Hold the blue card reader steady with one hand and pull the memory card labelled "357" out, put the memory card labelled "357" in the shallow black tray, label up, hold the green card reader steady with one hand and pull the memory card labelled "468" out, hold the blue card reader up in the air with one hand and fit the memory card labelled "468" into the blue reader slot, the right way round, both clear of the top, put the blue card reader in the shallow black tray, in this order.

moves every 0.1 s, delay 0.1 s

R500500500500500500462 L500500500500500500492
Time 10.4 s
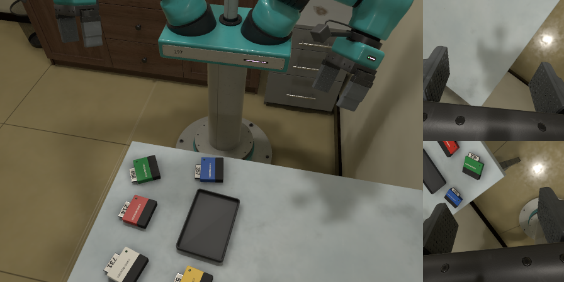C552 R424613410502590456426531560094 L558620374466584458481538591094

R501501499500499501500 L499501500
R503503497499497502500 L497503500
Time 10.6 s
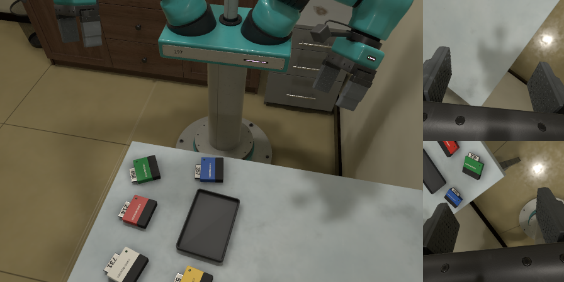C552 R424613410501590456426531560086 L558620374466584458481538591086

R507507495497493503500 L494505500501501501500
R511510492496489504500 L492507500502501501500
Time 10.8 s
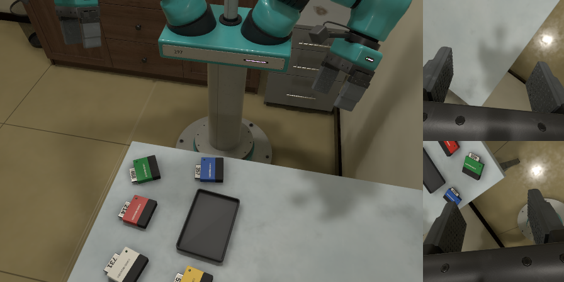C552 R425614409501589455424530557068 L557621374466584458481537591086

R516515488495484506500 L489510499503502501500
R520518484493480507500 L484514499503502502500
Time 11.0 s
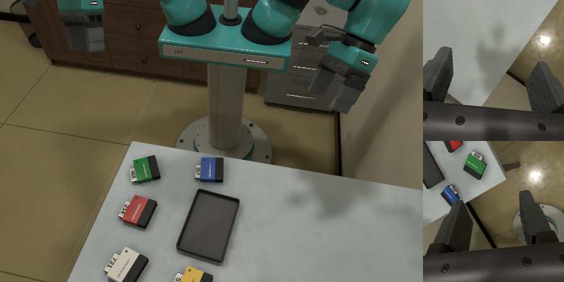C552 R428617407503588452417529548056 L555622374464585460482536592086

R524521482492477507500 L480518499503502503500
R525523481492476506500 L477520500504503503500
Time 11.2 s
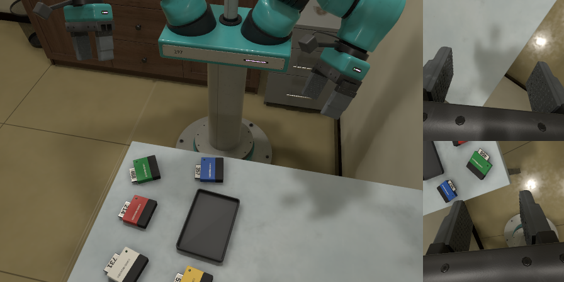C552 R433621404506585448409526533056 L551625374462585463483533593086

R527524481492475504500 L475523500505504503500
R528523481492474502500 L474523500505504503500
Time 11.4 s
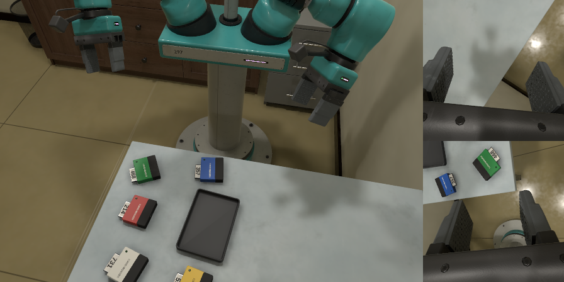C552 R439626400512583445404524515056 L546630373460585466484530594086

R528524480491474501500 L473524499505503503500
R528524481491474500500 L473524500506503504500
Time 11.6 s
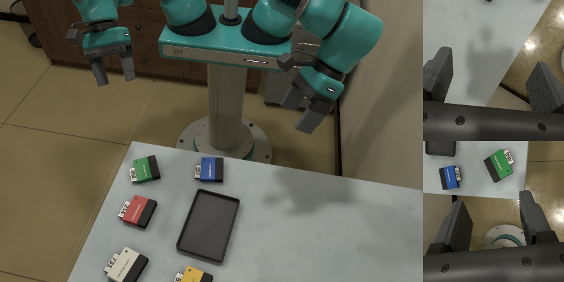C552 R445631395521579443403522494056 L540635373457585471486526596086

R528524481492474499500 L473524500506504504500
R528523482493474498500 L473523499505504503500
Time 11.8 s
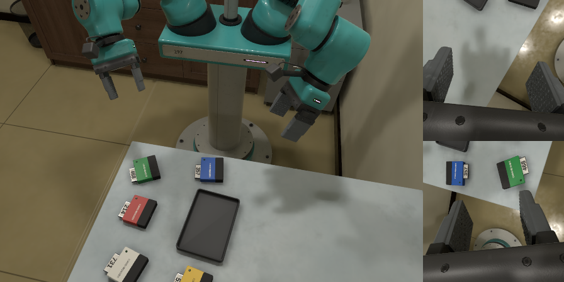C552 R452636391532576443406521474056 L534641373454585476488521597086

R528523483493474497500 L473523499505504503500
R528522483492474496500 L474524500505504504500
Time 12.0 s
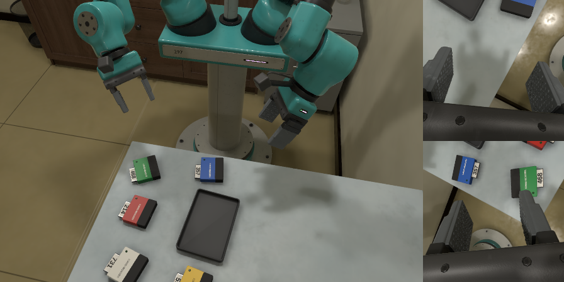C552 R458641388544573447413520456056 L528646373451585480490518598086

R527522483492474496500 L474524500505503504500
R526522483492474496500 L473523500505503503500
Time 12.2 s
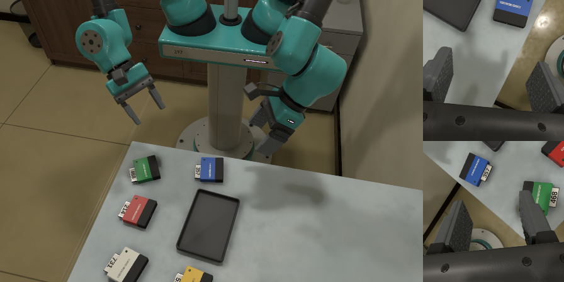C552 R464646384555569453424520439056 L523651373448584485493513599086

R526522484492474496500 L473523499505504503500
R525521485492475496500 L474523499505504503500
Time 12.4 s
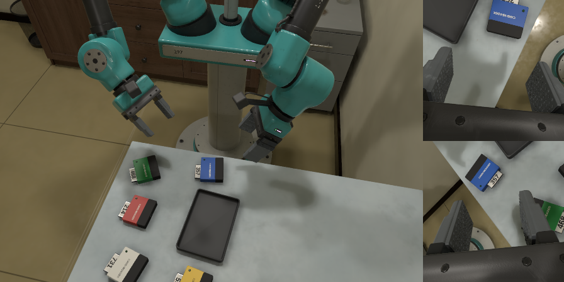C552 R470651381565565461438518424056 L516656373446584489495509599086

R525521485492475496500 L475524499505503503500
R524522485491474497500 L476524500505503503500
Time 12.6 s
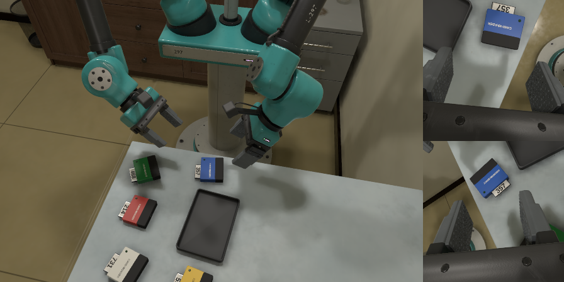C552 R475655378574561471454514413056 L511661372444583494497505600086

R523522486491475498500 L482522500504502503500
R522522486492475499500 L487522500502502502500
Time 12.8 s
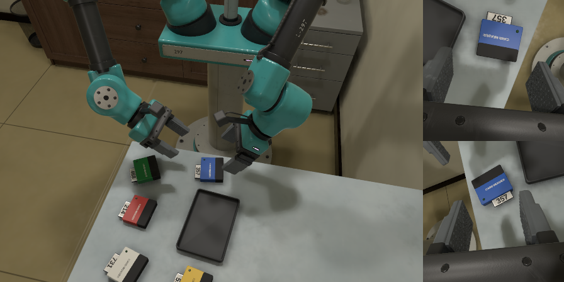C552 R481660375579558482472509404056 L506666372442582498500502600086

R518523490494480500500 L493519500501501501500
R513528493495486500500 L496517500
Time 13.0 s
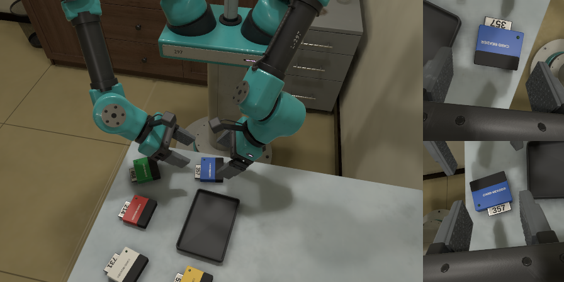C552 R485665372581558493489504401056 L504671372441581500501501600086

R507524496497492500500 L498511500500500501500
R502516498 L499508500
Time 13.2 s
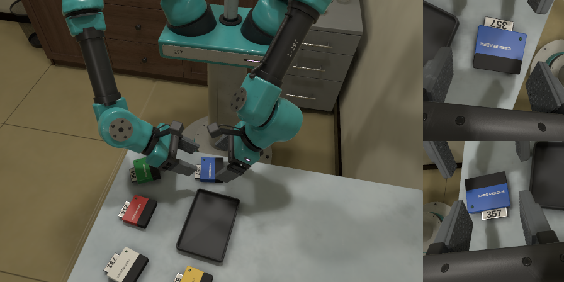C552 R488671371582557499498500400056 L503674372441581500501500600086

R500508499 L500503500
L500501500
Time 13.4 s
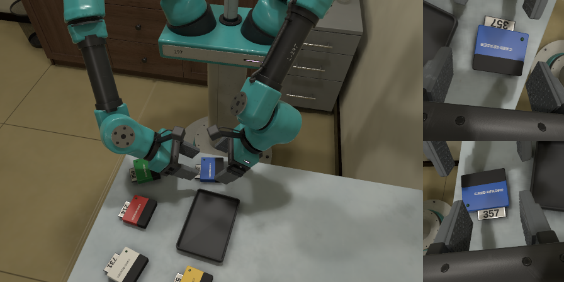C552 R488673371582558499499500400056 L503675372441581500501500600086

R500501500
hold
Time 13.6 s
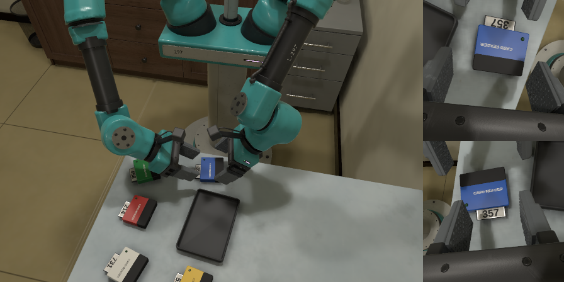C552 R488674371582558499499500400056 L503676372441580500501500600086

hold
R500500500 L500501500
R501503501 L500502502
R502505501 L499503505
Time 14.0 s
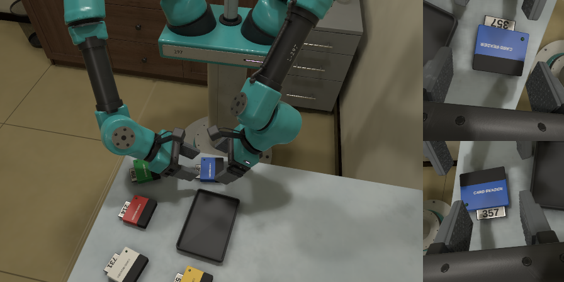C552 R488674371582558499499500400056 L503676372441580500501500600086

R503508502 L496507506500501500500
R504510503 L494512506
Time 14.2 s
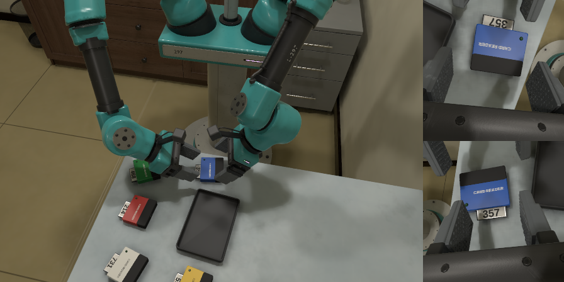C552 R488675371582558499499500400056 L503676373441580500501500600086

R505511504 L493515504
R505510504 L494514501
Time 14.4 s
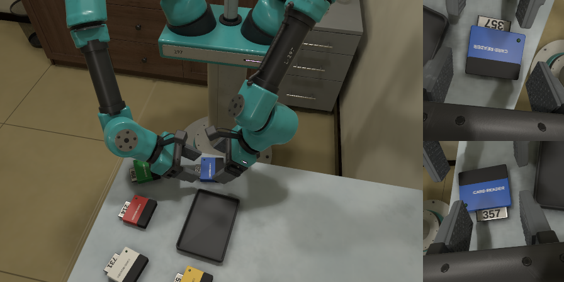C552 R489677372582557499499500400056 L501679375441581501502500600086

R504509503 L495511500
R502507502 L497507500
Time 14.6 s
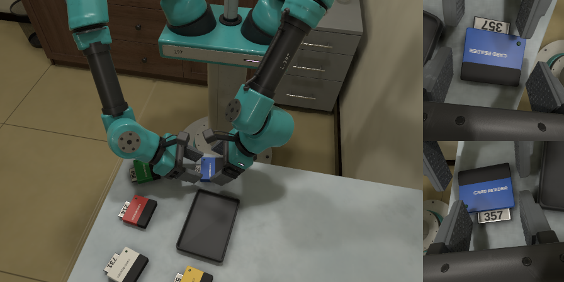C552 R490680373582558499499500400056 L500682375441581501502500600086

R501504501
L500501500
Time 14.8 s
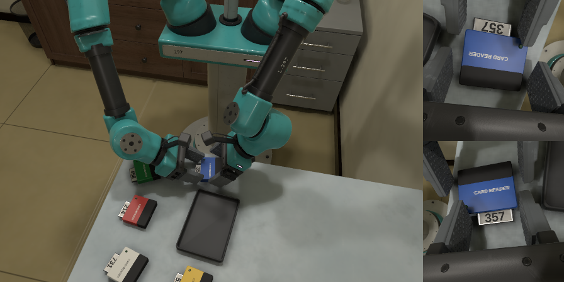C552 R491681373582557499499500400056 L499684375441580501502500600086

hold
hold
R500500500500500500460 L500500500500500500460
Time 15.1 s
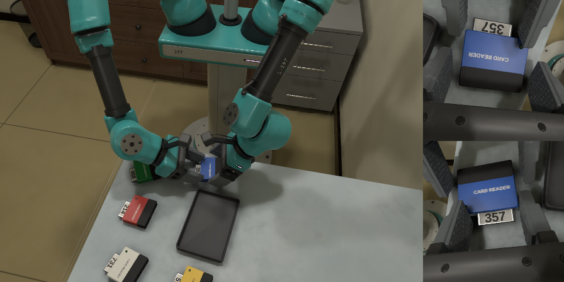C552 R491682373582557499499500400056 L499684375441580501502500600086

R500500500500500500460 L500500500500500500460
R500500500500500500460 L500500500500500500460
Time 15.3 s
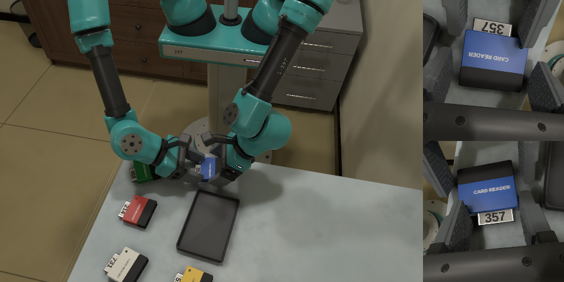C552 R491681373582557499499500400052 L499684375441580501502500600082

R500500500500500500460 L500500500500500500460
R500500500500500500490 L500500500500500500490
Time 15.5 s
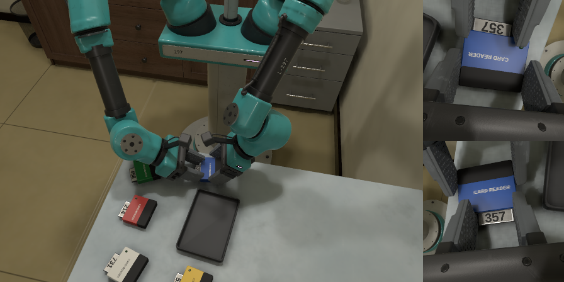C552 R491682373582557499499500400042 L499684375441580501502500600070

R500500500500500500490 L500500500500500500490
R499500500500500500490 L500500500500500500490
R497500500
R495500500
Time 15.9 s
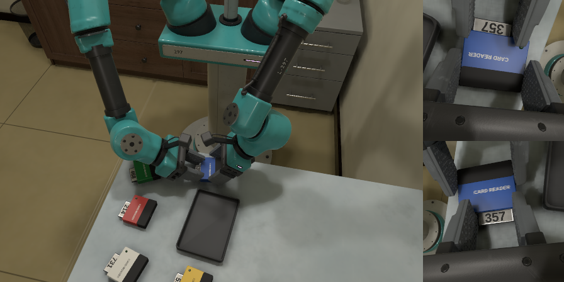C552 R491682373582557499499500400042 L499684375441580501502500600069

R493500500
R491500500
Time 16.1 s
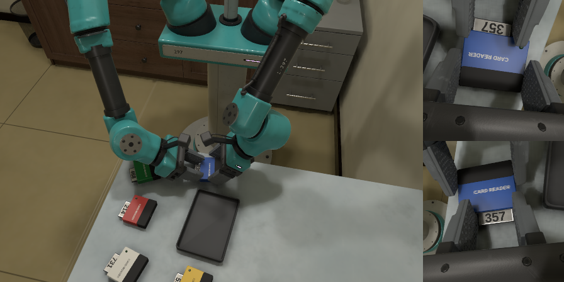C552 R490682373582557499499500400042 L499684375440580501502500600069

R489500500
R488500500
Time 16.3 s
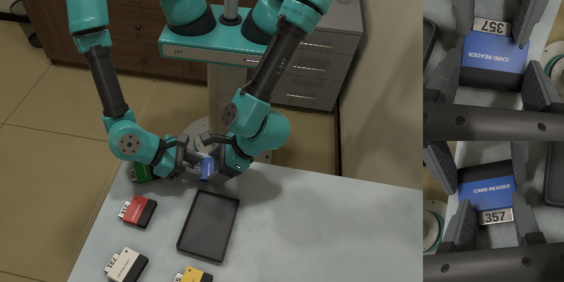C552 R489682373582557499499500400042 L498684375441580501502500600069

R491499500
R494500500
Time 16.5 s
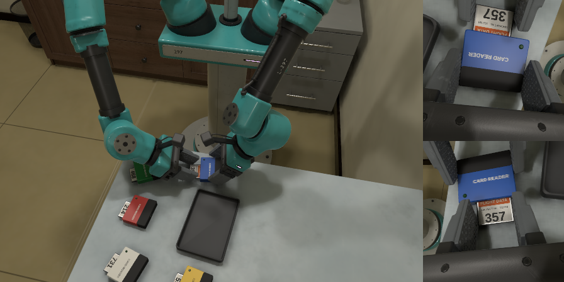C552 R487681373582557499499500400042 L499684375441580501502500600069

R495500500
R497500500
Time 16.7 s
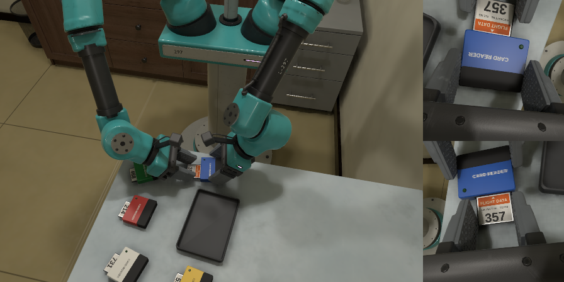C552 R485681373582558499499500400042 L499684375441580501501500600069

R499500500
hold
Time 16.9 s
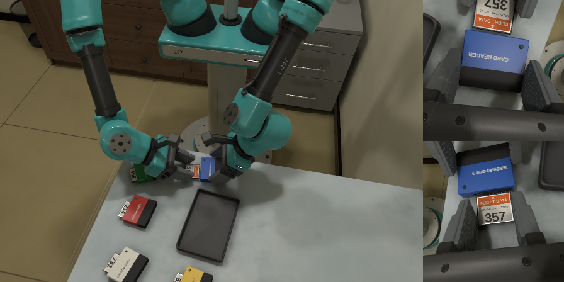C552 R484681373582558499499500400042 L499684375441580501502500600069

hold
L500500500500500500517
hold
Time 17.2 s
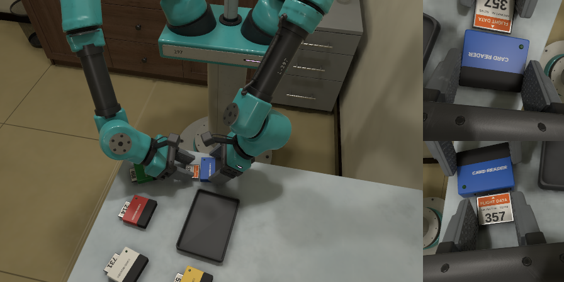C552 R484681373582558499499500400042 L499684375441580501502500600069

hold
hold
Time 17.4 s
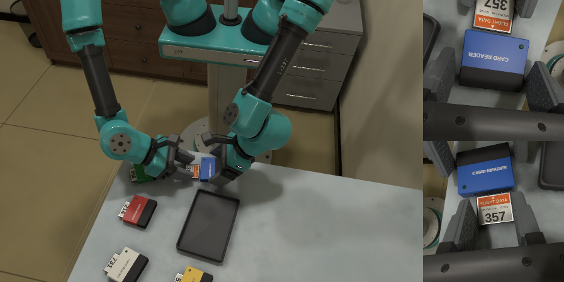C552 R484681373582558499499500400042 L499684375441580501502500600085

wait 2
R500497500 L500499500
R499493500 L501496500
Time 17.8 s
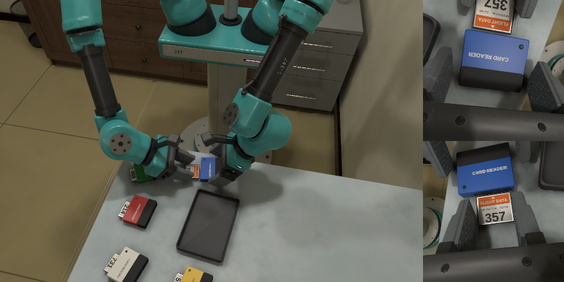C552 R484681373582558499499500400042 L499684375441580501502500600086

R499486497500501500500 L501490500
R499478493 L502483500
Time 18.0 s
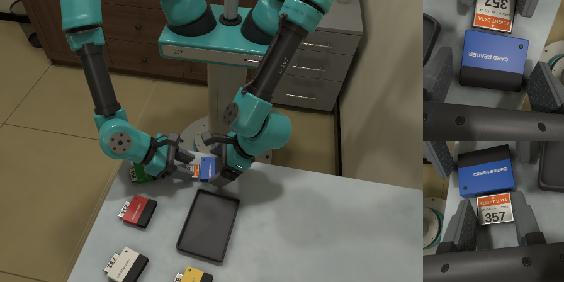C552 R484680373582558499499500400042 L499683375441580501502500600086

R501477480500503501500 L499477502500499500500
R504485463500507502500 L494471504500497500500
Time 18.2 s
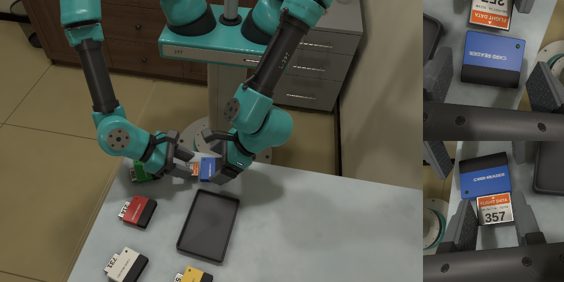C552 R484676372582558499498500400042 L500680375441581501502500600086

R508493452500509502500 L485472508501494500500
R509497448500510502500 L475477512500492500500
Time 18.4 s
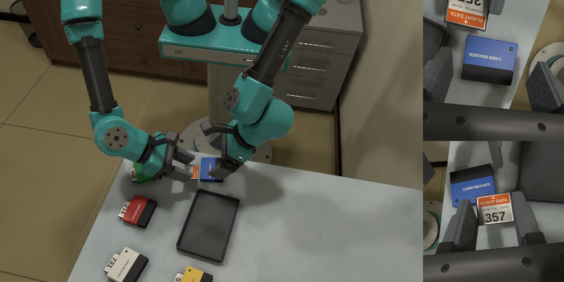C552 R485672364581559495493500400042 L498674376441580499499500600086

R508500446500510502500 L469487513500491501500
R508500446500510502500 L469499514500491501500
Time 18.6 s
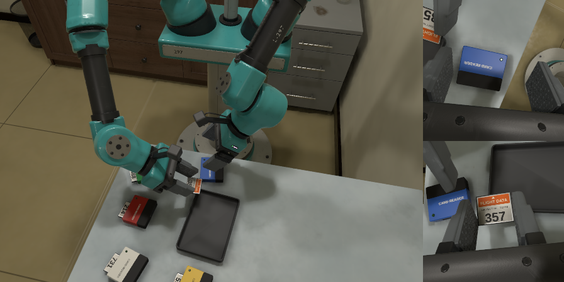C552 R487671353579560490487501401042 L493668378441581496494500600086

R507503452500509502500 L473508512500491500500
R506508463499508501500 L478510510500493500500
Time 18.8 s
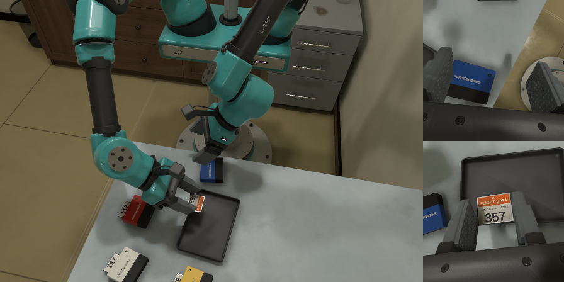C552 R489671342577562485480501402042 L487668381441580492487500599086

R504512476499506501500 L484509507500495501500
R502511489 L490506505500497501500
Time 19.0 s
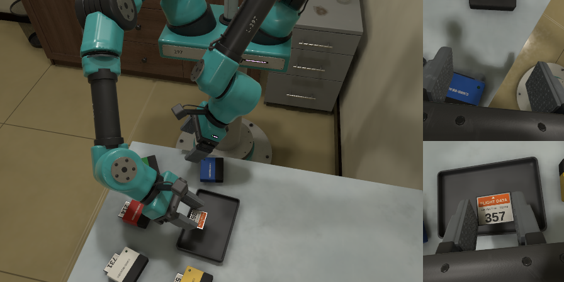C552 R490673333576562480474500403042 L481670383441580489481500598086

R500509496 L495504502
L498502501
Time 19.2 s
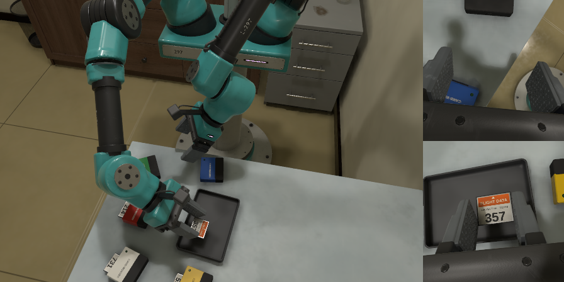C552 R491675331575563478472500404042 L479671384441580487478500598086

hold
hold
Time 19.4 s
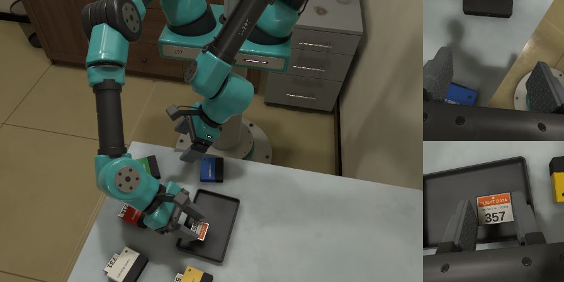C552 R491676330575563478472500404042 L479672385441580487478500598086

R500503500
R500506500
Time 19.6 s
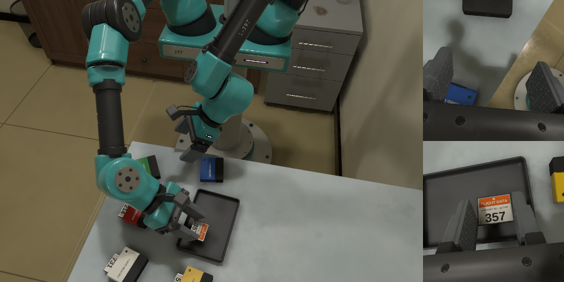C552 R491676330575563478472500404042 L479672385441580487478500598086

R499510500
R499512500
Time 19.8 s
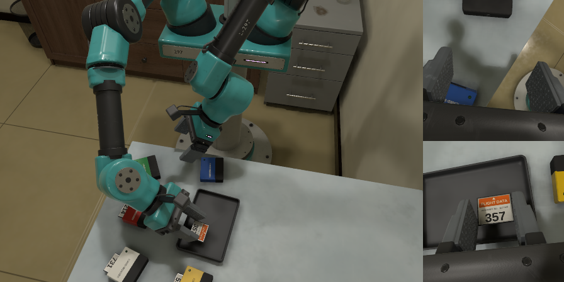C552 R491677330575563478472500404042 L479672385441580487478500598086

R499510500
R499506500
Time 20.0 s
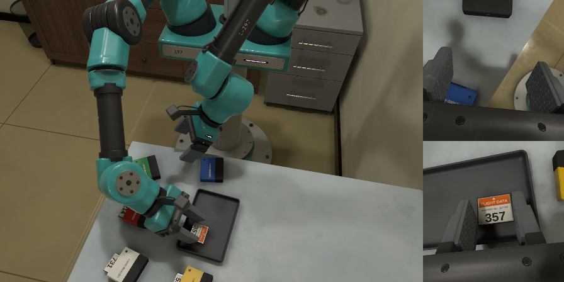C552 R490680330575563478472500404042 L479672385441580487478500598086

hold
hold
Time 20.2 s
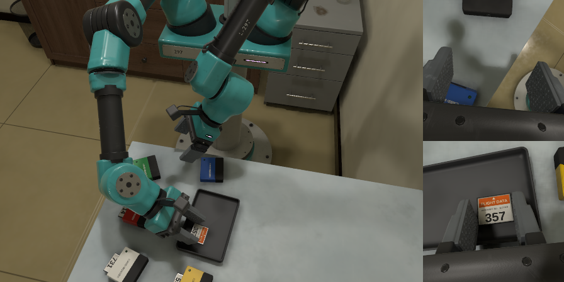C552 R490681330575562478472500404042 L479672385441580487478500598086

R500502500
hold
R500500500500500500500
hold
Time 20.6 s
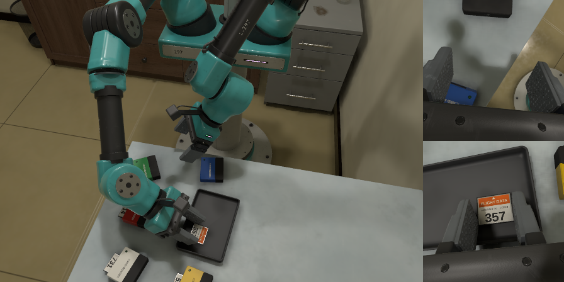C552 R490681330575562478472500404042 L479672385441580487478500598086

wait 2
R500500500500500500510
R500500500500500500505
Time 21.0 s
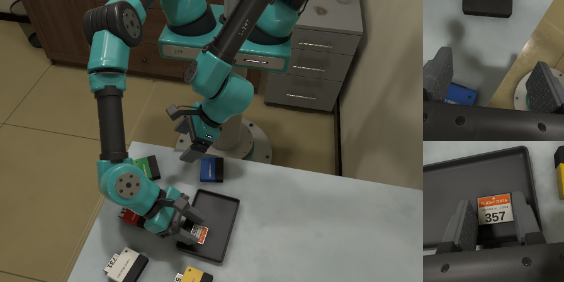C552 R490681330575562478472500404043 L479672385441580487478500598086

hold
R500497500
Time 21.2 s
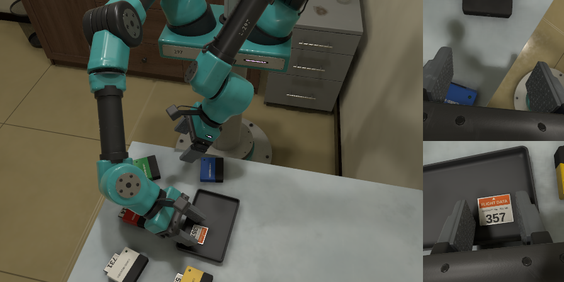C552 R490681330575562478472500404047 L479672385441580487478500598086

R500494500
R499486500
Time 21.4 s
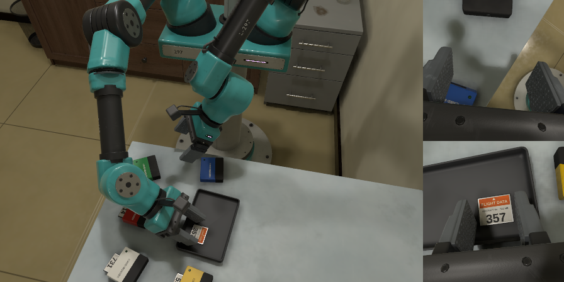C552 R490680330575562478472500404047 L479672385441580487478500598086

R497478502500499500500
R487476511500495500500
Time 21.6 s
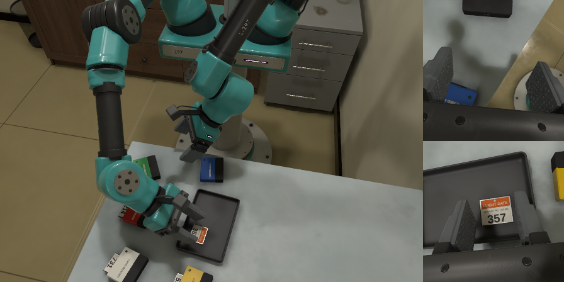C552 R490677330575562478472500404047 L479672385441580487478500598086

R476482522500490499500
R467489529500487498500 L497500499500499500500
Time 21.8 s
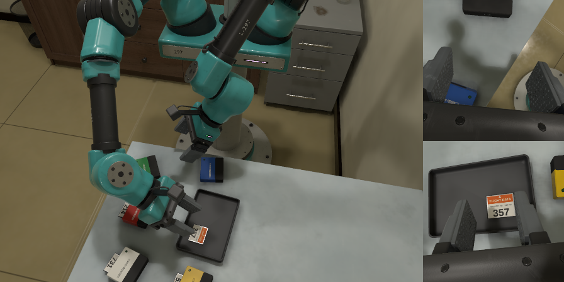C552 R486672334576562482477500403047 L479672385441580487478500598086

R465496533501485497500 L495500498
R462499535501484497500 L490500496500499500500
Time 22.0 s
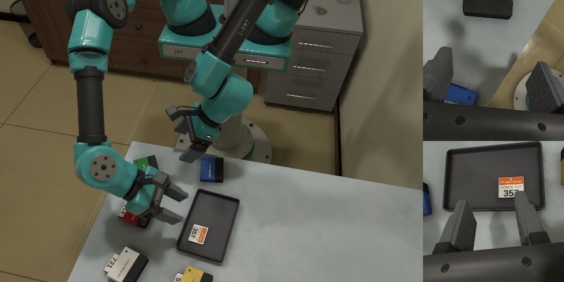C552 R479670340579561489487500401047 L478672384441580487478500597086

R462499535500484497500 L486500494500498500500
R461500535500484497500 L480499491500497500500
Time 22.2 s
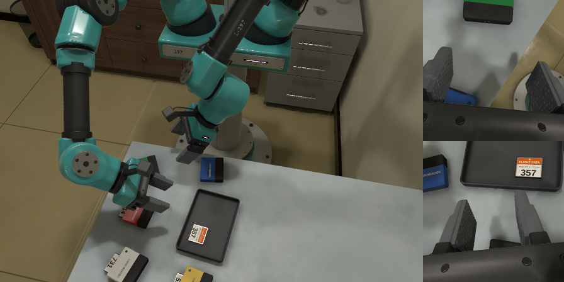C552 R471670347581559499498501400047 L476672383441580486477500597086

R461500536500484497500 L475500489499496500500
R461500535500484497500 L471501488499495500500
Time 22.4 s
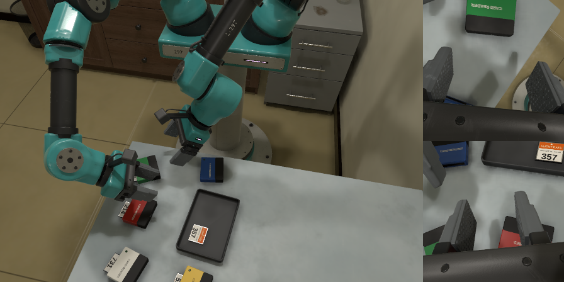C552 R462670355581557508510500400047 L471672381442580485474500597086

R464499532500485498500 L472501488500495500500
R471505527501488498500 L478506491
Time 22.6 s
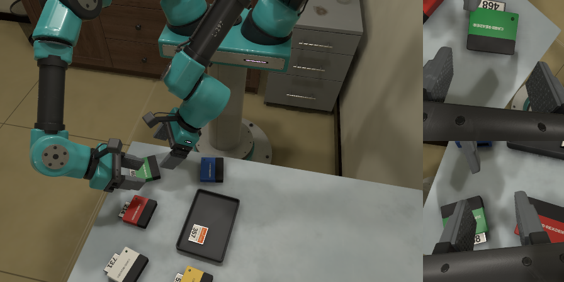C552 R454669362581556517521500402047 L465672378442580482471500596086

R478510520501491499500 L486511494500498501500
R487512512500494499500 L494512497
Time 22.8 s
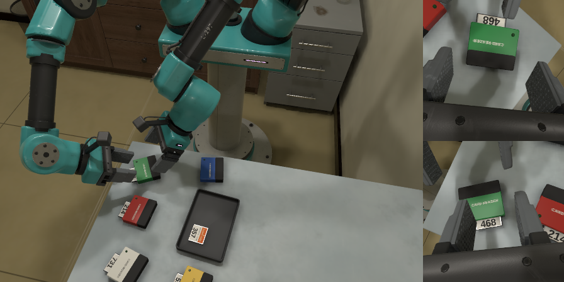C552 R449671367580555524528500404047 L461674377443580482469500595086

R495509505 L498507499
R500506501 L500504500
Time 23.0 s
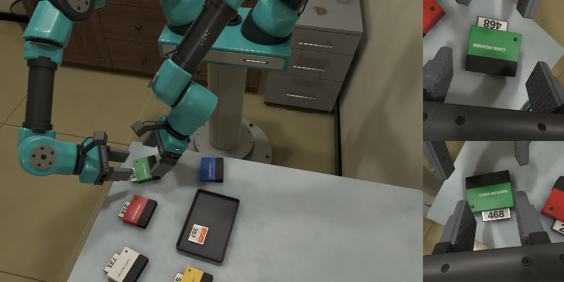C552 R446673369580554526531499405047 L459676376442579481468499595086

R500503500
hold
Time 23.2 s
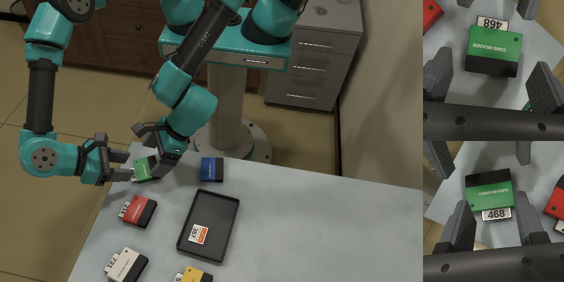C552 R446674369580554526532499405047 L459677376442579481468500595086

L500500500
R500501500
hold
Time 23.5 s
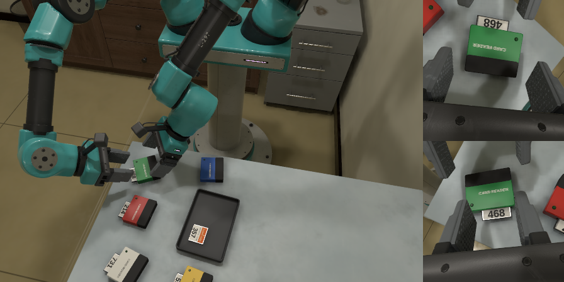C552 R446674369580554526532499405047 L459677376442579481468500595086

R500500500500500500509
R501502500 L499503500
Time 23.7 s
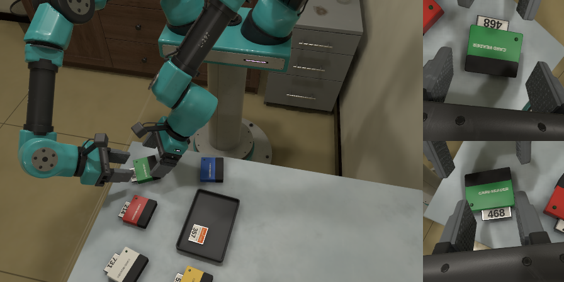C552 R446675369580554526532500405047 L459677376442579481468500595086

R502506501 L497507499
R503511502 L495511499
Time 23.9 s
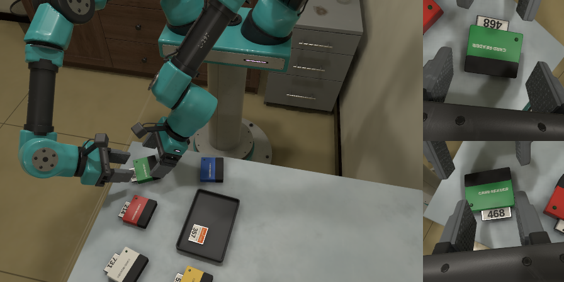C552 R446675370580554526532499405047 L459678376442579481468500595086

R504514502 L494514499
R504513502 L494514499
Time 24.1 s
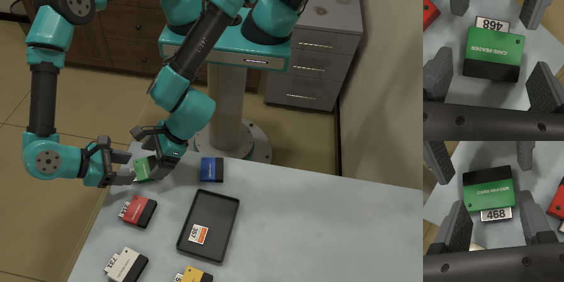C552 R447678370580554526532499405056 L458680376442579481468500595086

R504510502 L496510499
R502506501 L498506500
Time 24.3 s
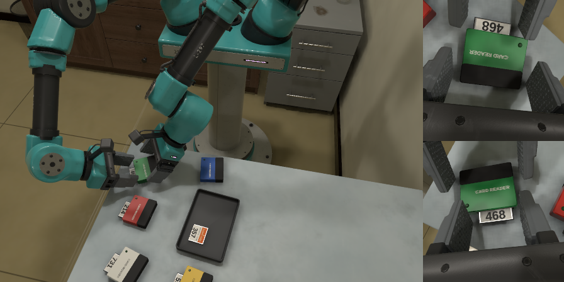C552 R448680370580554526532499405056 L457683376442579481468500595086

hold
hold
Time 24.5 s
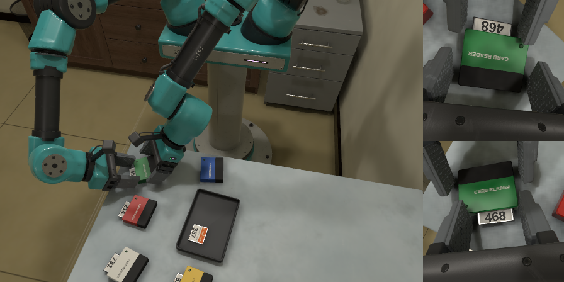C552 R448682371580554526532499405056 L456684376442579481468500595086

hold
R500500500500500500460 L500500500500500500460
R500500500500500500460 L500500500500500500460
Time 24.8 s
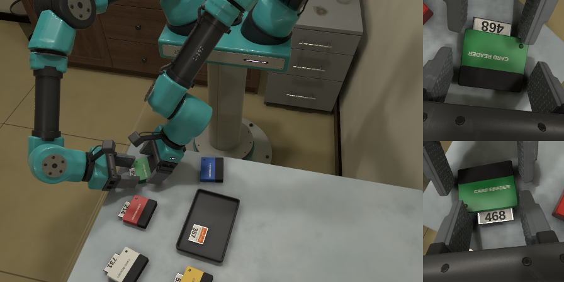C552 R448681371580554526532499405056 L456684376442579481468500595086

R500500500500500500460 L500500500500500500460
R500500500500500500490 L500500500500500500460
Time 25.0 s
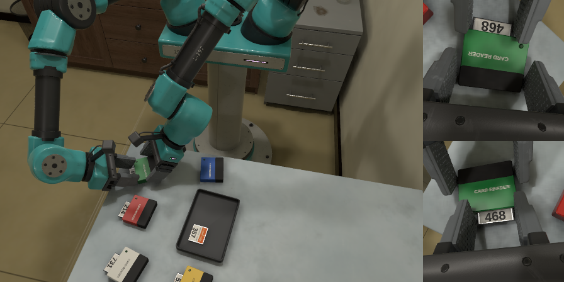C552 R448681371580554526532499405043 L456684376442579481468500595073

R500500500500500500490 L500500500500501500490
R500500500500500500490 L500500500500501500490
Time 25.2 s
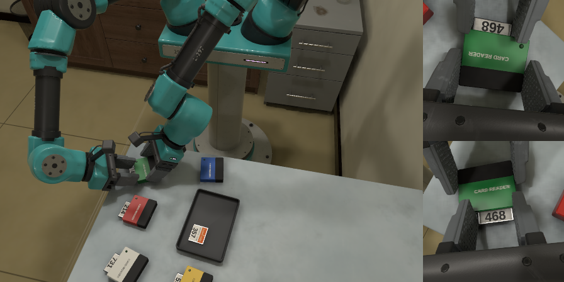C552 R448681371580554526532499405042 L456684376442579481468500595069

L500500500500500500490
R498500499
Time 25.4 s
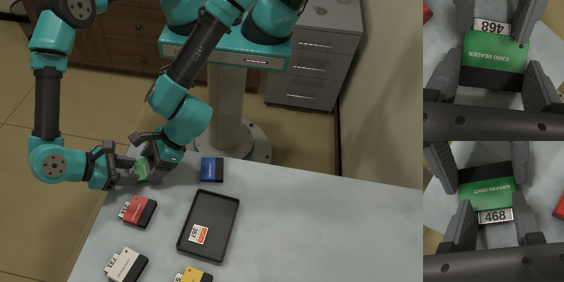C552 R448681371580554526532499405042 L456684376442579481469500595069

R496500499
R494500498
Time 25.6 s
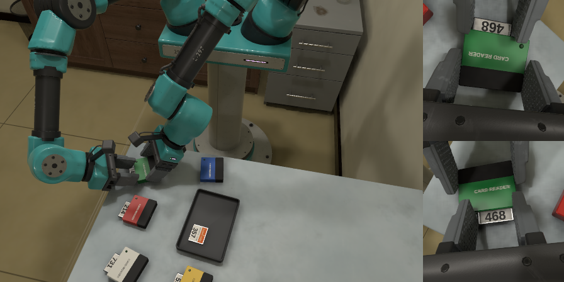C552 R448681370580554527532499405042 L456684375442579481469500595069

R492500498 L501500500
R490500497
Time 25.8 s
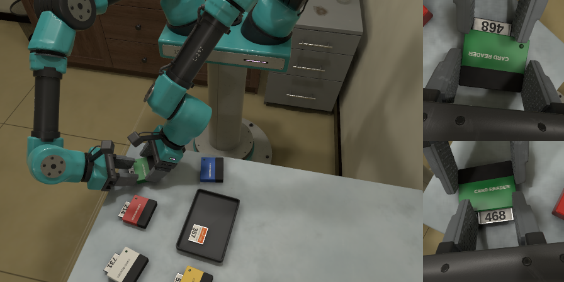C552 R448682370580554527532499405042 L456684375442579481469500595069

R488500496
R488500496
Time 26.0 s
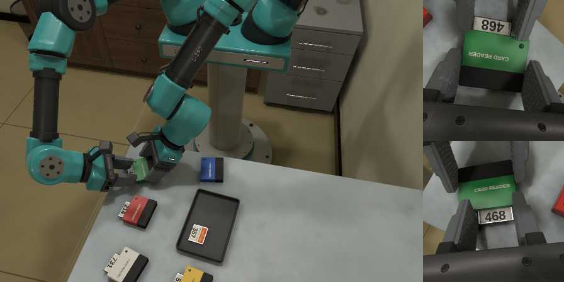C552 R447682370580554527532500405042 L456684375442579481469500595069

R493500498
R496500499
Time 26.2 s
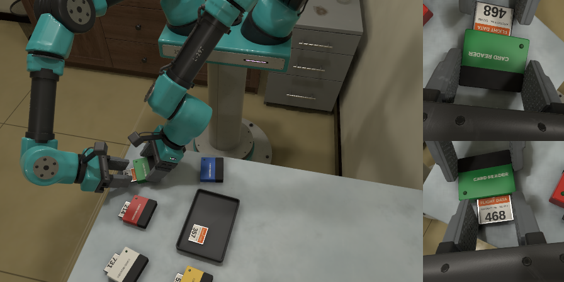C552 R444681369580554526532499405042 L456684376442579481469500595069

R496500499
hold
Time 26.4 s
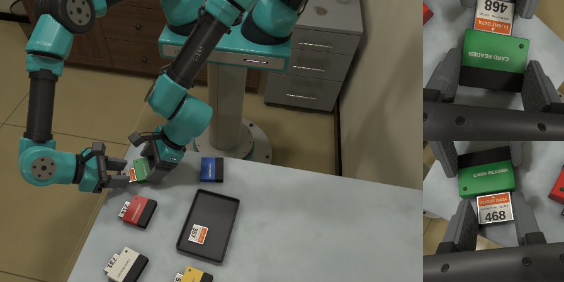C552 R443681369580554526532499405042 L456684375442579481469500595069

hold
hold
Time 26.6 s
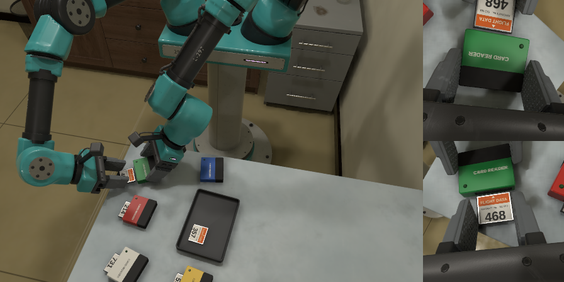C552 R442681369580554526532500405042 L456684375442579481469500595069

L500500500500500500517
hold
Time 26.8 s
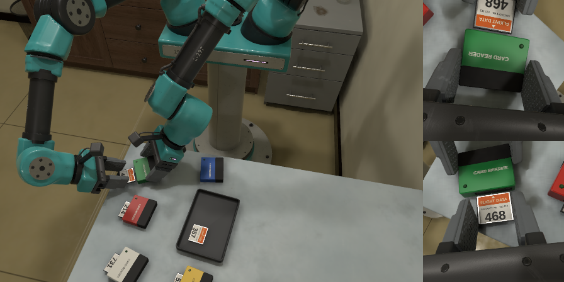C552 R442681369580554526532500405042 L456684375442579481469500595069

hold
hold
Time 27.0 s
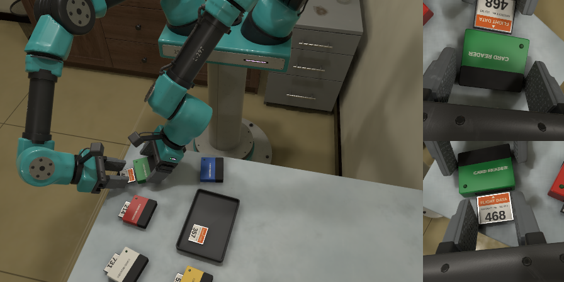C552 R442681369580554526532500405042 L456684375442579481469500595084

R500499500 L500498500
R500495500 L501494500
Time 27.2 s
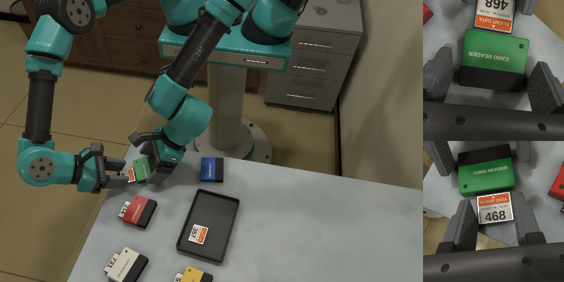C552 R442681369580554526532500405042 L456684375442579481469500595086

R500489500 L503487501
R501481499 L507478501500501500500
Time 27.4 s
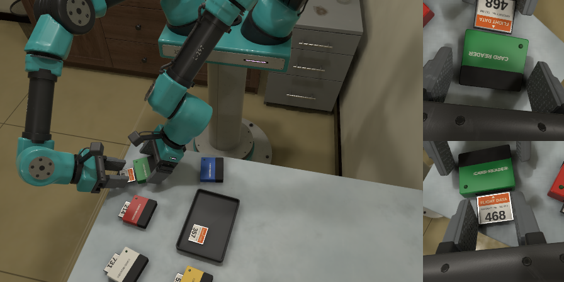C552 R442681369580554526532500405042 L457683375442579481469500595086

R508476499500501500500 L517475501500503500500
R521476500500503500500 L533481500500507500500
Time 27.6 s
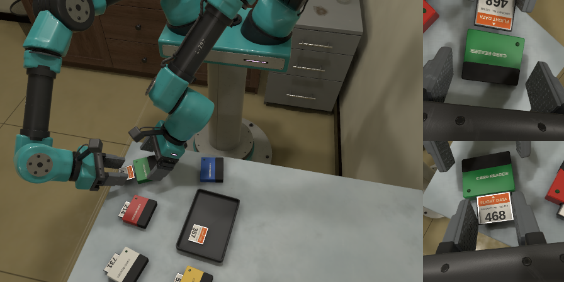C552 R442677369580554526532500405042 L458679376442579482469500595086

R534479501501505500500 L546490499500510501500
R542482501501506500500 L552497498500511502500
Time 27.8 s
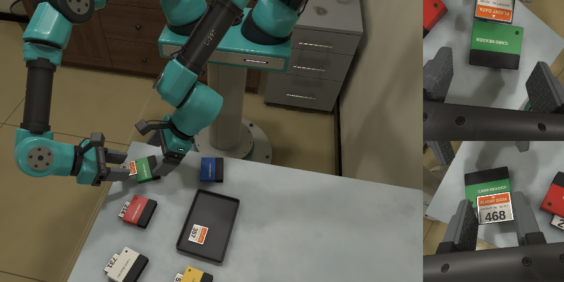C552 R446672369580554525530500405042 L464674376441579484474500596086

R544485501500506500500 L553500498500512502500
R544487501500506500500 L553501498500513502500
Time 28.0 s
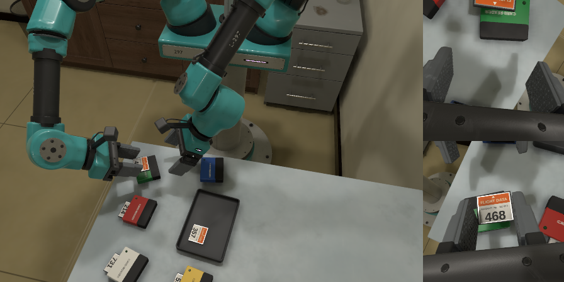C552 R456668369581554522526500403042 L475673376439578489481500598086

R540489501500506500500 L549502499500511501500
R533491501500505500500 L541504499500509501500
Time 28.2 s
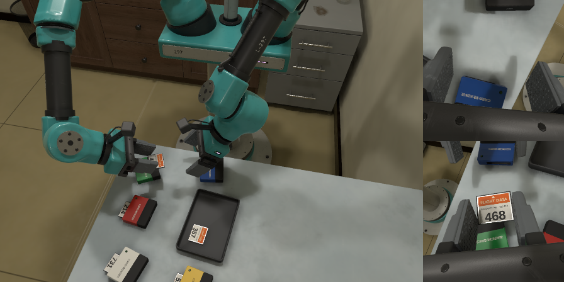C552 R465665369582554518521500402042 L487673375437577494491500600086

R524493501500504500500 L529506499500507501500
R516495500 L515508499
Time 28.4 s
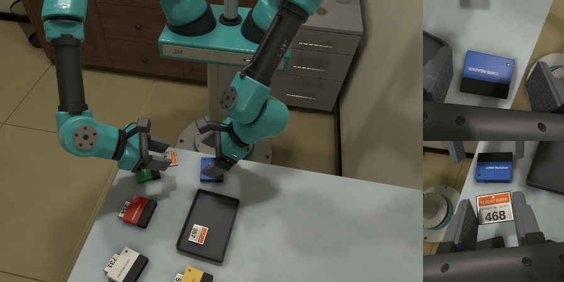C552 R473663370582555515518500402042 L496674375436577498498500600086

R509497500 L505508500
R504499500 L501506500
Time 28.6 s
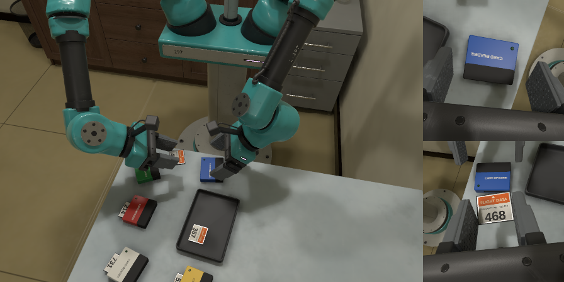C552 R476662370583555513516500401042 L500675375436576500501500600086

L501503500500501500500
R500500500 L500501500
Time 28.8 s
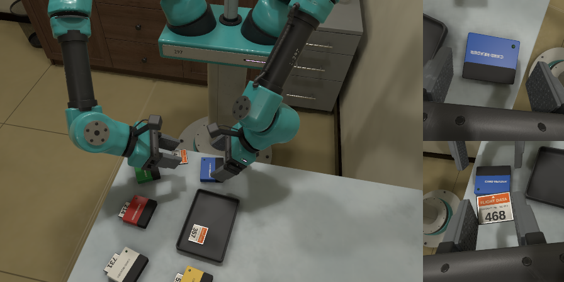C552 R478661370583555513516500401042 L500677375436577500501500600086

hold
hold
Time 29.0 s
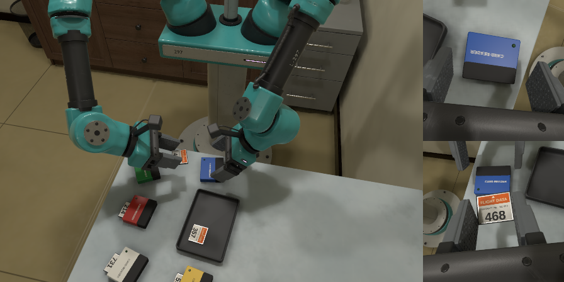C552 R478661370583554513516500401042 L500677375436576501502500600086

L498503500
L496507500
L494512500
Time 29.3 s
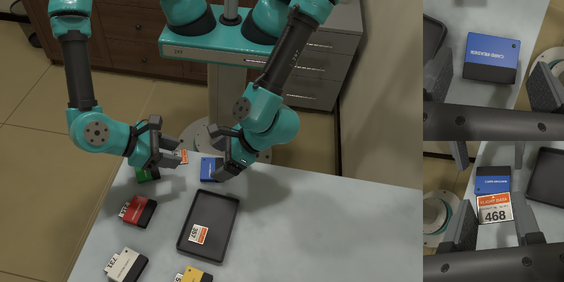C552 R478661370583554513516500401042 L500677375436576501502500600086

L494514500
L495512499
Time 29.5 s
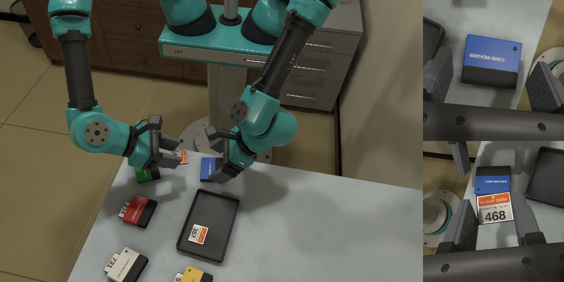C552 R478661370583555513516500401042 L499680375436576501502500600086

L496508499
L498504500
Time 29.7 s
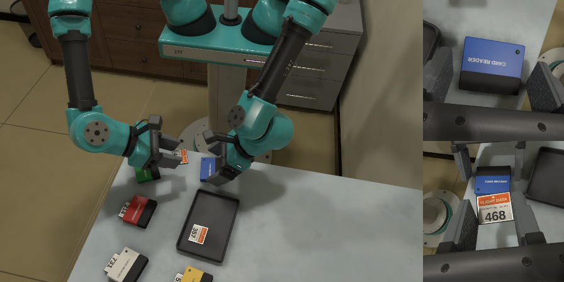C552 R478661370583555513516500401042 L498683375436577501502500600086

L499501500
hold
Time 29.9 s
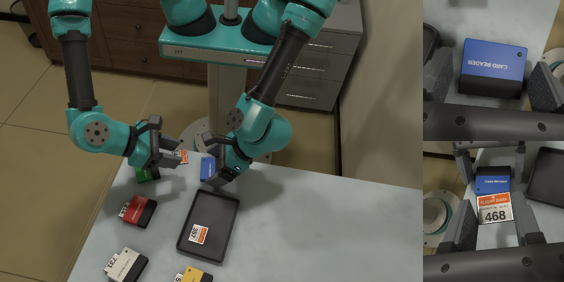C552 R478661370583554513516500401042 L497684375436577501502500600086

hold
L500500500500500500460
L500500500500500500460
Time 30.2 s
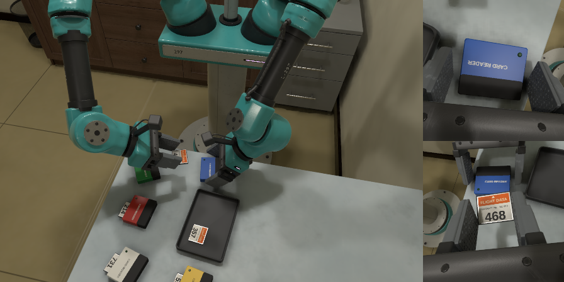C552 R478661370583554513516500401042 L497684375436577501502500600086

L500500500500500500460
L500500500500500500460
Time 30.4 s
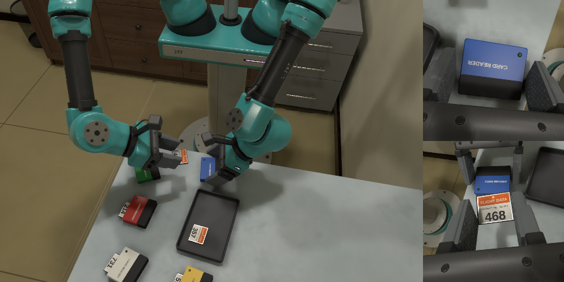C552 R478661370583554513516500401042 L497684375436577501502500600075

L500500500500500500490
L500500500500500500490
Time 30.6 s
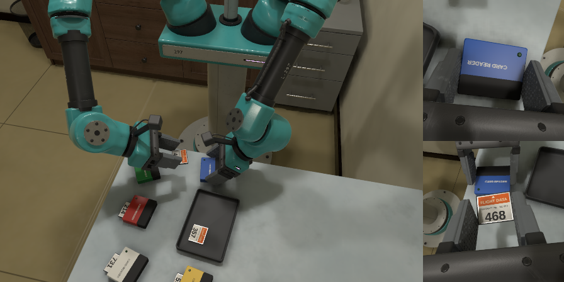C552 R478661370583554513516500401042 L497684375436576501502500600070

L500499500500500500490
L500497500
L500493500
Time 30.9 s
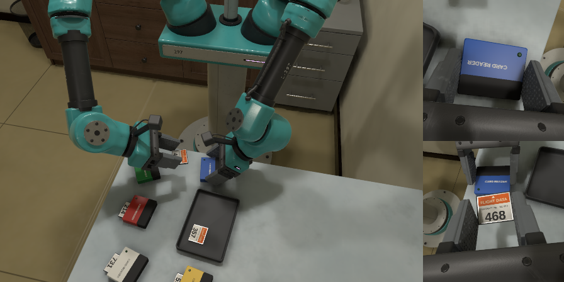C552 R478661370583554513516500401042 L497684375436576501502500600069

R502500500 L500485500
R504500501 L500479500500499500500
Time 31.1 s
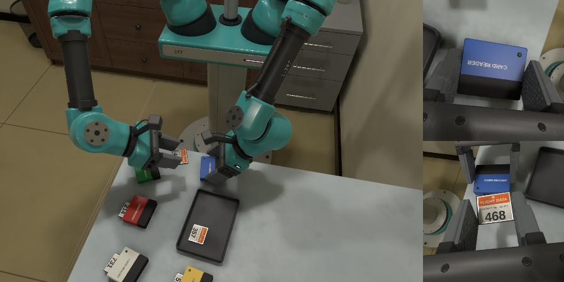C552 R478661370583554513516500401042 L497682375436576501502500600069

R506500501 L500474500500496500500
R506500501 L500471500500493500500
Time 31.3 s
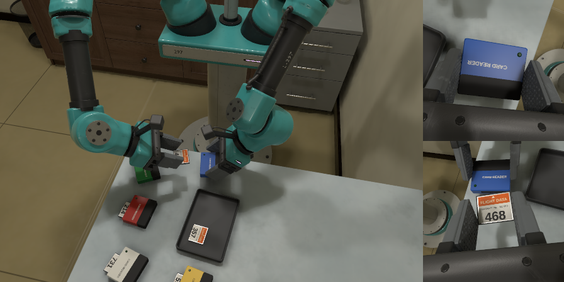C552 R479661370583555513516500401042 L497677375436576500500500600069

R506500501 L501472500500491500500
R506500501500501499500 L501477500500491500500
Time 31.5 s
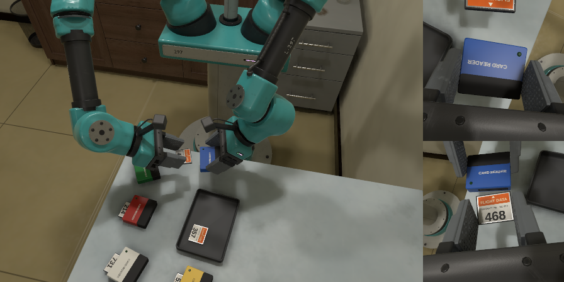C552 R480661370583555513516500401042 L497670375436577496494500600069

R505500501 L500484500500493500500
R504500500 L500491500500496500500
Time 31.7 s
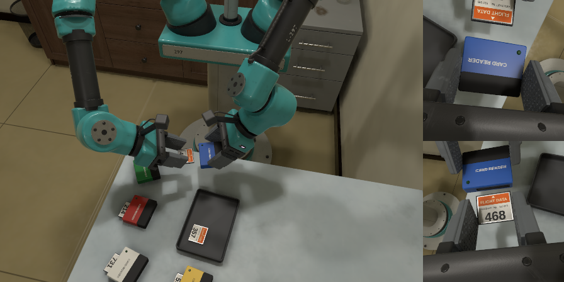C552 R481661371583554513515500401042 L497666375436577492488500599069

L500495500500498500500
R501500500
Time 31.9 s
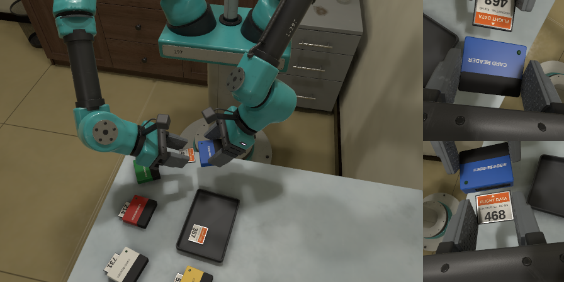C552 R482661370583554513515500401042 L497664375436577490485500599069

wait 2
R501501500
R501502500
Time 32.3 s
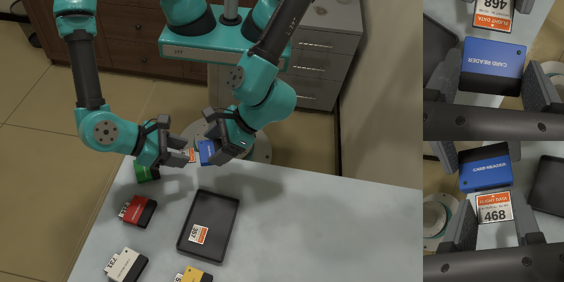C552 R482661371583554513515500401042 L497664375436577490485500599069

R502503501
R502503501
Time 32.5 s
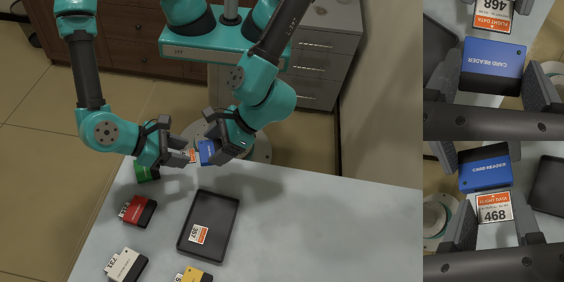C552 R482662370583554513515500401042 L497664375436577490485500599069

R504503501499500501500
R505502501
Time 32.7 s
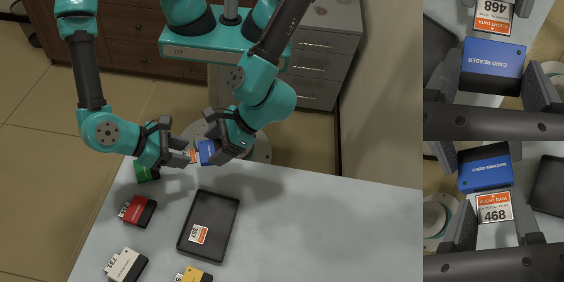C552 R483662371583554513515500401042 L497664375436577490485500599069

R506500501500500500500
R505500501
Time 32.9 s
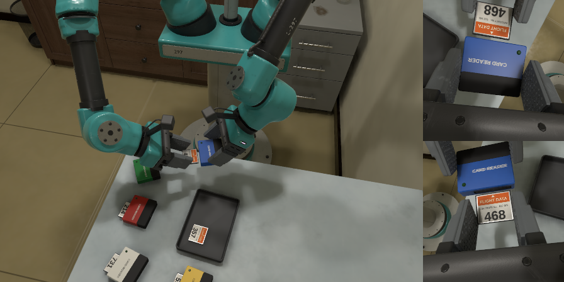C552 R484663371583555512515499401042 L497664375436577490485500599069

R505500501
R505500500
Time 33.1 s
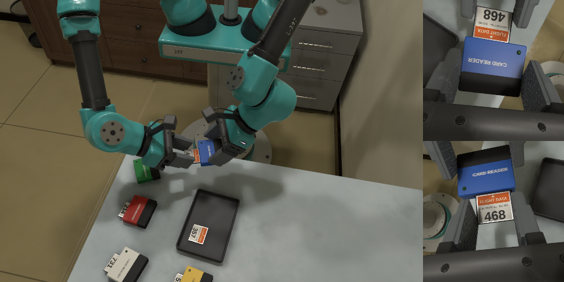C552 R485663371583554512515499401042 L497664375436577490485500599069

R506500500 L500500500500499500500
R505500501
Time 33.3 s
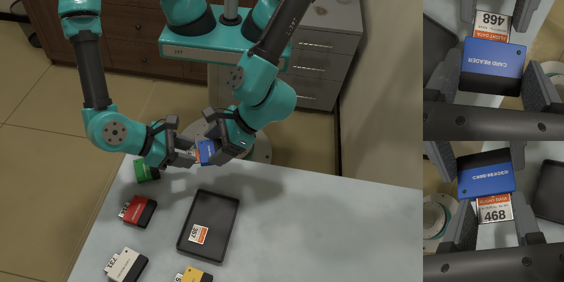C552 R486663371583554512515499401042 L497664375436577490485500599069

R505500501
R505500501
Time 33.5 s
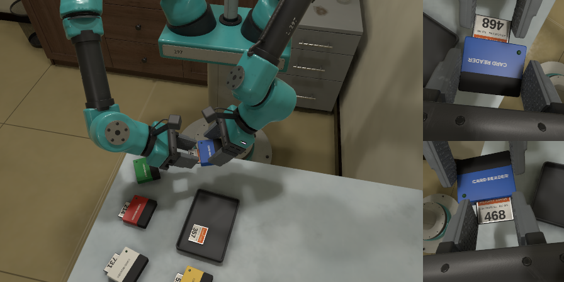C552 R487663371583554512515499401042 L497664375437577490484500599069

R506500501
R506500501
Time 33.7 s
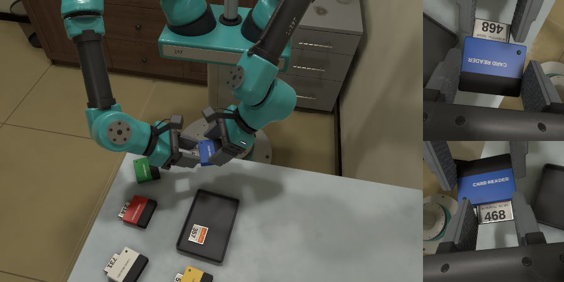C552 R489663372583554512515499401042 L497664375437577490484500599069

R506500501
R507500501
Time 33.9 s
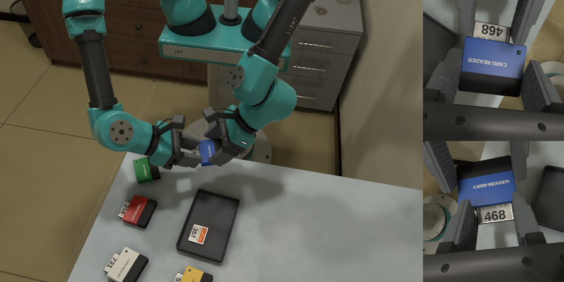C552 R489663372583555512515499401042 L498664375437577490484500599069

R508500501
R508500502
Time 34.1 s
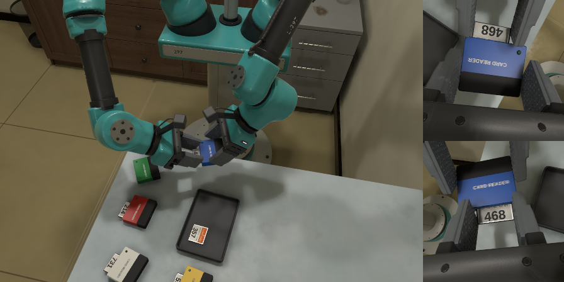C552 R490663372583555512515499401042 L498664375437577490484500599069

R507500502
R508500502
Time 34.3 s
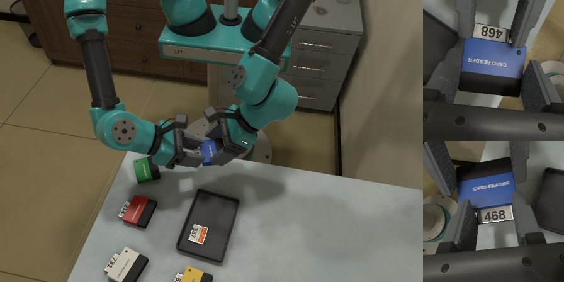C552 R491663372583555512514499401042 L498664375437577490484500599069

R508500501
R508500501
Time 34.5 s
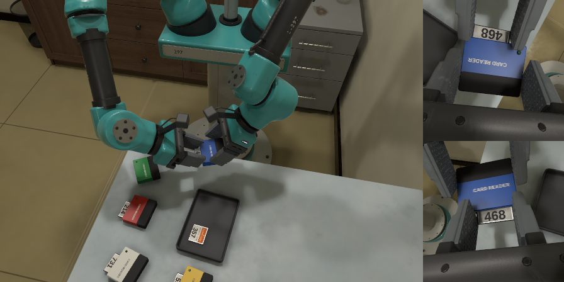C552 R491663372583555512514499401042 L498664375437577490484500599069

hold
R507500502
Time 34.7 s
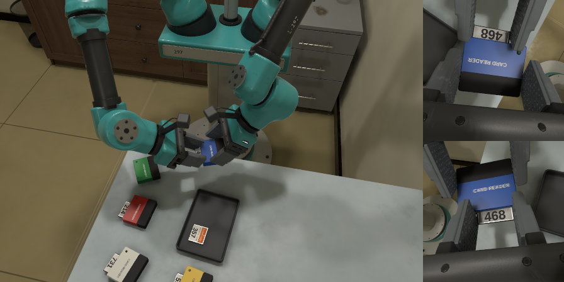C552 R492663372583555512515499401042 L498664375437577490484500599069

R506500502
R505500501
R504501501
R503501501
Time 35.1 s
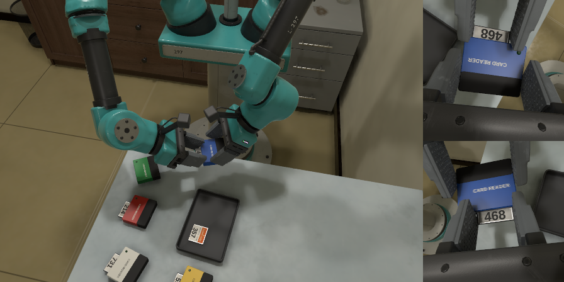C552 R492663372583555512515499401042 L498664375437577490484500599069

R502500501
R501500501
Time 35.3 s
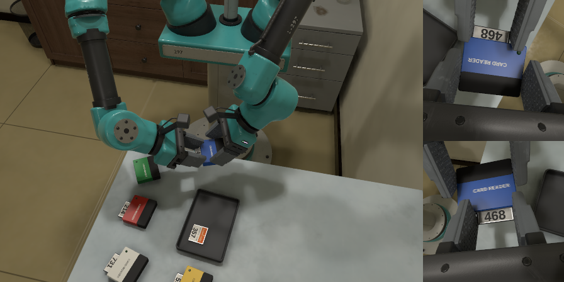C552 R491663372583555512515499401042 L498664375437577490484500599069

R500500500
R499500500
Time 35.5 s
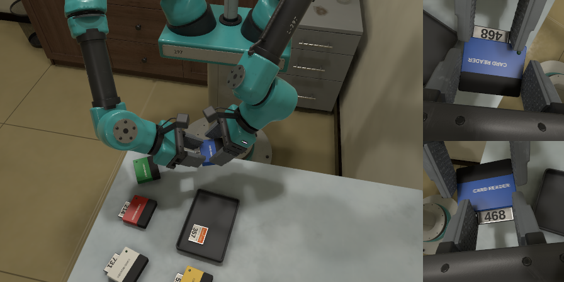C552 R491663372583555512515499401042 L498664375437577490484500599069

R498500500
R498500500 L499500500
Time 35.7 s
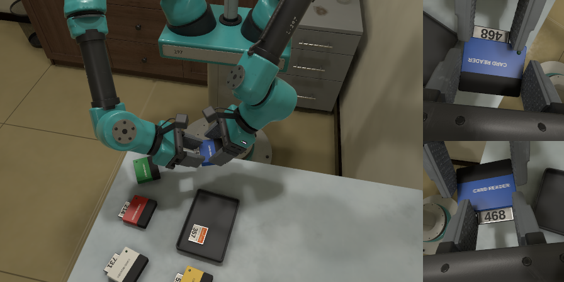C552 R491663372583555512515499401042 L497664375437577490484500599069

R498500500
R497500500
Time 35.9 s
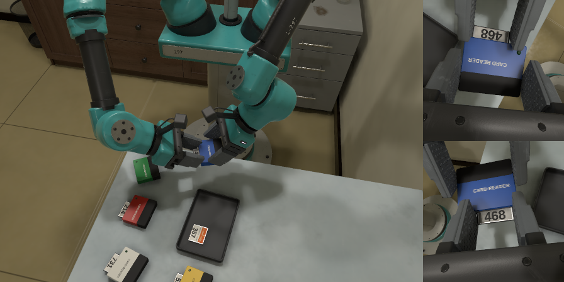C552 R490663372583554512515499401042 L497664375436577490484500599069

hold
hold
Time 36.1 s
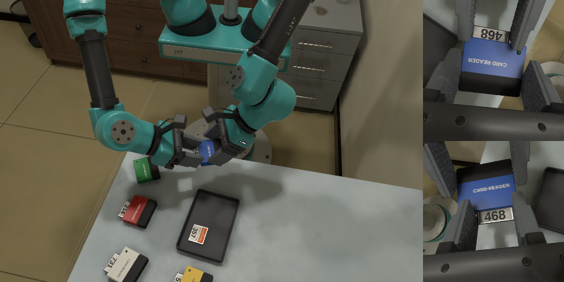C552 R490663372583554512515499401042 L497664375436577490484500599069

hold
R500500500
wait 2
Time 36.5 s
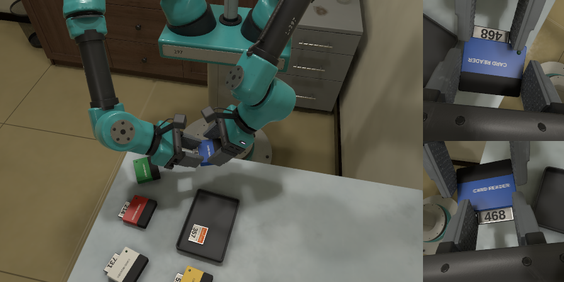C552 R490663372583554512515499401042 L497664375436577490484500599069

hold
R500500500
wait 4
R500500500500500500514
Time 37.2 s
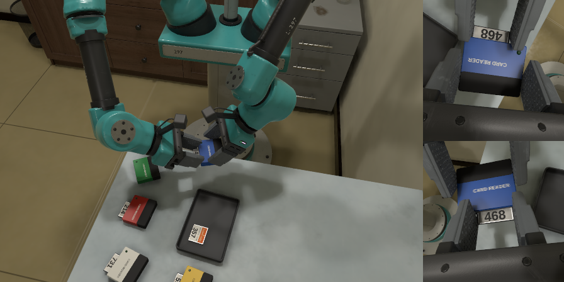C552 R490663372583554512515499401042 L497664375437577490484500599069

hold
hold
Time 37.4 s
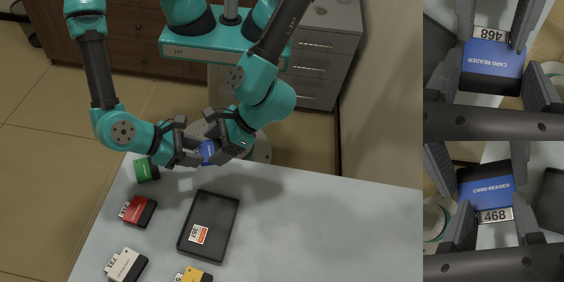C552 R490663372583554512515499401046 L497664375437577490484500599069

hold
R498500500
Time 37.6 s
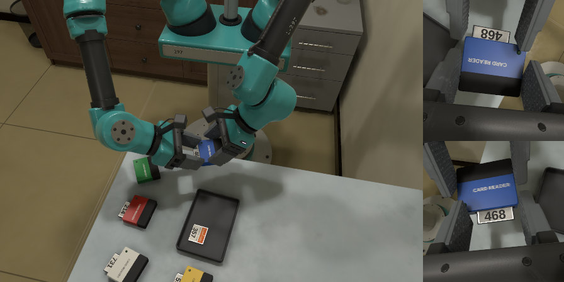C552 R490663372583554512515499401056 L497664375437577490484500599069

R496499500
R494498499
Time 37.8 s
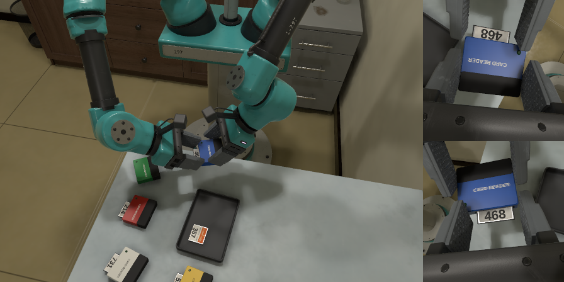C552 R490663372583554512515499401056 L497664375437577490484500599069

R492498499
R490497499 L500500499500499500500
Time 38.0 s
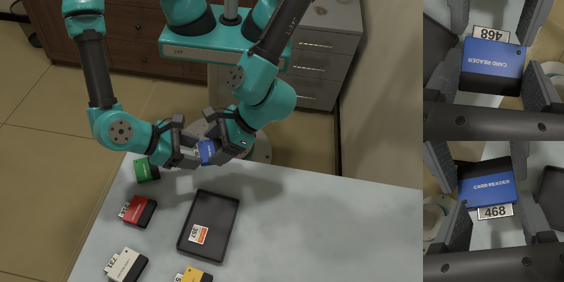C552 R489663372583554512515499401056 L497664375437577490484500599069

R488496499500501501500 L500500497500497501500
R486495501500503502500 L500501494499494503500
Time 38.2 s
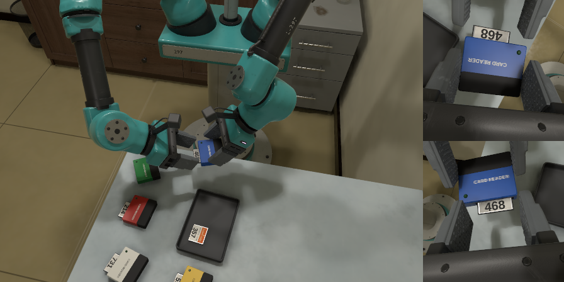C552 R487662372583554512515499401056 L497664375437577489484500599069

R485494504501505504500 L500502491498490504500
R487494507501507506500 L499502487498485505500
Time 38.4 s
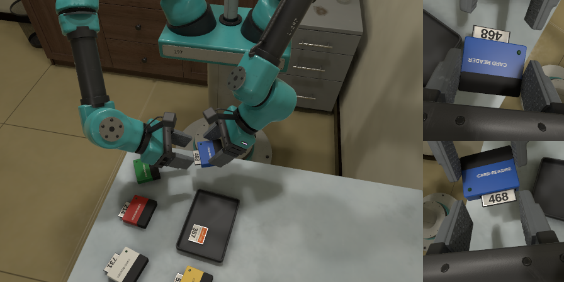C552 R484661372583555510513500401056 L497664374436575486480500598069

R492495509501508507500 L499503483498481505500
R495496512501509508500 L500504480497478504500
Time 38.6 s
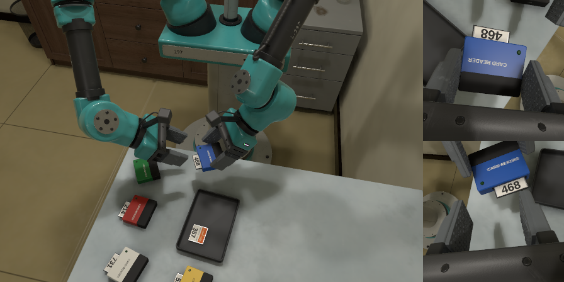C552 R481660373581559507508501400056 L497664371435573478469501595069

R496496512501510509500 L501504478498476503500
R496495512500511509500 L502504478499475502500
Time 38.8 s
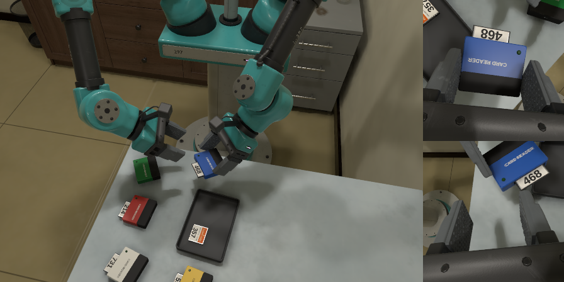C552 R480659375577563502501502400056 L497665367437570466454502589069

R497496513500511509500 L502505478499474501500
R497497511501509508500 L502504480500476500500
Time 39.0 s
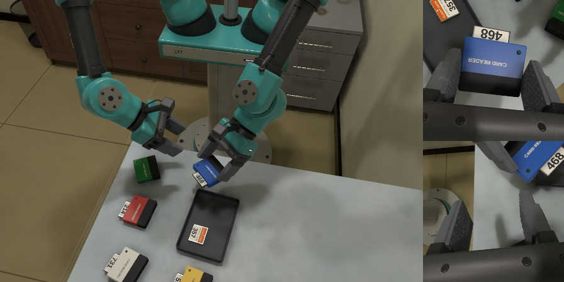C552 R479658378573568495492502400056 L497667362444569454438501578069

R497497509501507506500 L502504482501479499500
R498497507501506505500 L502503483502482499500
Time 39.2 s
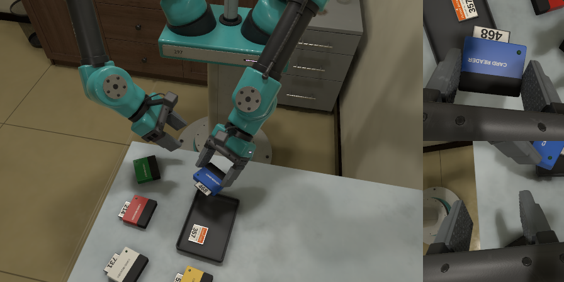C552 R478657381568573491485501401056 L498668357453569445425501566069

R498498506501505505500 L502504484504482498500
R498498507500505504500 L502505482505480498500
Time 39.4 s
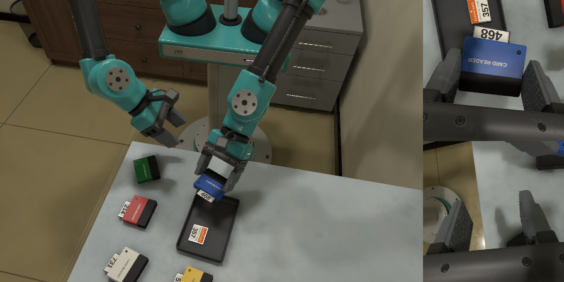C552 R477657382565575488480501402056 L498668354462570440416501555069

R498498506500505504500 L501509484505481499500
R499498504500504503500 L501516489505486499500
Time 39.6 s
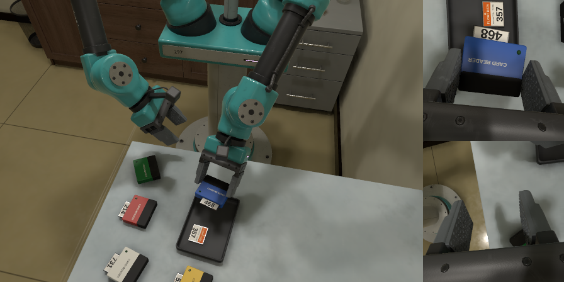C552 R477656384562577486477501403056 L499670350473574438409501541069

R500499503501502502500 L501517493503492499500
R499499503501502502500 L500513497
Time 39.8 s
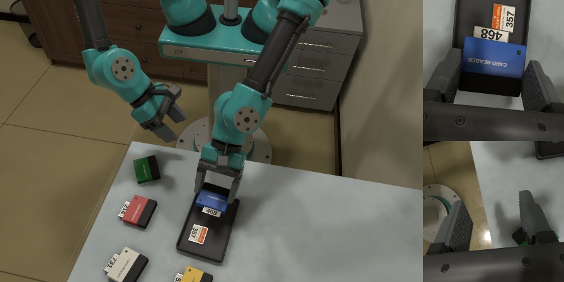C552 R477656385559579484473500404056 L499673347480576438405500531069

R499499502 L500507499500499500500
hold
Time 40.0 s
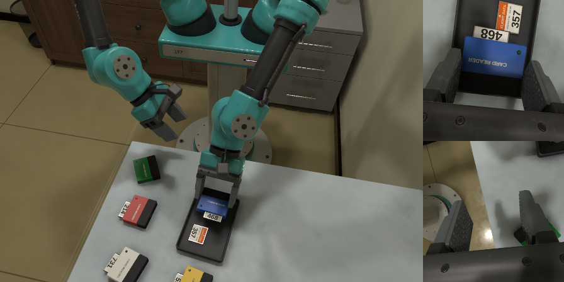C552 R477656385558580483472500404056 L499676347482577438404500528069

hold
L500500500
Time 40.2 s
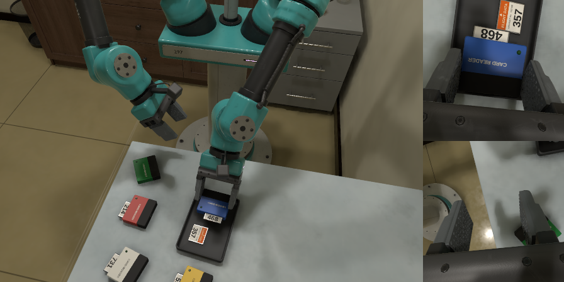C552 R477656385558580483472500404056 L499677347482577439404500528069

L500503500
L500506500
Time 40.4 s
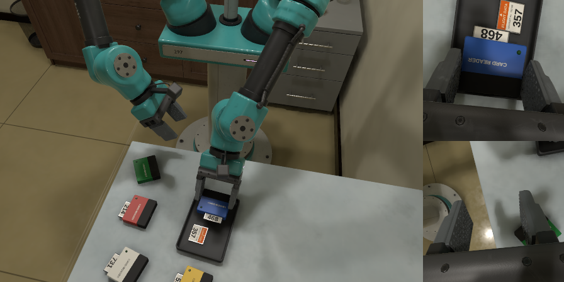C552 R477656385558580483472500404056 L499677347482577438404500528069

L500509500
L500511500
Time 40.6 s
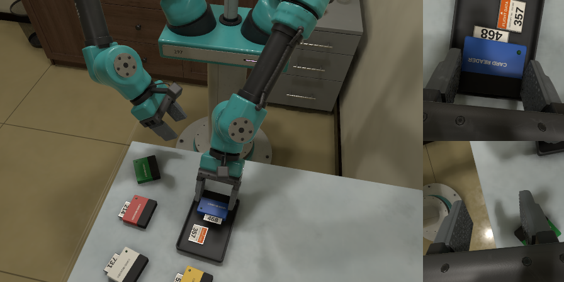C552 R477656385558580483472500404056 L499679347482577439404500528069

L500509500
L500506500
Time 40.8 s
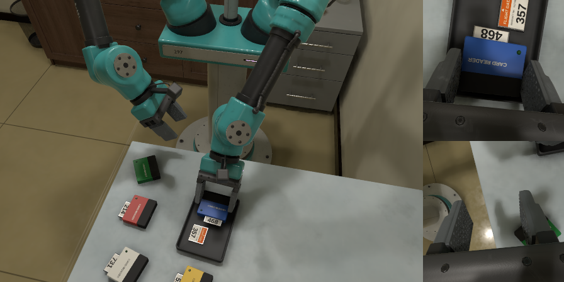C552 R477656385558580483472500404056 L499681347482577439404500528069

hold
L500501500
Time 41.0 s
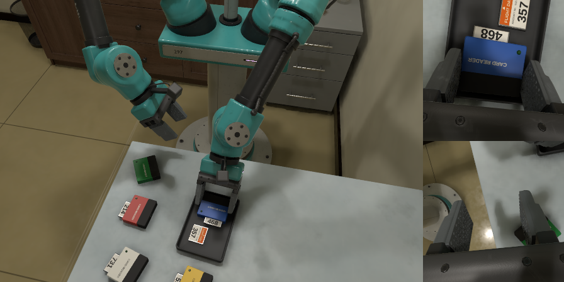C552 R477656385558580483472500404056 L499682346482577438404500528069

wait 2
L500501500500500500510
L500501500500500500506
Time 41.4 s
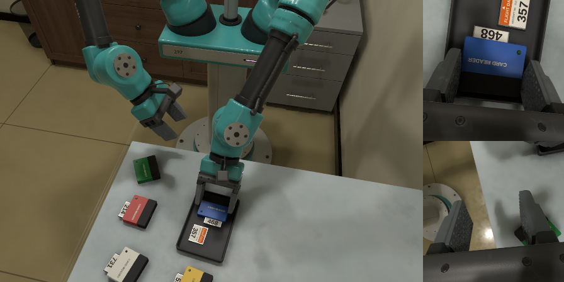C552 R476656385558580483472500404056 L499682347482577438404500528069

hold
hold
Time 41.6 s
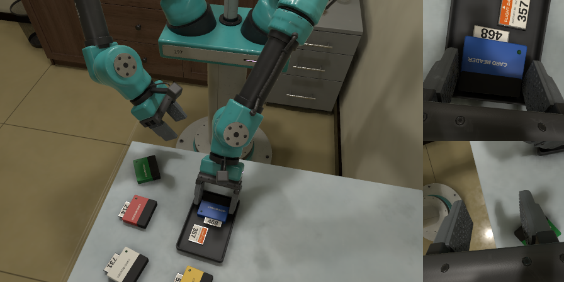C552 R477656385558580483472500404056 L499682347482577438404500528075

L500497500
L500493500
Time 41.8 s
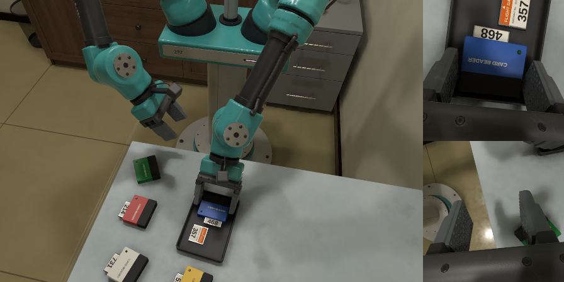C552 R477656385558580483472500404056 L499682347482577438404500528075

L500487501
L501479502
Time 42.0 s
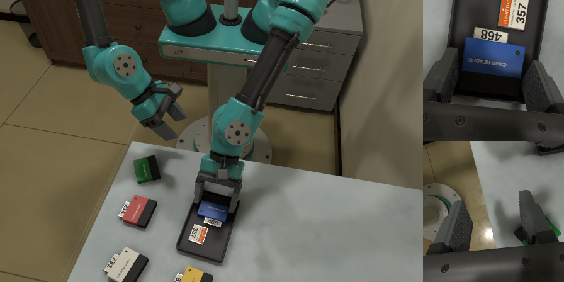C552 R477656385558580483472500404056 L499680347482577438404500528075

L503471509500501500500
L507467519501502500500
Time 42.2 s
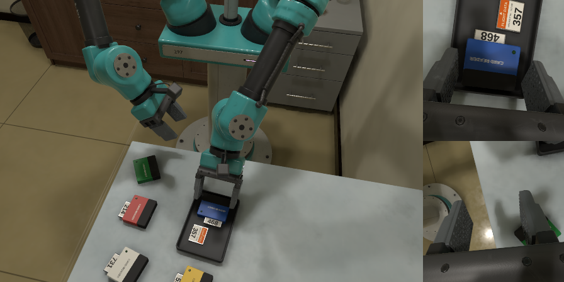C552 R476656385558580483472500404056 L500675347482577438404500528075

L510468528502503500500
L512471533502503499500
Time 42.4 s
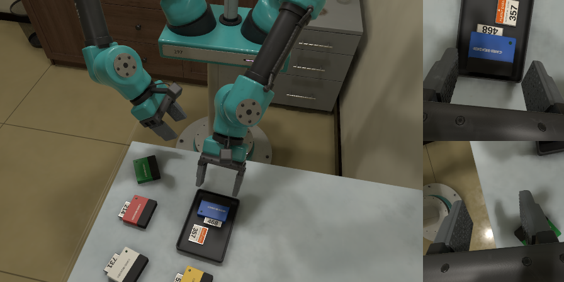C552 R477656385558580483472500404056 L501668352481577439404500530075

L511476533502503499500
L510480529502502500500
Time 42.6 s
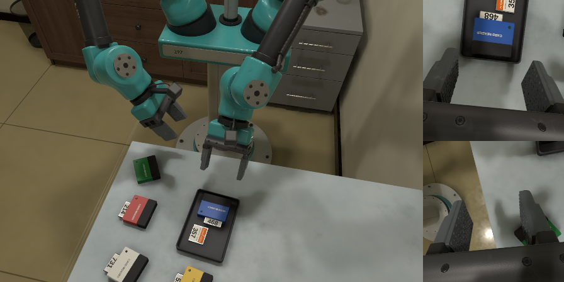C552 R476656385558580483472500404056 L504662360480578441405500532075

L507486520502502500500
L504491514
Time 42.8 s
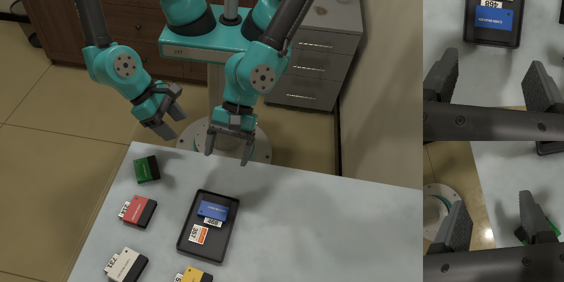C552 R476656385558580483472500404056 L506658365480579442406500533075

L503497507
L501499503
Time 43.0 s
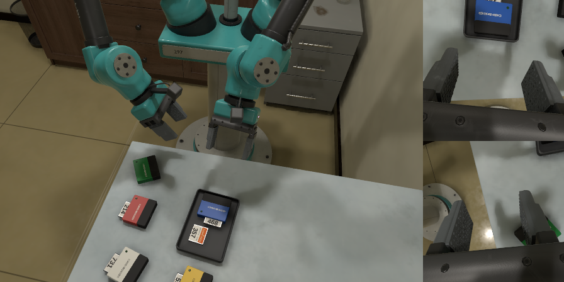C552 R477656385558580483472500404056 L507656368479579443406500534075

hold
hold
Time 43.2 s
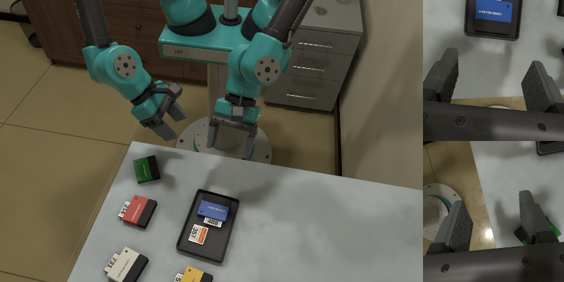C552 R477656385558580483472500404056 L507656368479579443406500534075

L500500500
hold
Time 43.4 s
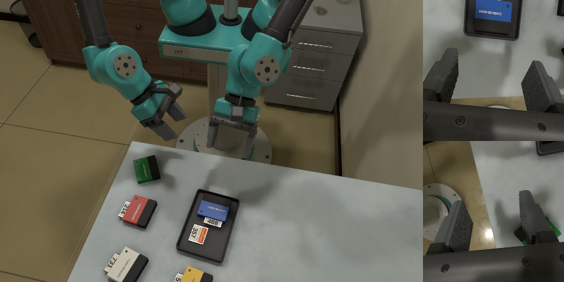C552 R477656385558580483472500404056 L507656368479579443406500534075

hold
hold
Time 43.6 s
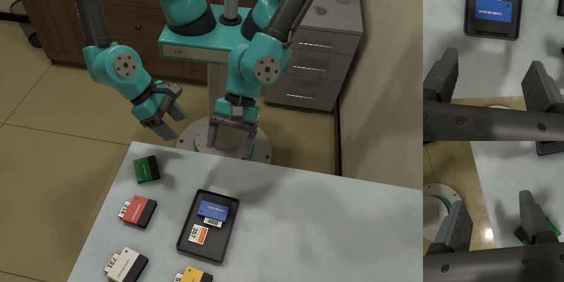C552 R477656385558580483472500404056 L507656368479579443406500534075

hold
hold
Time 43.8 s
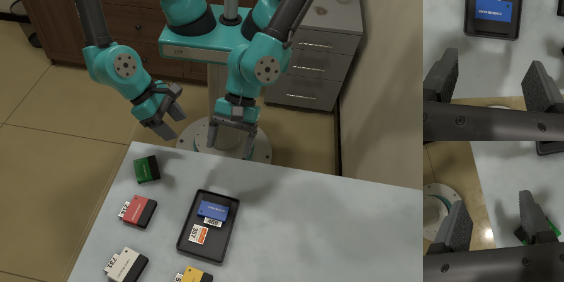C552 R477656385558580483472500404056 L507656368479579443406500534075

done
